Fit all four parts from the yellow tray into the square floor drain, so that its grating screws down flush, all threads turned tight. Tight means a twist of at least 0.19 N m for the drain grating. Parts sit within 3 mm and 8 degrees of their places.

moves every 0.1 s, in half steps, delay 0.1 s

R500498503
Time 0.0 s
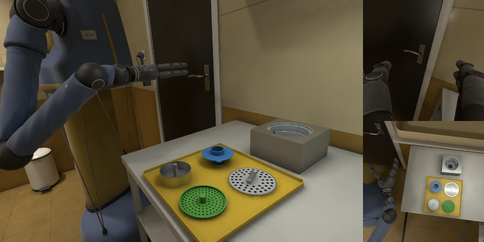C517 R485510484567506574574486435153t500408677i515590678m485590678e339566416

R499502504
R499512504e497512498
R500526503e498528496
R500538503e498540499
R500546503e493542502
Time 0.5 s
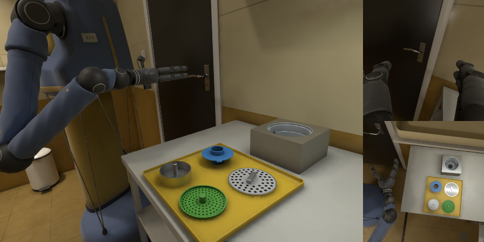C517 R485515484567506574574486435153t500408677i515590678m485590678e339569416

R500550503e490542503
R500544503e494542501
R499538502e498540499
R500538503e497540498
R499538504e497540498
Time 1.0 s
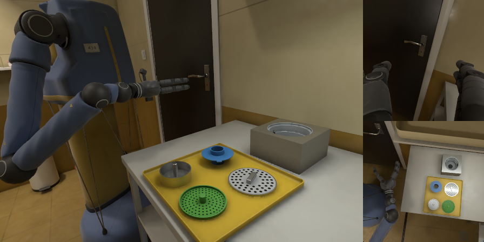C517 R485527484567506574574486435153t500408677i515590678m485590678e338581417

R499540504e496540499
R500540503e497540498
R500540503e498540499
R499538502e498540499
R499538502e497540498
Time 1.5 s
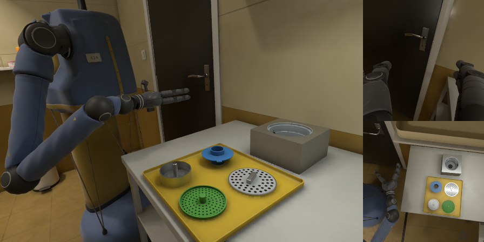C517 R485539484566506574574486435153t500408677i515590678m485590678e338592417

R500534503e501540496
R500524503e506536492
R500512503e504522495
hold
hold
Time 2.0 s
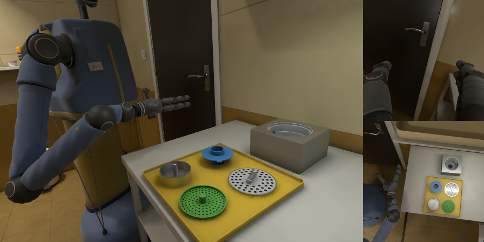C517 R485545484567506574574486435153t500408677i515590678m485590678e339602416

hold
hold
hold
B506498501
B518494503
B531489504
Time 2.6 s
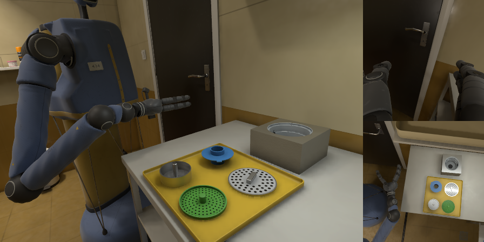C517 R485545484566506574574486435153t500408677i515590678m485590678e340602416

B539486505
B539486506
B532489505
B518493503
hold
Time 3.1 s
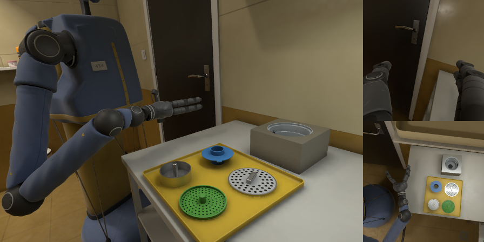C517 R497546468565506576576487436153t500408677i515590678m485590678e352602398

hold
hold
hold
hold
hold
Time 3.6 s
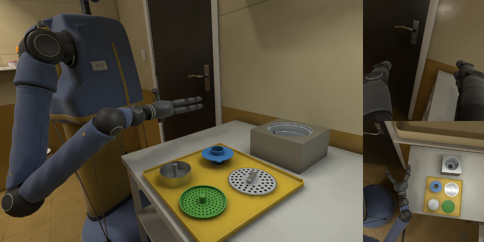C517 R497545468565506576576486436153t500408677i515590678m485590678e353602397

hold
R499498502t500501500i500499500m500499500
R499496494492500501500t500509500i500491500m500491500
R498492486483502502500t500512500i500488500m500488500
R496488476476502501500t500511499i500489499m500489499
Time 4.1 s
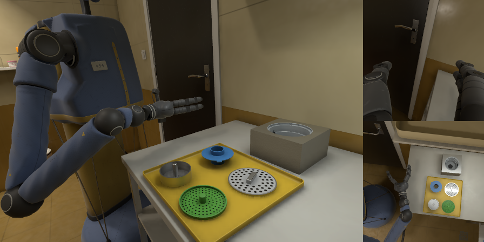C517 R497545467565508576576485437153t500411677i515587679m485587679e354601395

R492488468468502502500t500508499i500490499m500490499
R493486464462502503500t500507500i500489500m500489500
R494484462462502503500t500506500i500488500m500488500
R496484463462500503500t500506500i500488500m500488500
R494482465463500504500t500507500i500488500m500488500
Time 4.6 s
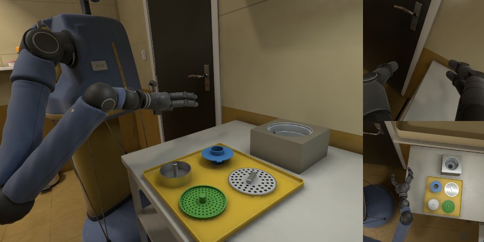C517 R496543458566531568575468442120t500426677i515568678m485568678e362588375

R493484464462498506500t500508500i500488500m500488500
R493484464461498505500t500508500i500488500m500488500
R494484465461498507500t500509500i500488500m500488500
R494484465462496506500t500509500i500488500m500488500
R495486471467496507500t500510500i500488500m500488500e548402436
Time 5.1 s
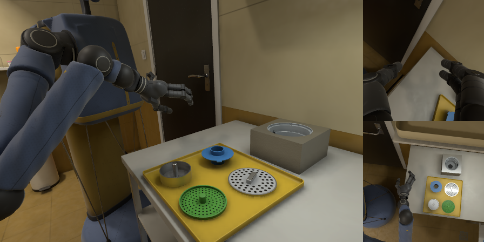C517 R494540447564555554577453456090t500438677i515550678m485550678e378566354

R494488475469496506500t500510500i500488500m500488500e532386431
R496488476472496506500t500510500i500488500m500488500e522378430
R496488476475496506500t500512500i500488500m500488500e516382441
R496488476475496506500t500512500i500488500m500488500e515384448
R496488479475496506500t500512500i500495500m500495500e515382456
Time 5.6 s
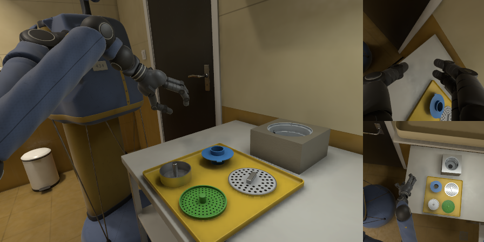C517 R493538439560570538580447473057t500453677i515532678m485532678e388537337

R496490479477496507500t500512500i500495500m500495500e514384463
R496488479477496507500t500512500i500496500m500496500e514384470
R496490476477496507500t500505500i500499500m500499500e513384477
R497488478477496507500t500508498i500492498m500492498e515384481
R496490479475494509500t500505500i500499500m500499500e520390488
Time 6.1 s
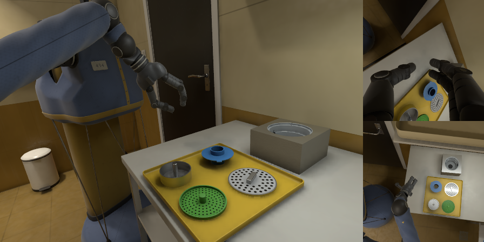C517 R492536432555580523584447487031t500470677i515524678m485524678e394504327

R496488479475494509500t500507498i500496499m500496499e516384492
R496488476475494509500t500499501i500502501m500502501e515384497
R494490475474494507500t500500501e515388504
R494492469471492511500e517390508
R494492462469490514500t500501500e517384514
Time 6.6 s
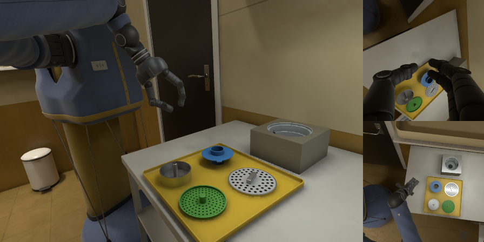C517 R490535424548587506587452504025t500475676i515522678m485522678e400473326

R493498454469488514500e508394516
R492500448470484515500e498410516
R490506441471480518500e490422513
R490512436475478519500e482430514
R489516433478478518500e471434511
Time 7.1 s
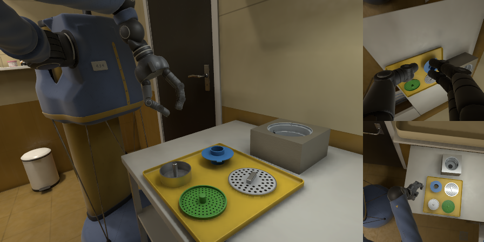C517 R488536410537592487590468528024t500476676i515522678m485522678e402446331

R489520430480474520500e465438508
R487524426484472520500e460442509
R488528422487472520500e455440508
R488532422491472518500e456466501
R488532424495472516500e455502490
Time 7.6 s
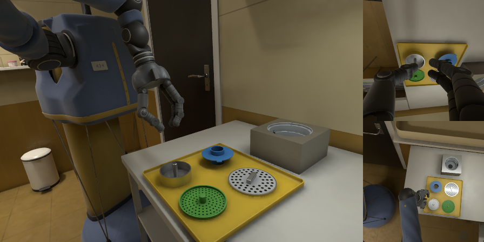C517 R485543389524595479584490554024t500476676i515522678m485522678e394428334

R490528436496476515500
R492520455497482510500
R496510476498488506500
hold
hold
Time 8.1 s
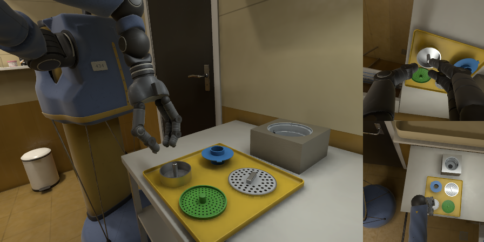C517 R482550374517597480572501569024t500476676i515522678m485522678e386430332

hold
hold
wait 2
R501496506
R501494506
hold
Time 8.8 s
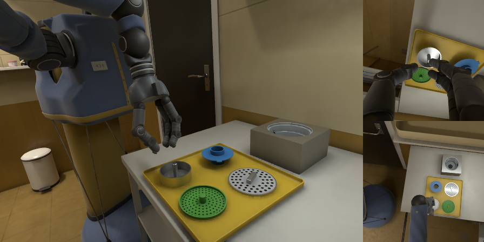C517 R482550374517596480572502569024t500476676i515522678m485522678e386430332

hold
hold
R504504501501500506500
R512510501503502512500
R519516502507502521500e556496513
R523520500507502526500e573484524
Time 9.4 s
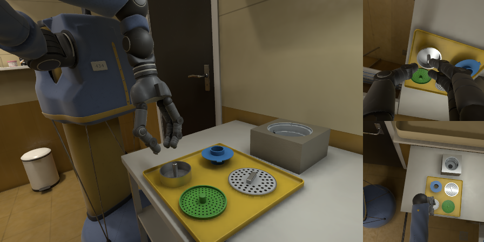C517 R483551374513597481572504569024t500476676i515522678m485522678e390429332

R523522500506502528500e584474536
R520524500506502528500e579486532
R512528497505502519500e559506519
R504536495504502511500e536524503
R498532496
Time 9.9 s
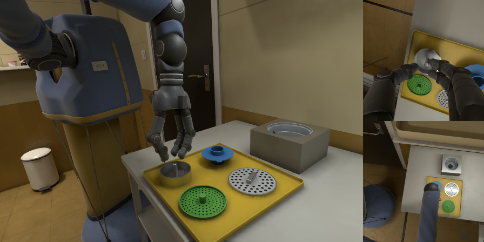C517 R488558373490599487571516568024t500476676i515522678m485522678e410426340

R497524498499500502500
hold
R499502504
hold
hold
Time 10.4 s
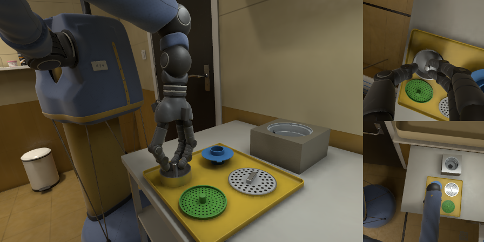C517 R488564372487598488571518568024t500476676i515522678m485522678e413429339

R500500503t500504500i500496500m500496500
R500504503t500505500i500495500m500495500
Ri500495500m500495500
Rt500505500i500495500m500495500
Rt500505500i500495500m500495500
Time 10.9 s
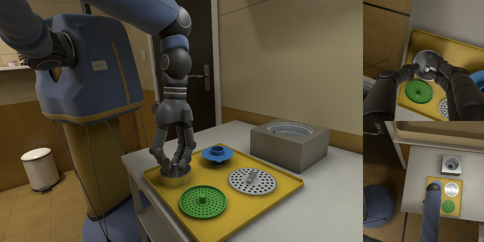C517 R488565372487598488571518568016t500480676i515518678m485518678e413430339

Ri500495500m500495500
Rt500505500i500495500m500494500
Rt500505500i500495500m500494500
Ri500494500m500494500
Rt500503498i500497498m500497498
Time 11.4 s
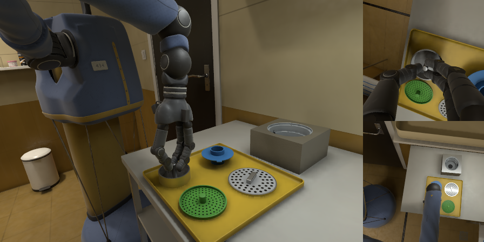C517 R488565372487598488571518568003t500487677i515512678m485511679e413430339

Rt500510495i500492496m500492496
Rt500518491i500487493m500487493
Rt500519490i500486493m500486493
R500494503i500488494m500488494
R500478503m500490496
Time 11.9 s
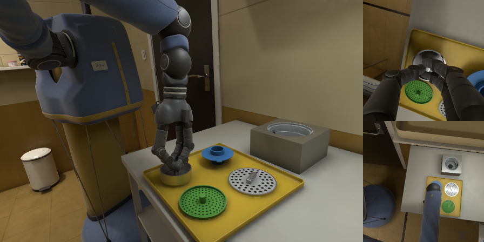C517 R488565372487598488571518568000t500495673i515505675m485504675e413430339

R508460503t500512494
R528444509
R555438518501500498500e531464529
R579444522t500513494i500489496e558444553
R593454525e573452560
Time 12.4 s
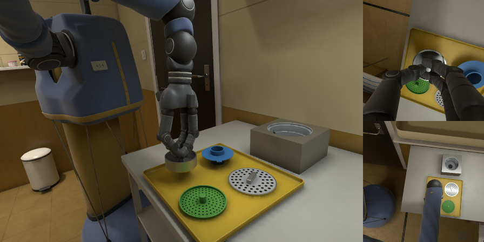C517 R494555374488599488571517568000t500495673i515505675m485503675e415424343

R599458527m500490495e575474554
R597460526t500514493i500488495m500489495e570490547
R598462524500500497500e568496549
R600468525e572500551
R603472528e576506555
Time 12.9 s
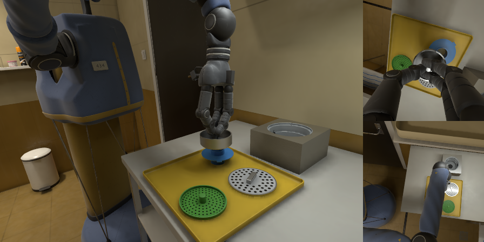C517 R520544380488599489571517568000t500495674i515504676m485504676e435415358

R603478528e579514558
R603486528500500497500e580518560
R603492528m500488495e579522565
R603496528500500497500e581528572
R603500528e583536576
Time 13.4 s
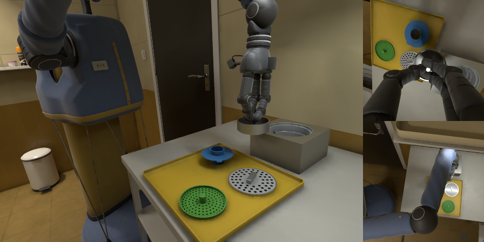C517 R549540387488599489571516568000t500495674i515504676m485503676e456418375

R600498525500500497500t500515492i500488494e579538578
R589500522e570538576
R566500519
R543496513
R521496506
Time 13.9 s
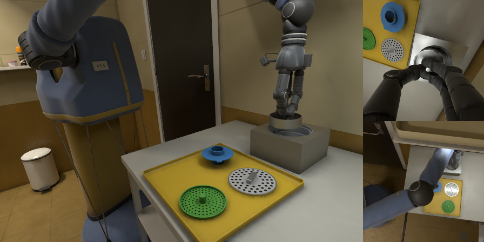C517 R574541393488599490571515568000t500495674i515504676m485503676e476426395

hold
hold
hold
R499512504496500502500
R501528506492500507500
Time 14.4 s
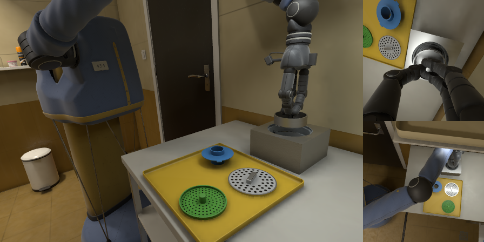C517 R576540393489599490571515568000t500495674i515504676m485503676e478427398

R502542507493498509500
R502546504493500509500
R500542503
R499532502
R497518500498500499500
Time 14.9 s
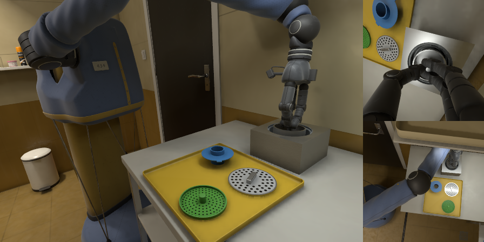C517 R577552394483597484570523568000t500495674i515504676m485503676e485436405

R498510503
R501506506
R502508507
R502508504
R500508503
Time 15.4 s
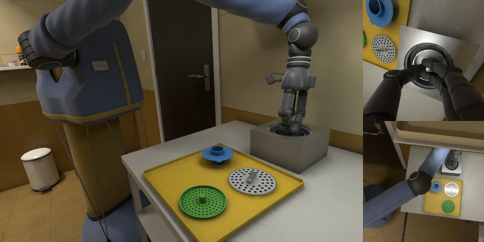C517 R577556394483597484570523567000t500495674i515504676m485503676e485438405

R499512502502500497500
R497514500505500494500
R496516499507500495500
R497516500508498493500i500489495
R499518502505500494500
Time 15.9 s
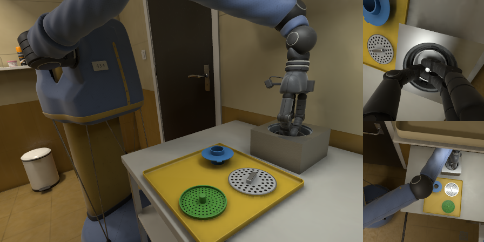C517 R576558393486598487571519568000t500494674i515503676m485502676e483439399

R499520502504500495500
R500520503e502516494
R502518504e506516502
R503512505e508514506
hold
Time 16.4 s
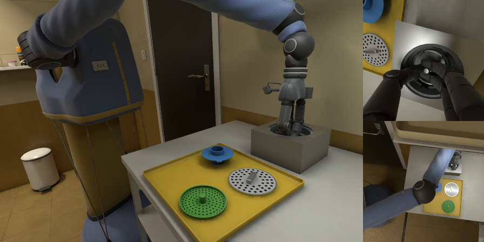C517 R576563393489599490571515569000t500494674i515503676m485502676e481441394

hold
hold
hold
R499486504
R499472504
R499450504
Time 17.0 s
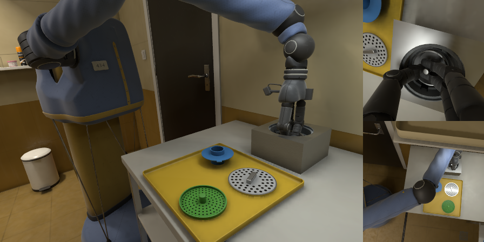C517 R576563393490599490571515569000t500494674i515503676m485502676e480440394

R498430503
R498416503
R491416508e490458515
R464442530e478458493
R435470553e465452477
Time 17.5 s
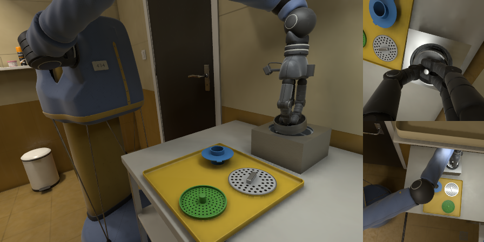C517 R576545394490599490571514569000t500495674i515503676m485502676e477429395

R421490565e460448476
R414498570502500501500e460458473
R413502572e465476467
R418510568e474494469
R443538549500500503500e496518482
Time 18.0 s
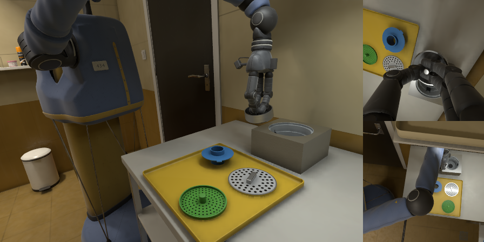C517 R555542410490599489571515569000t500495674i515503676m485502676e465416387

R467566532499500504500e519540495
R488582516498500506500e532554502
R497582508e533554506
R499564504498500503500e526546505
R498540503e519536502
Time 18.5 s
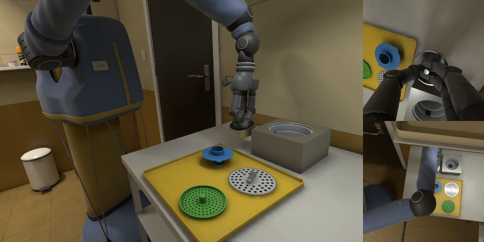C517 R547559417487598488570518569000t500495674i515503676m485502676e468424385

R499520502e510520500
Re504508501
hold
hold
R500502503
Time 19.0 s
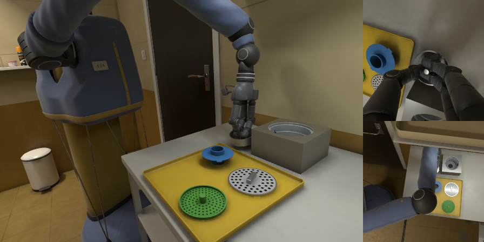C517 R546565417486598487570519569000t500495674i515503676m485502676e470428386

R499508504
R499512504
R502512504
R502510504504498495500
R502506504509498489500
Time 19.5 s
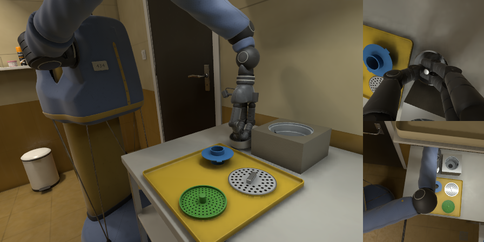C517 R547568417486598487570519569000t500495674i515503676m485502676e471430385

R502504501511500486500i500488494
R500508503513500487500
R503508502511500489500m500489494
R502510504511500489500
R502506504
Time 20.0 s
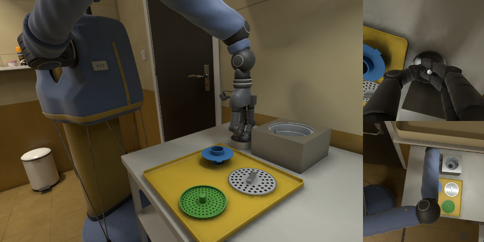C517 R548570418497600496571505570000t500495674i515503676m485502676e464433374

hold
hold
hold
Rt500488502i500507500
hold
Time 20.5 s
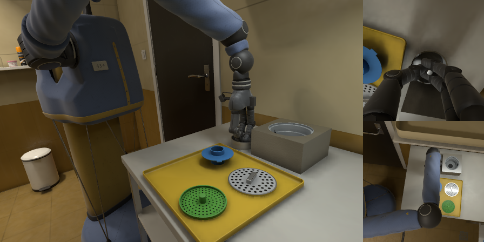C517 R548571418500600500571500570000t500495674i515503676m485502676e462435371

R500500503500500500500t500487502i500507500
Rt500487502i500507500
Ri500507499
Rt500486502i500508500
Rt500484502i500510501
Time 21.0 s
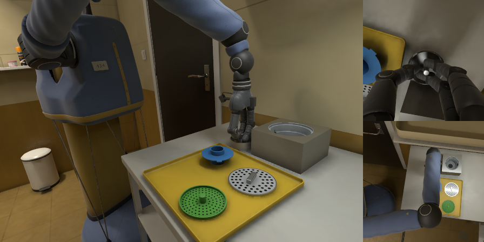C517 R548571418500600500571500570000t500479676i515510674m485492671e462435371

Rt500487502i500513504
Rt500498501i500514504
Rt500506500i500515504
Rt500513499i500515504
Rt500514498i500515503
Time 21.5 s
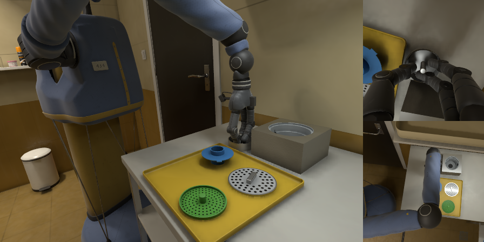C517 R548570418500600500571500570010t500474677i515521676m485492670e461435371

Rt500508499i500510502
R498498503496500502500t500497500i500498499
R498494503493500505500t500491500i500494498m500499499
R499490502492500507500t500490501i500495499m500501500
R499488502492500507500i500499499m500503500
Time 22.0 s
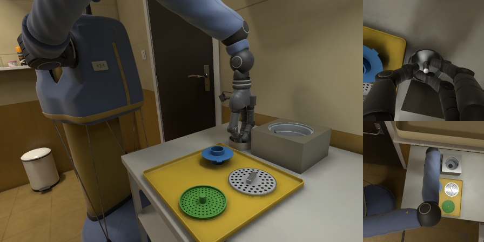C517 R548570418498600497571503570010t500477676i515525677m485492670e463434373

R497488500494502508500t500497501i500499500m500504501
R497488500493502509500t500499500i500497500
R499488502492500507500i500495500m500503501
R500488503492500507500t500501500i500497501m500510503e520486533
R499488502492500507500t500503500i500499501m500521505e521492532
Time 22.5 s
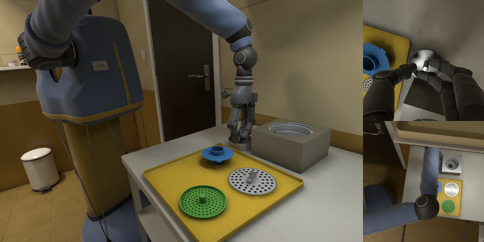C517 R547568417491599491571512569014t500472677i515521677m485497671e467431379

R499490502493500505500i500501501m500522505e517498524
R498496503496500505500m500517504
Ri500501500
Rm500504501
Rm500502501
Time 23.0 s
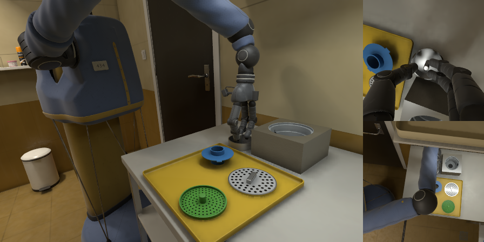C517 R547566417488598488570517569024t500475677i515522678m485521678e470429384

Rt500505500i500497501m500497501
R498498503t500506500i500496501
R495498503t500506500i500496500m500495500
Rt500506500i500494500m500494500
Rt500506500i500494500m500494500
Rt500506500i500495500m500494500
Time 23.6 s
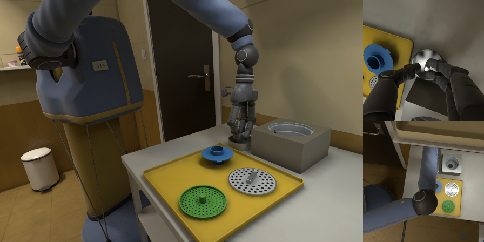C517 R546566417488598488570517569011t500483677i515517678m485516679e470429384

Rt500506500i500494500m500494500
Rt500506500i500494500m500494500
Rt500500499i500494499m500494499
Rt500505498i500496498m500496498
Rt500513493i500491495m500491495
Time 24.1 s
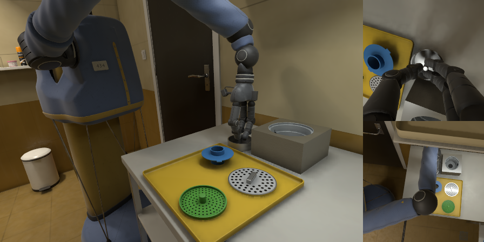C517 R546566417488598488570517569000t500487677i515511679m485509679e470429384

Rt500521490i500486493m500486493
Rt500521489i500485493m500485493
Rt500516492
R499496502
R499480502
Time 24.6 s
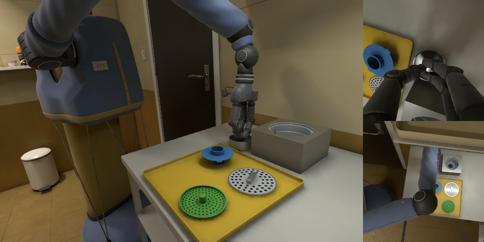C517 R546566417488598488570517569000t500496674i515506676m485504676e470429384

R500460503501500498500
R500436503
R502418501501500498500e479454504
R507406498501500498500i500488495e478448508
R516410490501500498500e483456509
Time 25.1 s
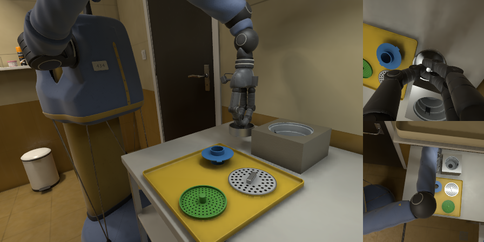C517 R547552417489599489571516569000t500496674i515506676m485504676e466422384

R544440471e504484518
R568472452t500515492e526510531
R584492442e540524539
R584496442e545530543
R579496445498500499500e547536544
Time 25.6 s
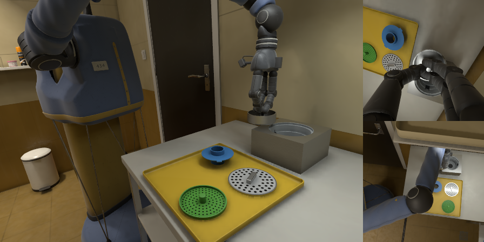C517 R562541405489599490571515569000t500496674i515505676m485504676e468418390

R571496449e545538546
R554496461e537532540
R536498477
R517498491
hold
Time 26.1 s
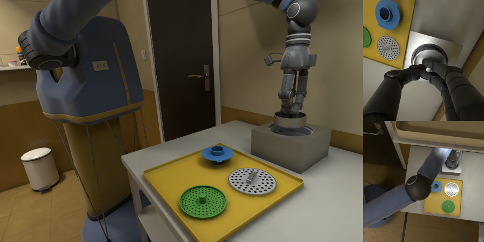C517 R577541394489599490571515569000t500496674i515505676m485504676e478425400

hold
hold
R500512503496500502500
R500526503494502508500
R502540504493502509500
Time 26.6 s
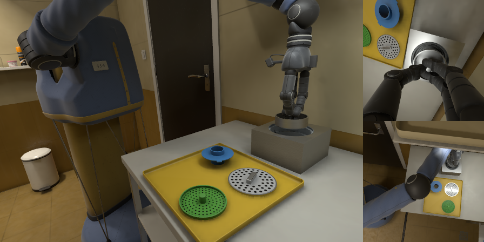C517 R577543394488599488571517569000t500496674i515505676m485504676e479426401

R502544504493500509500
R498542503
R496530502
R497514500
hold
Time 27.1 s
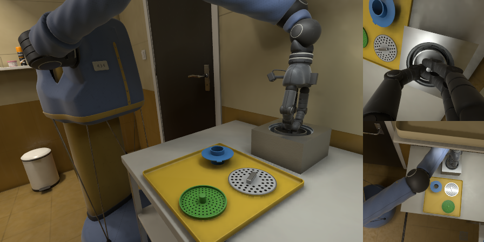C517 R577554394482597485570523568000t500496674i515505676m485504676e485435407

hold
R498502503
R498508503
R499510502
R500506503
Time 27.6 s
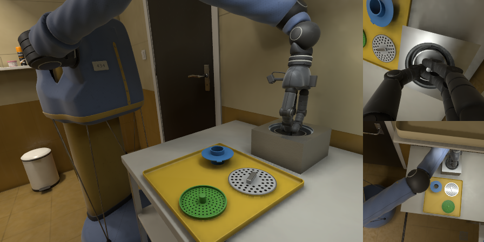C517 R577555394483597485570523568000t500496674i515505676m485504676e486436407

R501504506
R501502506
R500504503
R499506502
R499508502502500497500
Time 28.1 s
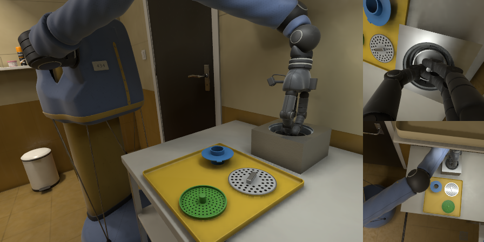C517 R578557394483597485570523568000t500496674i515505676m485504676e486437407

R497508500504500495500
R496506499504500495500
R494506501504500495500
R496506499507500495500
R496506499507500495500
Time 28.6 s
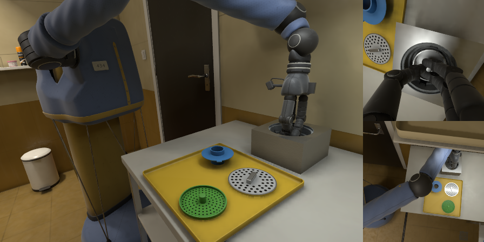C517 R577560394486598488571518568000t500496674i515505676m485504676e484438402

R496508499504500495500e497506488
R499510502502500497500
R499512502
R499514502
hold
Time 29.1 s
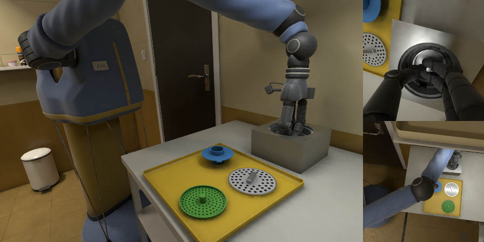C517 R577564393489599491571514569000t500496674i515505676m485504676e482438397

hold
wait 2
Rt500514492i500489495
Rt500504497i500498498m500498498
R499496502t500484501i500515501m500516501
R499492502t500477502i500521501m500526502
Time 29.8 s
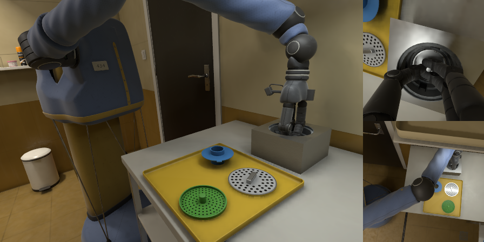C517 R577564393489599491571514569000t500496674i515506676m485504676e482439397

R499490504t500471503i500521502m500525502
R501488506i500526502m500526502
R499482502t500483502i500520501m500521501
R499470502t500480503i500521501m500523501
R499456504t500478503i500519501m500521501
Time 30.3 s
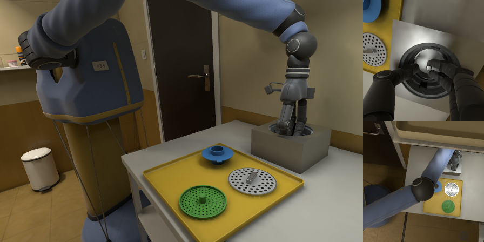C517 R577562393489599491571514569027t500477674i515527677m485526677e481438397

R499448504t500481502
R493432505498500496500t500483502m500512501
R482426501498500493500t500502500i500497500m500497500e469450481
R466450498497500485500t500519497i500486499m500485499e441440449
R452482500497498475500t500503499i500497500m500498500e420452414
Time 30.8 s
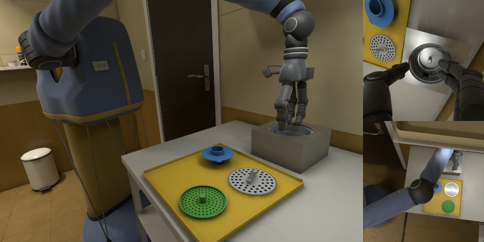C517 R576548394492599490571513569067t500456677i515544678m485546678e476427394

R440498501496498469500t500501500i500495500m500495500e405470394
R435502502496498466500t500500501i500498500m500498500e398482394
R431502504497498465500t500511498i500491499m500491499e396488400
R425504505497498465500t500501500i500499500m500499500
R415506504498498470500t500497501i500500501m500498501
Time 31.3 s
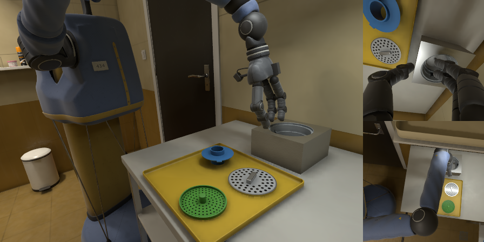C517 R561546393520597486571495570044t500468676i515534678m485535678e450417369

R404510503499498479500i500502501m500500501e406504426
R396514502501498488500e416504442
R396516502503500500500e431504456
R404516503504500511500t500499500e448502469
R412516502505500517500e460502476
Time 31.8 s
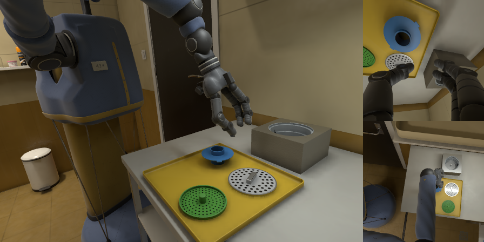C517 R535549393537592485569483571046t500466677i515534678m485534678e426416352

R430514501505500517500e472502483
R449510500503500512500
R473504502501500508500
R490500503
hold
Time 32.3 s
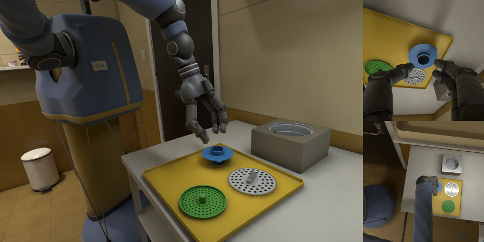C517 R518553393528595488570488570047t500465677i515534678m485534678e419415348

hold
R502502501502500507500
R506508499506500515500
R512514497510500520500
R515518497511500524500
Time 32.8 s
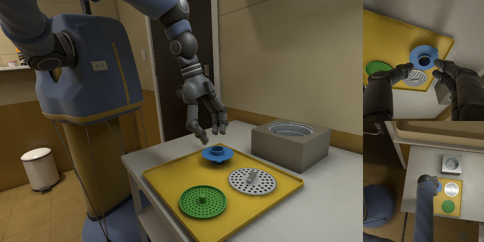C517 R518554393522597490571491570047t500465677i515534678m485534678e421416349

R514524498512500527500e552522518
R511530499510500526500e554524519
R508530499506500515500e540526511
R503528500502500507500e523524503
R499516502
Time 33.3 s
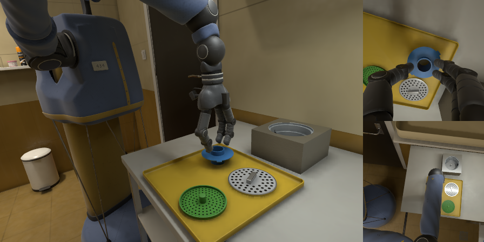C517 R521561392501600500572499570047t500465677i515534678m485534678e432421353

R499504502
R500496503
hold
Rt500505500i500495500m500495500
R500500503i500494500m500494500
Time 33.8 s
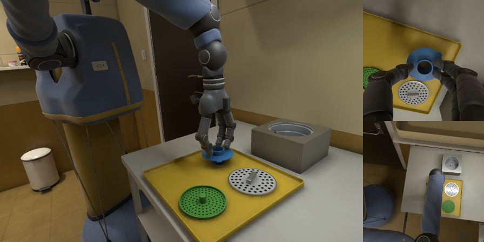C517 R521564392500600500572500570047t500465677i515534678m485534678e434423353

R502502501t500506500m500494500
Rt500506500i500494500m500494500
R500500503t500501500i500494500m500500499
Rt500503499i500498499m500497499
Rt500507497i500496498m500494498
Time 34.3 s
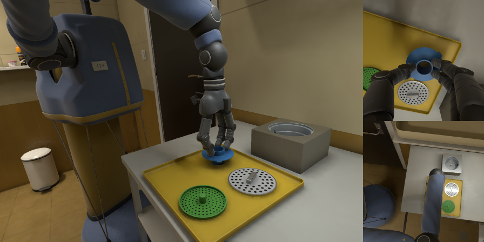C517 R521564392500600500572500570037t500469677i515528679m485529678e434423353

Rt500512497i500494498m500491498
Rt500509497i500494498m500493498
Rt500508498
R500494503
R500480503
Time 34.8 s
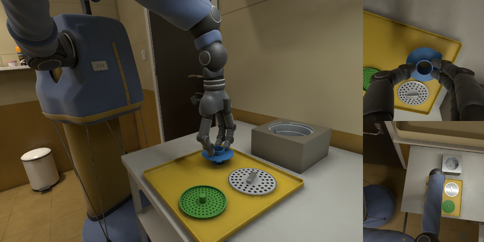C517 R521565392500600500572500570035t500471676i515528678m485529678e434423353

R500462503
R505438504e488468509
R515422504500496500500e492458517
R542422505500486500500e511462529
R568434508503478500500e533474539
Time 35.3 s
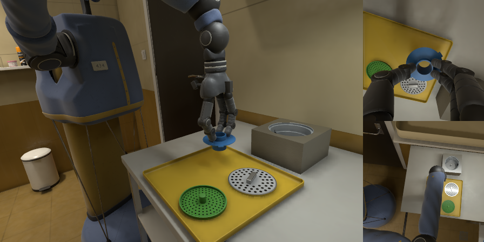C517 R524551392500600500570500572035t500471677i515528678m485529678e432416355

R588452508503472500500m500492499e553486546
R597464506501470498500e565494554
R602474506501468498500t500509497m500492498e571502559
R602480506501466498500t500510497i500493498m500491497e574508561
R602486506501466498500t500511497i500492498m500490497e576516562
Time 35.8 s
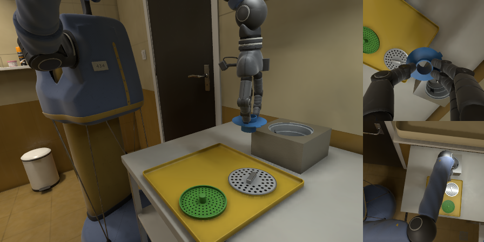C517 R549540393500600503548497588035t500471676i515528678m485528678e445411369

R603492508502468497500
R598498508501470496500e573546550
R587500505501472496500e568550546
R565500505500478497500
R542498505500486497500
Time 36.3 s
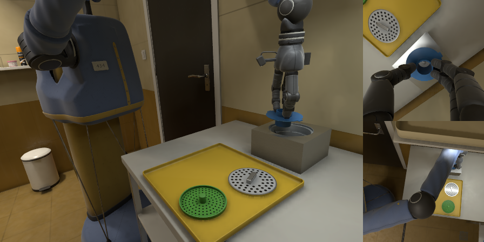C517 R575540394500600506521495598035t500471677i515527678m485528678e465418384

R519498505
R506498502500498497500
R499498502
R499498502498500499500
hold
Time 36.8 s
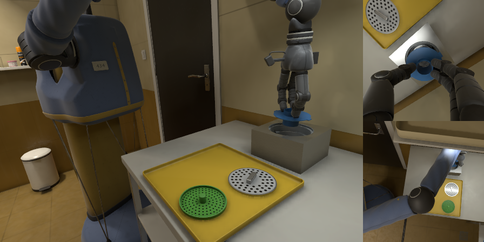C517 R579540395501600506516494599035t500471677i515527678m485528678e469420388

R499500504
R496516505499498502500e517528501
R496532505498494503500e524544501
R499542504498494503500e523544503
R500536503e519536502
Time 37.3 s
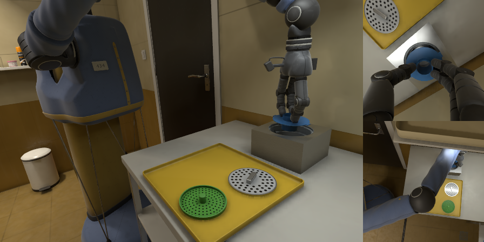C517 R579546395499600504513496599035t500471677i515527678m485528678e471426388

R498524503
R498514503
R499508502
R500508503
R502506501
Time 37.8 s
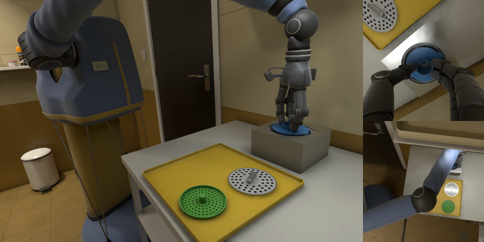C517 R579551395499600504513496599035t500471677i515527678m485528678e472429387

R501504498
R500508500500500497500
R498514503499500492500
R496516502499500489500
R496514505497500490500
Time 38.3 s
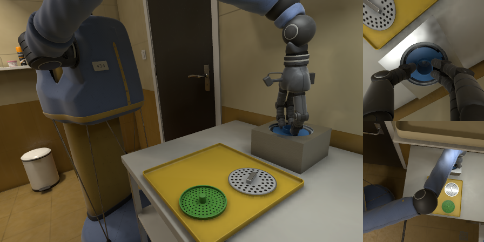C517 R579554395503600503513496599035t500471676i515527678m485528678e471430384

R499512504499500494500
R499510504500500497500
R496506502
R494502501
R497504500
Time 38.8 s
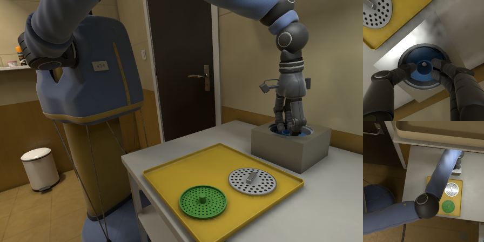C517 R578558395507600503513496599035t500471677i515527678m485528678e468432380

R499508502
R500508503500500503500
R502504504503500505500
R503504502502500507500
R503504502501500506500
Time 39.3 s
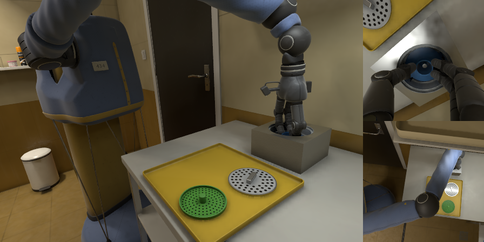C517 R579560395504600504513495599035t500471677i515527678m485528678e469434381

R502502504500500503500
hold
hold
Rt500505499i500496499m500495499
R499500502t500500499i500499500m500499500
Rt500498500i500502500m500502500
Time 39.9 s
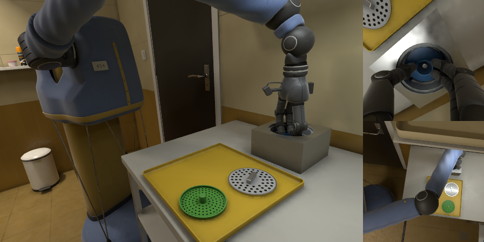C517 R579560395502600505513495599035t500471677i515527678m485529678e471435383

R499498502t500497500i500503500m500503500
R499496502i500504500
R499490502t500496500m500503500
R498480503i500504500m500504500
R499470504t500495500i500504500
R499460504t500498500m500501500
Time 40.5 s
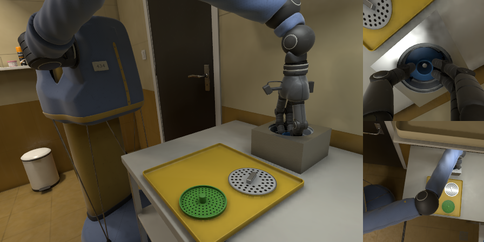C517 R579559395502600505513495599041t500468676i515530678m485532678e471434383

R497450500i500501500m500499500e495474509
R477444490495496493500t500501500i500499500e470458484
R455448477490490487500i500499500e436448452
R430468463486486479500e412452428
R415490456481484475500
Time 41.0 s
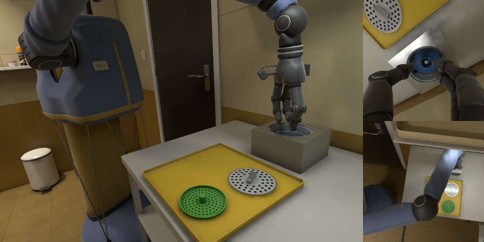C517 R574547392507600501509498600043t500467676i515532678m485532678e462423378

R411502455480484474500
R413502455479482475500e399476431
R410504452478482480500e403478439
R406506451480482484500
R404512450485482490500e400530424
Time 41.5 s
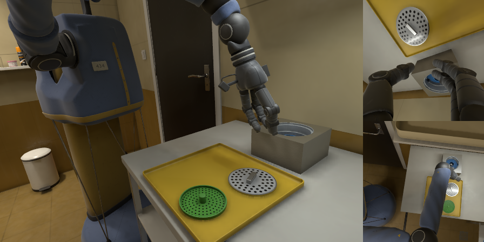C517 R551546378531594485495517598042t500467676i515531678m485532678e434413358

R406518449487482497500e395572407
R407522444489482504500e401588412
R408524445491482511500e416562439
R412526451495482516500e431536461
R413524452497484520500e433544462
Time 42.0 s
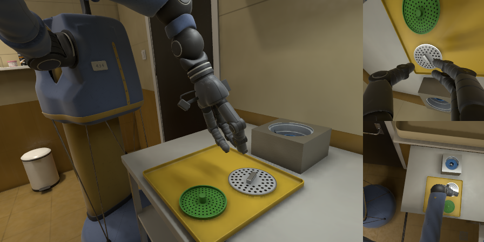C517 R526551363536591480478529593042t500467676i515531678m485532678e406426338

R415524453497484520500e438544466
R422524454499486517500e446526478
R443516465499490514500
R463510479500492510500
R482502491
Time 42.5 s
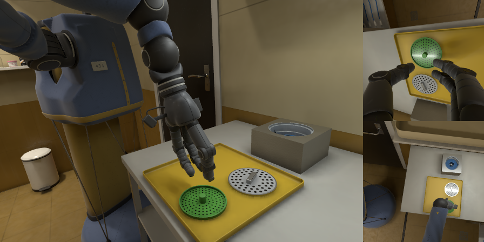C517 R505558351524595483461526588042t500467676i515531678m485532678e391433331

R493498499
hold
hold
R504502501505500507500t500504500i500496500m500495500
R508508496510500513500t500511500i500489500m500489500
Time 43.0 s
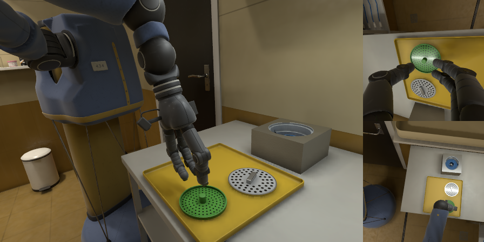C517 R502559349522596483459525588042t500467676i515531678m485532678e389433331

R512514494515500520500t500503499i500497499m500497499
R512518491520500523500t500501500i500498500m500497500
R513524493521500525500t500501500i500499500m500498500
R512528491518500522500t500506499i500495499m500494499e566520514
R508532496512500514500t500502500i500497500m500497500e551520510
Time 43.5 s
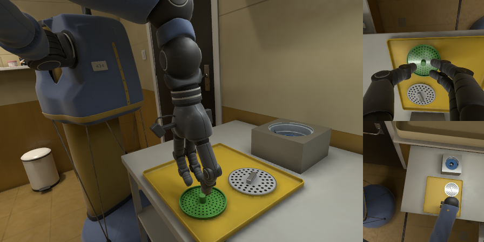C517 R505564347505600498456503590030t500473676i515526678m485525678e401436333

R503530500505500507500i500499500m500499500
R499518502t500503499i500497499m500497499
Rt500499500i500500501m500499500
Rt500503499i500497499m500497499
Rt500506499i500495499m500495499
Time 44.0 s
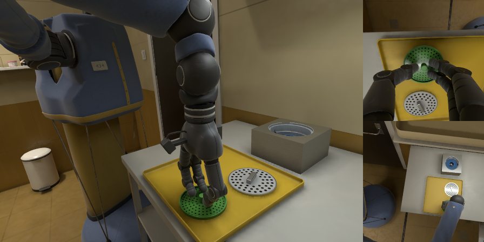C517 R505571346498600504456495590022t500477675i515521677m485520677e408439334

R500498503t500501501i500498500m500498500
R502500501t500501502i500497501m500497501
R502502501t500501501i500498501m500498501
R500502503t500504501i500496501m500496501
Rt500505500i500495500m500495500
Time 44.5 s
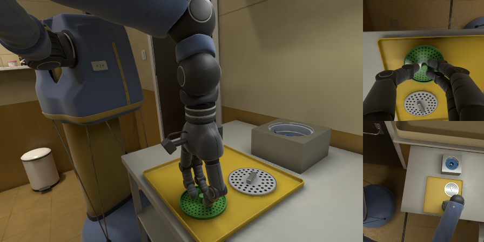C517 R506571346498600504456495590016t500479677i515518678m485517678e408439334

Rt500505500i500495500m500495500
Rt500505500i500495500m500495500
Rt500505500i500495500m500495500
Rt500499500i500494500m500495500
Rt500503499i500498499m500498499
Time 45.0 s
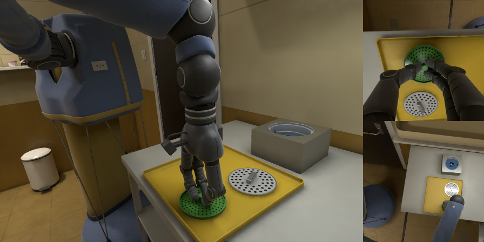C517 R506571346498600504456495590004t500485677i515512679m485511679e408440334

Rt500507497i500496497m500496497
Rt500511495i500494496m500494496
Rt500511496i500493497m500492497
Rt500510496m500493497
R500492503
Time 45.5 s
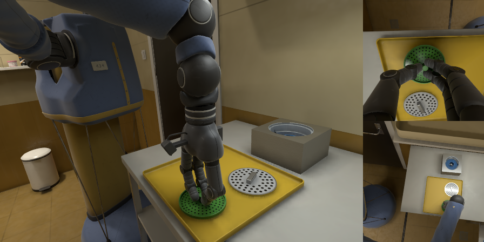C517 R506572346498600504456495590001t500487676i515511678m485509678e408440334

R500478503
R505462507
R524446519500496500500
R545440533502492501500
R565446546500490503500e566472536
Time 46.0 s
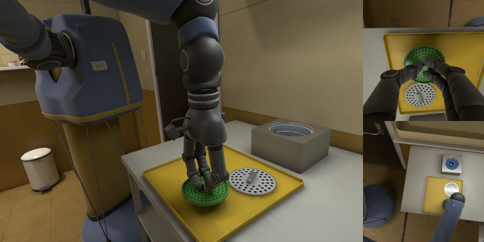C517 R509563349498600504454495589000t500487676i515511678m485509677e409436335

R578456553499488502500e581478543
R585460557500486500500e582482547
R585462557500486500500
R584464558500486500500
R584468561500486500500
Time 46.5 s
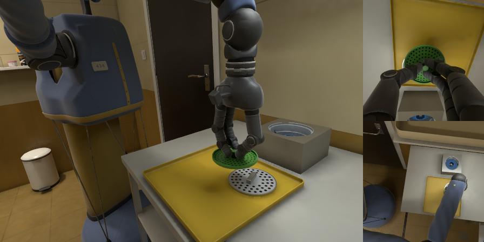C517 R531552363496600504444494583000t500487676i515511678m485509677e428429347

R585476560500486500500
R587480561500486500500e588500567
R588486559500486500500e588502572
R588490559500486500500
R587498561500486500500
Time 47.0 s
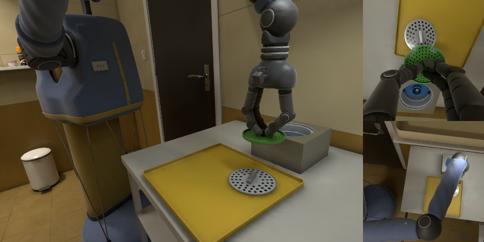C517 R555547378494600504434493574000t500487676i515511678m485509677e451427364

R587500561500486500500
R584500558498486499500
R575500554498488499500
R555498541501490498500
R536498526
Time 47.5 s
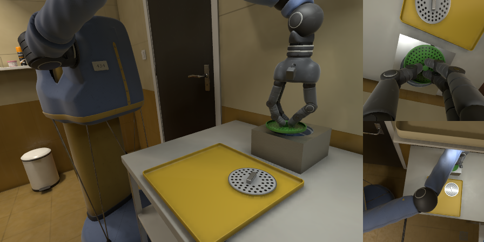C517 R577548393493600504425492566000t500487676i515511678m485509677e473432386

R517498511498498499500
hold
hold
hold
hold
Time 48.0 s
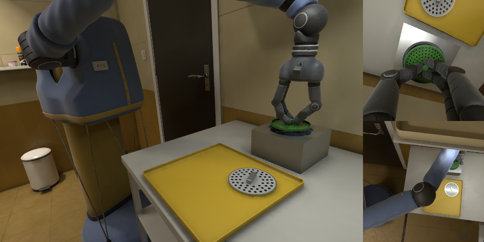C517 R580548395493600504424492564000t500487676i515511678m485509677e477434392

hold
R500508503498500499500
R499516502
R499522502498500499500
R500520500
R500520503
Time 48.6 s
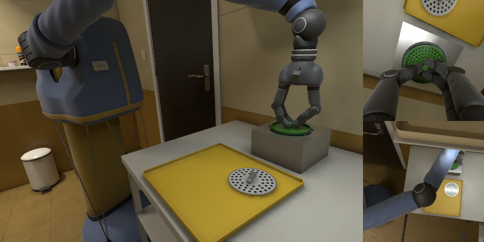C517 R580551395494600503424493564000t500487676i515511678m485509677e477436391

R500520503
R499520502
R500518503
hold
R498500503
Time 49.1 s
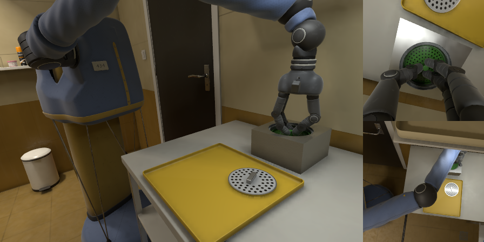C517 R580557395494600503424493564000t500488676i515511678m485508677e478440390

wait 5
R499500502
hold
hold
Rt500507497i500494498m500496499
R499498504t500500499i500500499m500503500
R499496504t500493500i500507500m500510501
R498494503t500490501i500509500m500512501
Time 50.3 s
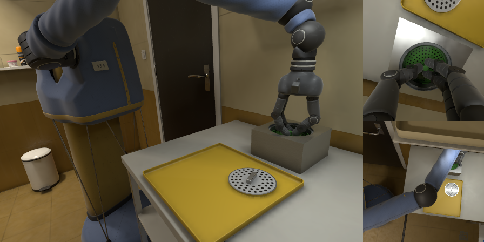C517 R580558395494600503424493564000t500487676i515512678m485509677e478440390

R499488502t500491501i500509500m500512501
R499480502e506492512
R499466504i500502500m500502500
R496454502498500499500
R482452491494500488500
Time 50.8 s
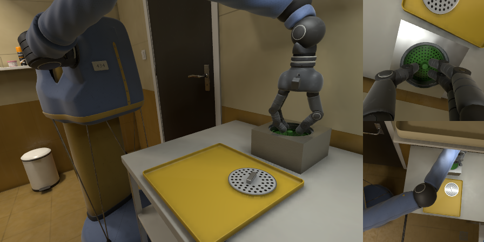C517 R580554395494600503424493564022t500477677i515521678m485522678e477436390

R464458482490500480500
R448474472488498470500
R447492471486498466500
R445502469486500466500
R442506470486500466500
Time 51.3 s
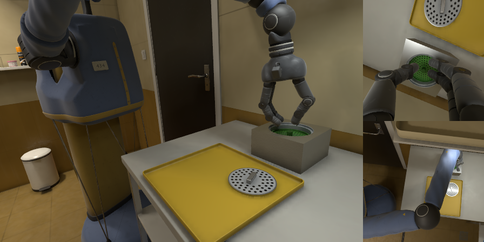C517 R571546389515599493424516563022t500477677i515521678m485521678e457426370

R430512463488498470500e401500419
R418518453490498477500e400504426
R414526448493500489500e414512438
R414534448497500500500e433520450
R422538451501500511500e450518463
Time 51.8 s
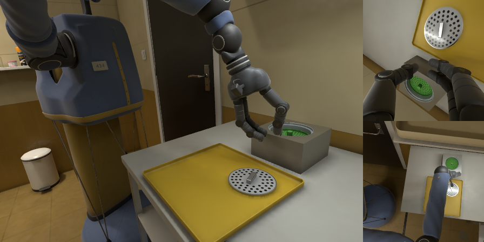C517 R552550377537591483431540560022t500477677i515521678m485521678e430425350

R431536456503500515500e466516476
R448526466503500515500
R465516477501500511500
R482506491
hold
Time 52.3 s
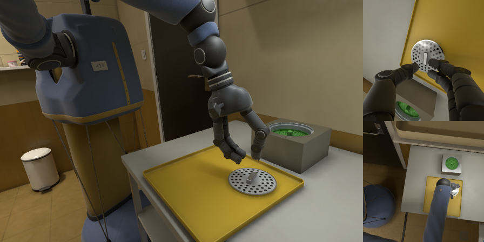C517 R535559365528595485427531560022t500477677i515521678m485521678e420428343

hold
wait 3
R500496503
hold
hold
R500496503
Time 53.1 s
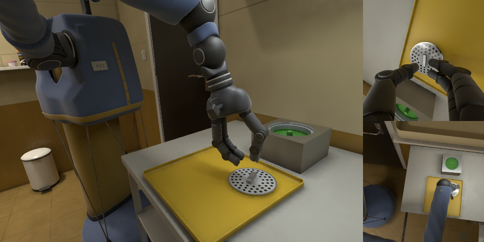C517 R535559365527595485427531560022t500477677i515521678m485521678e420428343

hold
R500498503500500503500
R504502501504500508500
R508508499507500513500
R511514496512500520500
R514518496515500527500
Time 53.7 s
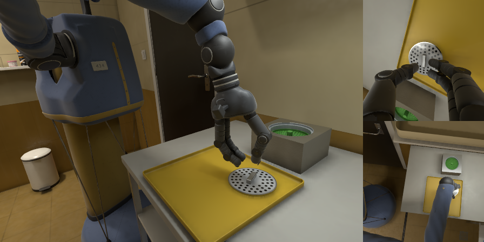C517 R536561365520597489424523561022t500477677i515521678m485521678e424428345

R514524496515500527500
R512530497513500526500
R507532498508500516500
R503530502502500507500e530524511
R499516502e513510506
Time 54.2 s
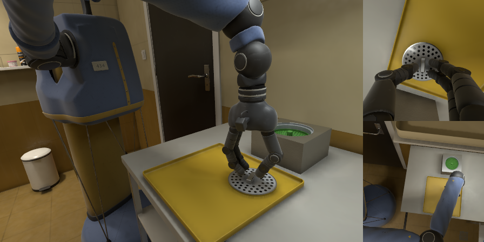C517 R538569363500600500422500563022t500477677i515521678m485521678e438435351

R499502502500500500500e506506502
R500498503
R500498503
hold
hold
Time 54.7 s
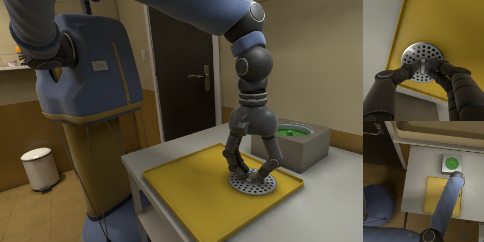C517 R539571363500600500422500563022t500477677i515521678m485521678e440436351

R499500502t500505500i500496500m500495500
R500502500
R500502500t500505500i500496500m500495500
Rt500505500i500496500m500495500
Rt500505500i500496500m500495500
Rt500506500i500496500m500498500
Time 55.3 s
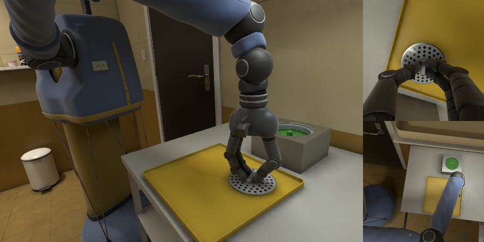C517 R539571363500600500422500563011t500483677i515516678m485516678e440436351

Rt500502499i500500501
Rt500508496i500495498m500493497
Rt500515493i500489495m500487495
Rt500520490i500485493m500484493
Rt500519491i500486494
hold
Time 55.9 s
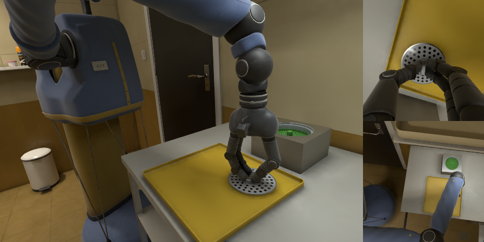C517 R539571363500600500422500563006t500485676i515514678m485514678e440436351

hold
R500492503
R500478503
R500458503
R501436506
R504420508500498500500
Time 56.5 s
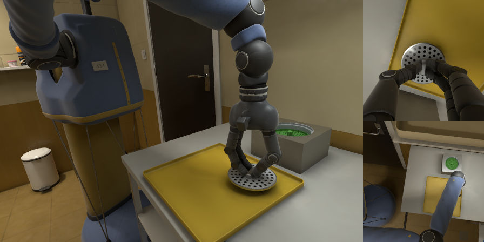C517 R539566363500600500422500563006t500485676i515514678m485514678e439434351

R518418519500494500500
R536426531500490500500
R557444547499484502500e553474552
R571462559499480502500e569484562
R578478566500478500500e576498565
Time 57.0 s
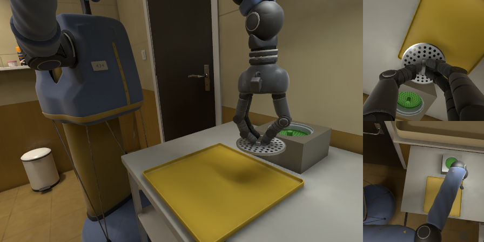C517 R548548370500600500416500555006t500485676i515514678m485514678e442424359

R578486566500478500500e573506565
R578492566498478499500e574512568
R578496566498478499500e572516570
R571498561501480498500e568520566
R564498555501482498500
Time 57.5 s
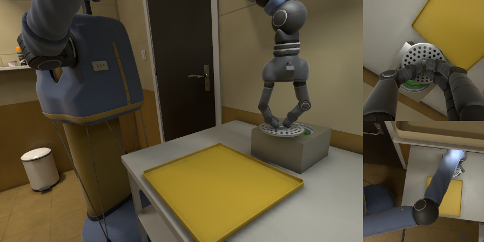C517 R569546388499600500407499536006t500485676i515514678m485514678e462424377

R547500540498486499500
R533498529498490499500
R516498515
hold
hold
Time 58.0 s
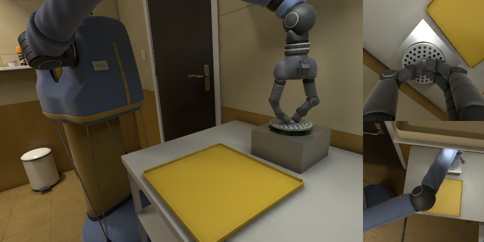C517 R579547396499600500404499527006t500485676i515514678m485514678e472426389

hold
R500504503499500494500
R502510501499500492500
R498512499
R499508502
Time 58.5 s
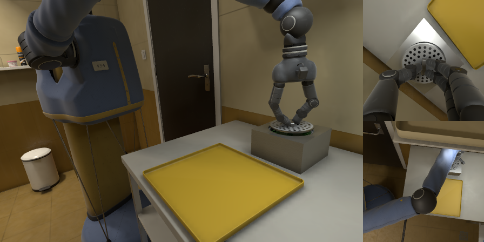C517 R579549395503600500404503527006t500485676i515514678m485514678e470427386

R496504505
R495500506
R498498503499500502500
R502498501499500504500
R503500502501500506500
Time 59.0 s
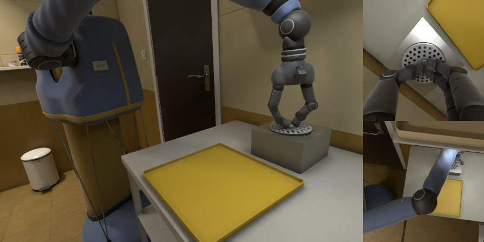C517 R579550395503600499404503527006t500485676i515514678m485514678e470428385

R500502503
hold
hold
R499498502500522500500i500485493m500484493
R500500503500546500500
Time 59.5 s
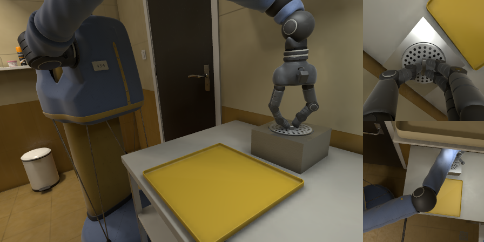C517 R579551395500600500404500529006t500486676i515514677m485514678e472429387

R499500502500570500500t500520491i500484493m500483493
R499500502500590500500
R499500502500600500500e509542489
R499500502500602500500
R499500502500602500500
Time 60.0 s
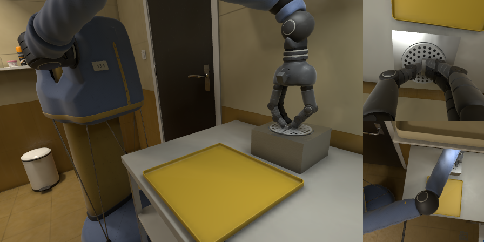C517 R579551395501600500451500587006t500486676i515514677m485514678e472436383

R499500502502602501500
R499500502502602501500e509538495
R499502502500600500500
R498502503499602502500
R496502502500602500500
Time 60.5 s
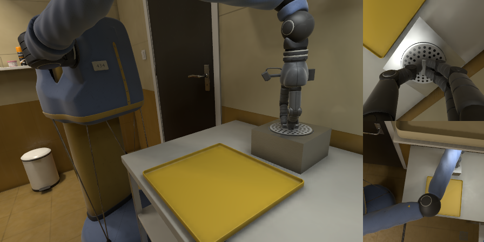C517 R579551395501600500542500591006t500486676i515514677m485514678e472445379

R498502503500602500500e505532497
R496502502500600500500
R498502503500600500500
R498502503502598501500e506522502
R496502502502596501500e508510506
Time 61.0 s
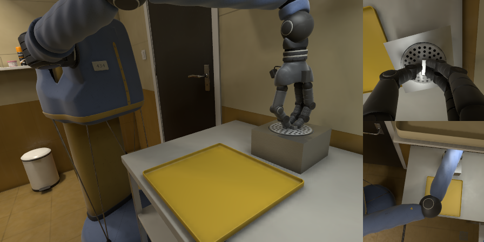C517 R579551396501600500598499518006t500486676i515514677m485515678e472453376

R498502503500596500500e506508505
R496502502500596500500e506506505
R496502502500594500500e506506505
R496502502500580500500e507496508
R496502502500560500500e506480512
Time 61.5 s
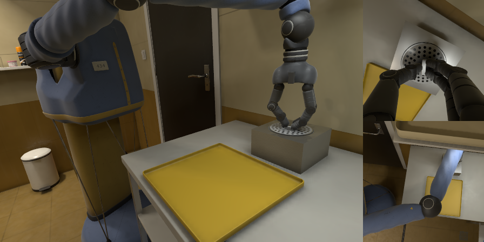C517 R579551396501600500577500436006t500486676i515514677m485515678e472453376

R496502502500536500500
Rt500518491m500482492
hold
hold
Rt500512495i500489496m500488496e507498508
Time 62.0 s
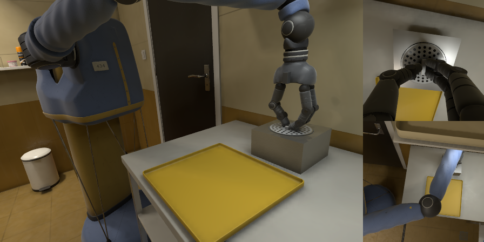C517 R579551396501600500560500420006t500486676i515514677m485514678e472450377

R496500502t500503499i500497499m500497499
Rt500499500i500501500m500501500e507496508
Rt500498500i500502500m500502500
Rt500497500i500503500m500503500
Rt500494500i500505500m500505500
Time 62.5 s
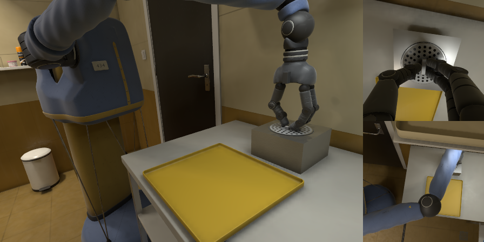C517 R579551396501600500560500420010t500484676i515517678m485516678e472447378

Rt500490500i500508500m500509500
Rt500489500i500506500m500510500
Rt500490500i500505500m500509500
Rt500493501
R499498504500500500500t500498500i500501500m500502500
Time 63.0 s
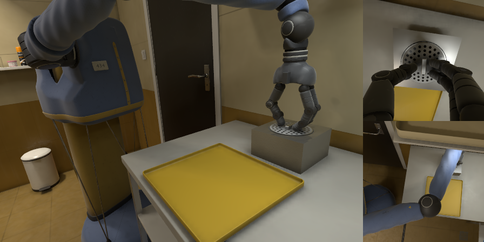C517 R579551395500600500560500420030t500472676i515523677m485526677e472448378

Rt500506499i500496499m500495499
R499494504t500514497i500490498m500488498
R500488503t500521493i500485495m500483495
R500482503t500497502i500504502m500502502
R502478501m500507503
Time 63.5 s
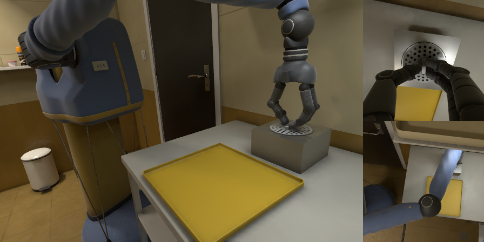C517 R579550396500600500560500420005t500487672i515514675m485514674e472447378

R503476502500492500500i500510503
R503484502500472500500
R500494503500448500500e508484516
R499498502500424500500m500501500
R500496503498408499500
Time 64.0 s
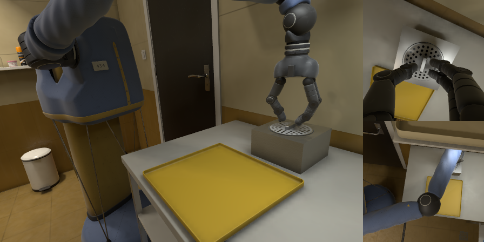C517 R579547395500600501580500440027t500475677i515524678m485523678e472443380

R500496503498402499500
R500498503500398500500e505472522
R500496503500396500500
R499496504498396499500
R499496502498394499500e505472522
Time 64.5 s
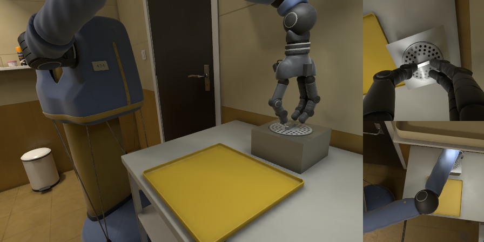C517 R580547396500600500595500530027t500474677i515524678m485524678e472435384

R499496502500392500500
R500496503500392500500e508468532
R499498504498390499500
R500496503498392499500
R500496503500392500500e509470537
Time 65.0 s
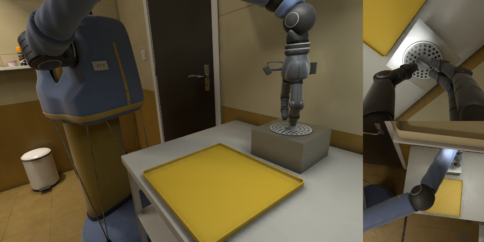C517 R580547395500600500525500597027t500474677i515524678m485524678e472424390

R500496503500392500500
R499494502498392499500
R498496503498390499500
R500496503498392499500e509474543
R500498503500396500500
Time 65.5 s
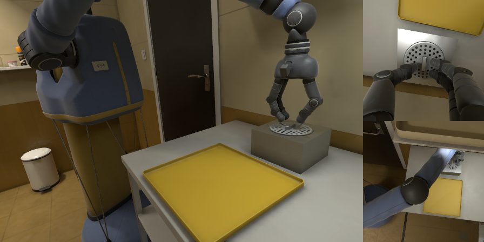C517 R579547395500600500430500571027t500474677i515524678m485524678e472414399

R500498503500402500500e508494522
R500498503498404499500e506506502
R499496502500406500500e504510495
R498496503500406500500e504510498
R500496503500406500500e506512499
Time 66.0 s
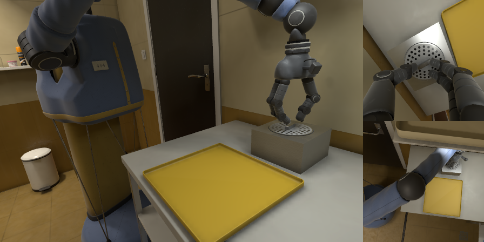C517 R579547395500600500401500488027t500474677i515524678m485524678e473410405

R500498503498406499500e506512499
R500498503498406499500e506510499
R498498503500406500500e507510501
R500496503500404500500e507510501
R500498503500404500500e507512501
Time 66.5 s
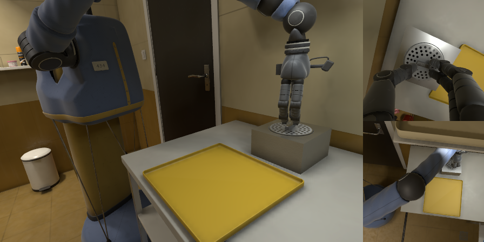C517 R579547395500600500447500415027t500474677i515524678m485524678e473410405

R499498504499406502500e507512501
R498498503497406500500e507510501
R500496503498410499500e506510499
R499496502500424500500e504510498
R499498502500444500500e507510501
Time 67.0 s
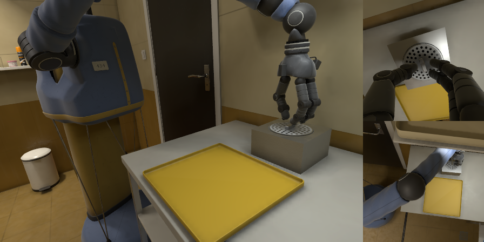C517 R580547396501600500531500405027t500474677i515524678m485524678e473410405

R500506503500470500500
R500514503
R500514503
R499510502
hold
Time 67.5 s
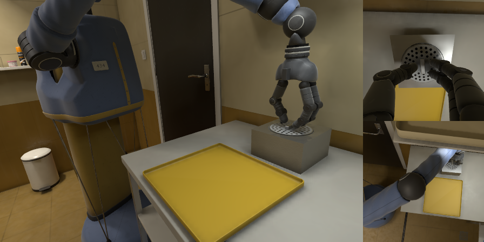C517 R580549395500600500548500412027t500474677i515524678m485524678e473411405

hold
hold
R498502503t500505500i500495500m500495500
R498508503
R498506503t500506500i500495500m500495500
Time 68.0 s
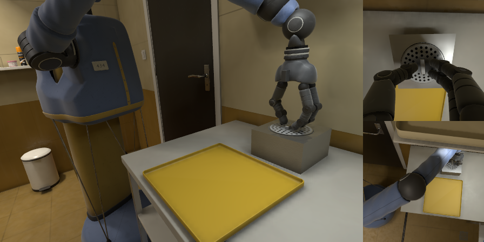C517 R579551395500600500548500412023t500477677i515522678m485522678e474412404

Rt500505500i500495500m500494500
Rt500505500i500495500m500494500
Rt500505500i500495500m500494500
Rt500501500i500495500m500499500
Ri500495500m500500499
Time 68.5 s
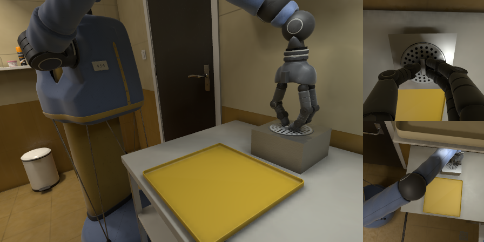C517 R579551395500600500548500412011t500483677i515515678m485517679e474412404

Ri500495500
Rt500502499i500499500m500498499
Rt500510496i500495497m500491497
R500498503500504500500t500517493i500489495m500486495
R499498502500522500500t500522490i500484493m500482493
R499498502500544500500e502532471
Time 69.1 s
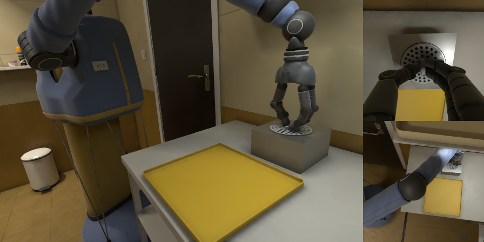C517 R579551395500600500545500411007t500484676i515511678m485515678e474413404

R499498502500572500500
R499498502500594500500
R499500504500602500500i500485493
R499498504500604500500
R499500504500604500500
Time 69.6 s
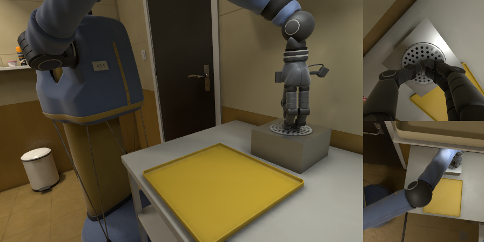C517 R579551395501600500470500405006t500485676i515511678m485515678e472420395

R500500503500604500500
R499500504502604501500
R499500504502604501500
R500500503500604500500
R499500504499604502500
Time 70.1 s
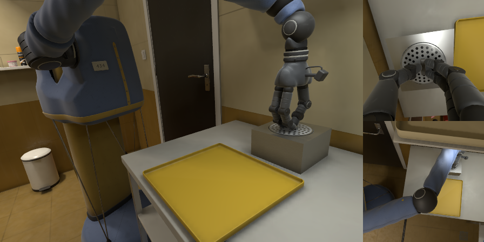C517 R579551395501600500404501472006t500485676i515511678m485515678e472431386

R499500504500604500500
R500500503500602500500
R500502503500604500500
R500502503500604500500
R500502503500602500500e508536496
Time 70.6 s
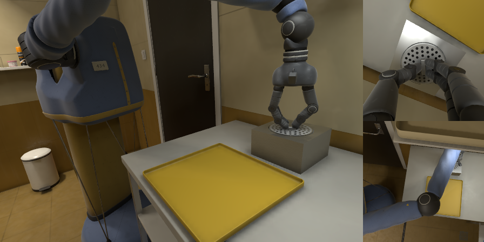C517 R579551395501600500423501564006t500485676i515511678m485515678e472441380

R500502503502600501500
R500502503500598500500
R499502502500598500500
R499502502500600500500
R499502502500600500500e510532500
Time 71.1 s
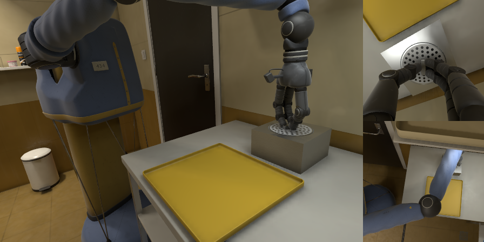C517 R579551396501600500505500600006t500485676i515512678m485515678e472450377

R499502502500598500500e508518503
R499502502500596500500e508510506
R499502502500594500500e508510506
R499502502500594500500e506508505
R499502502500596500500e506508505
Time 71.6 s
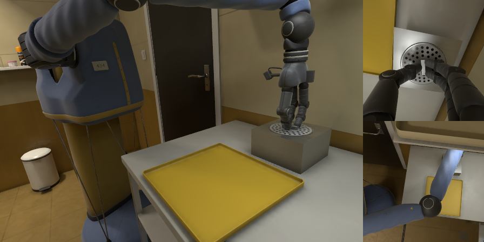C517 R579551396500600500582499557006t500485676i515512678m485515678e472453377

R499502502500594500500e506508505
R497502500500594500500i500483492e506506505
R497502500499594502500e505508507
R497502500499592502500e507506508
R497502500500578500500e505494507
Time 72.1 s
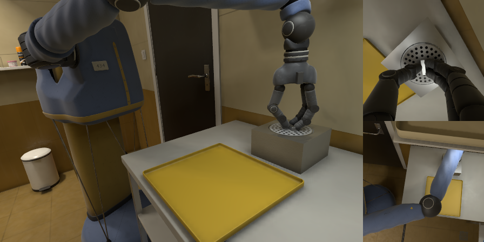C517 R579551396500600500596500473007t500485676i515511677m485516678e472453377

R497502500500556500500i500485493m500481493e503480510
R497502500500532500500
hold
R497502500500504500500i500488495
hold
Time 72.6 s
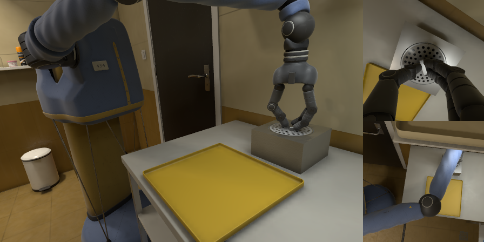C517 R579551396501600500581500442007t500485676i515509677m485519679e472450378

Rt500516493i500490496m500483494
Rt500506497i500496498m500493498e505500507
R497500500t500499500i500501500m500501500
Rt500498500i500502500m500502500e505494509
Rt500497500i500503500m500503500
Rt500496500i500504500m500504500
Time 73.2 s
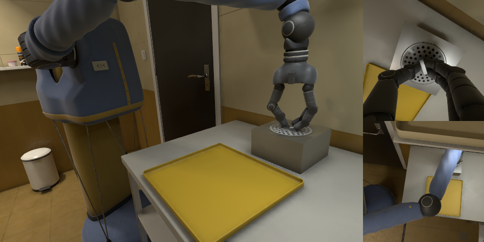C517 R579551395500600500581500441011t500483677i515511677m485521679e472448378

Rt500489500i500516500m500510500
Rt500482500i500523501m500520499
Rt500475500i500527501m500528499
Rt500477500m500528498
Rt500482499i500512500m500522498
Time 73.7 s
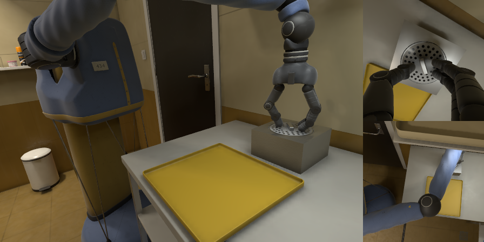C517 R579551395500600500580500441048t500465677i515532678m485538678e472447378

Rt500496500i500508500m500502500
Rt500503500i500507500m500491501
Rm500488501
Rt500504500m500492501
Rt500502500
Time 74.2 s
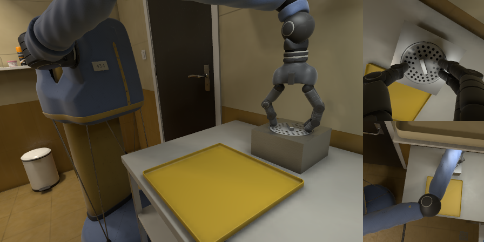C517 R579551395500600500581500441070t500453676i515545678m485547677e472447378

hold
Ri500498500
R499496504m500498500e505494509
R499490504i500497500e506486512
R499482502e506484512
R498470503e501484508
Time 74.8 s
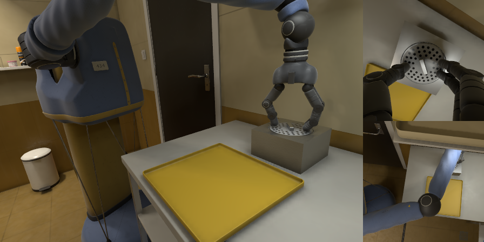C517 R579551396500600500581500441067t500455676i515545678m485544678e472445379

R498456503500498497500e495476503
R489450504496490489500
R478450508494482482500
R471458511490478480500
R471468511490476477500
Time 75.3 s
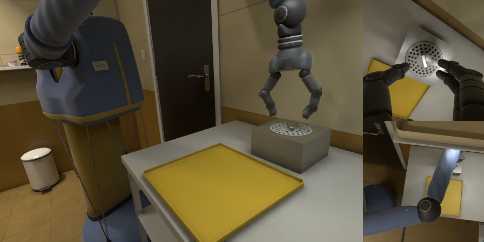C517 R577540396508600498584492447066t500455676i515544678m485543678e465436374

R473472512489474476500
R470472512487474477500
R472474513485476478500
R473472512485476478500e444480464
R473474512486476479500e448482466
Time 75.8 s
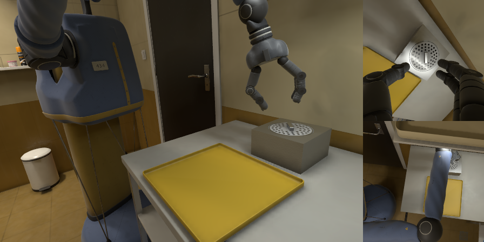C517 R570533398531595490590468470066t500455676i515544678m485543678e448429360

R474476510486480482500
R481482508488486486500
R487488507492490491500
R493492505495494496500
hold
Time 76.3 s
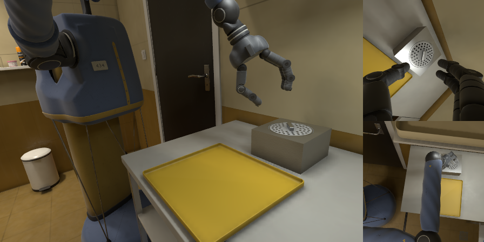C517 R564527400547587485587451489066t500455676i515544678m485543678e437425354

hold
hold
hold
hold
hold
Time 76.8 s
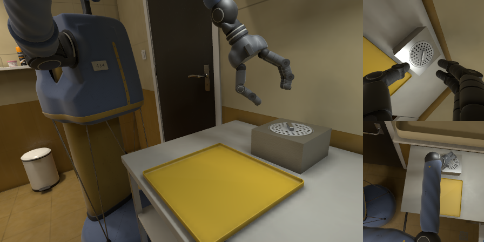C517 R564527400547587485587451490066t500455676i515544678m485543678e436424354

hold
hold
hold
hold
hold
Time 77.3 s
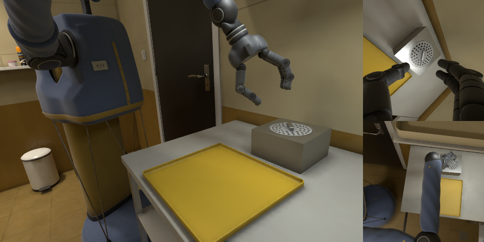C517 R564527400547587485587451490066t500455676i515544678m485543678e436424354

done
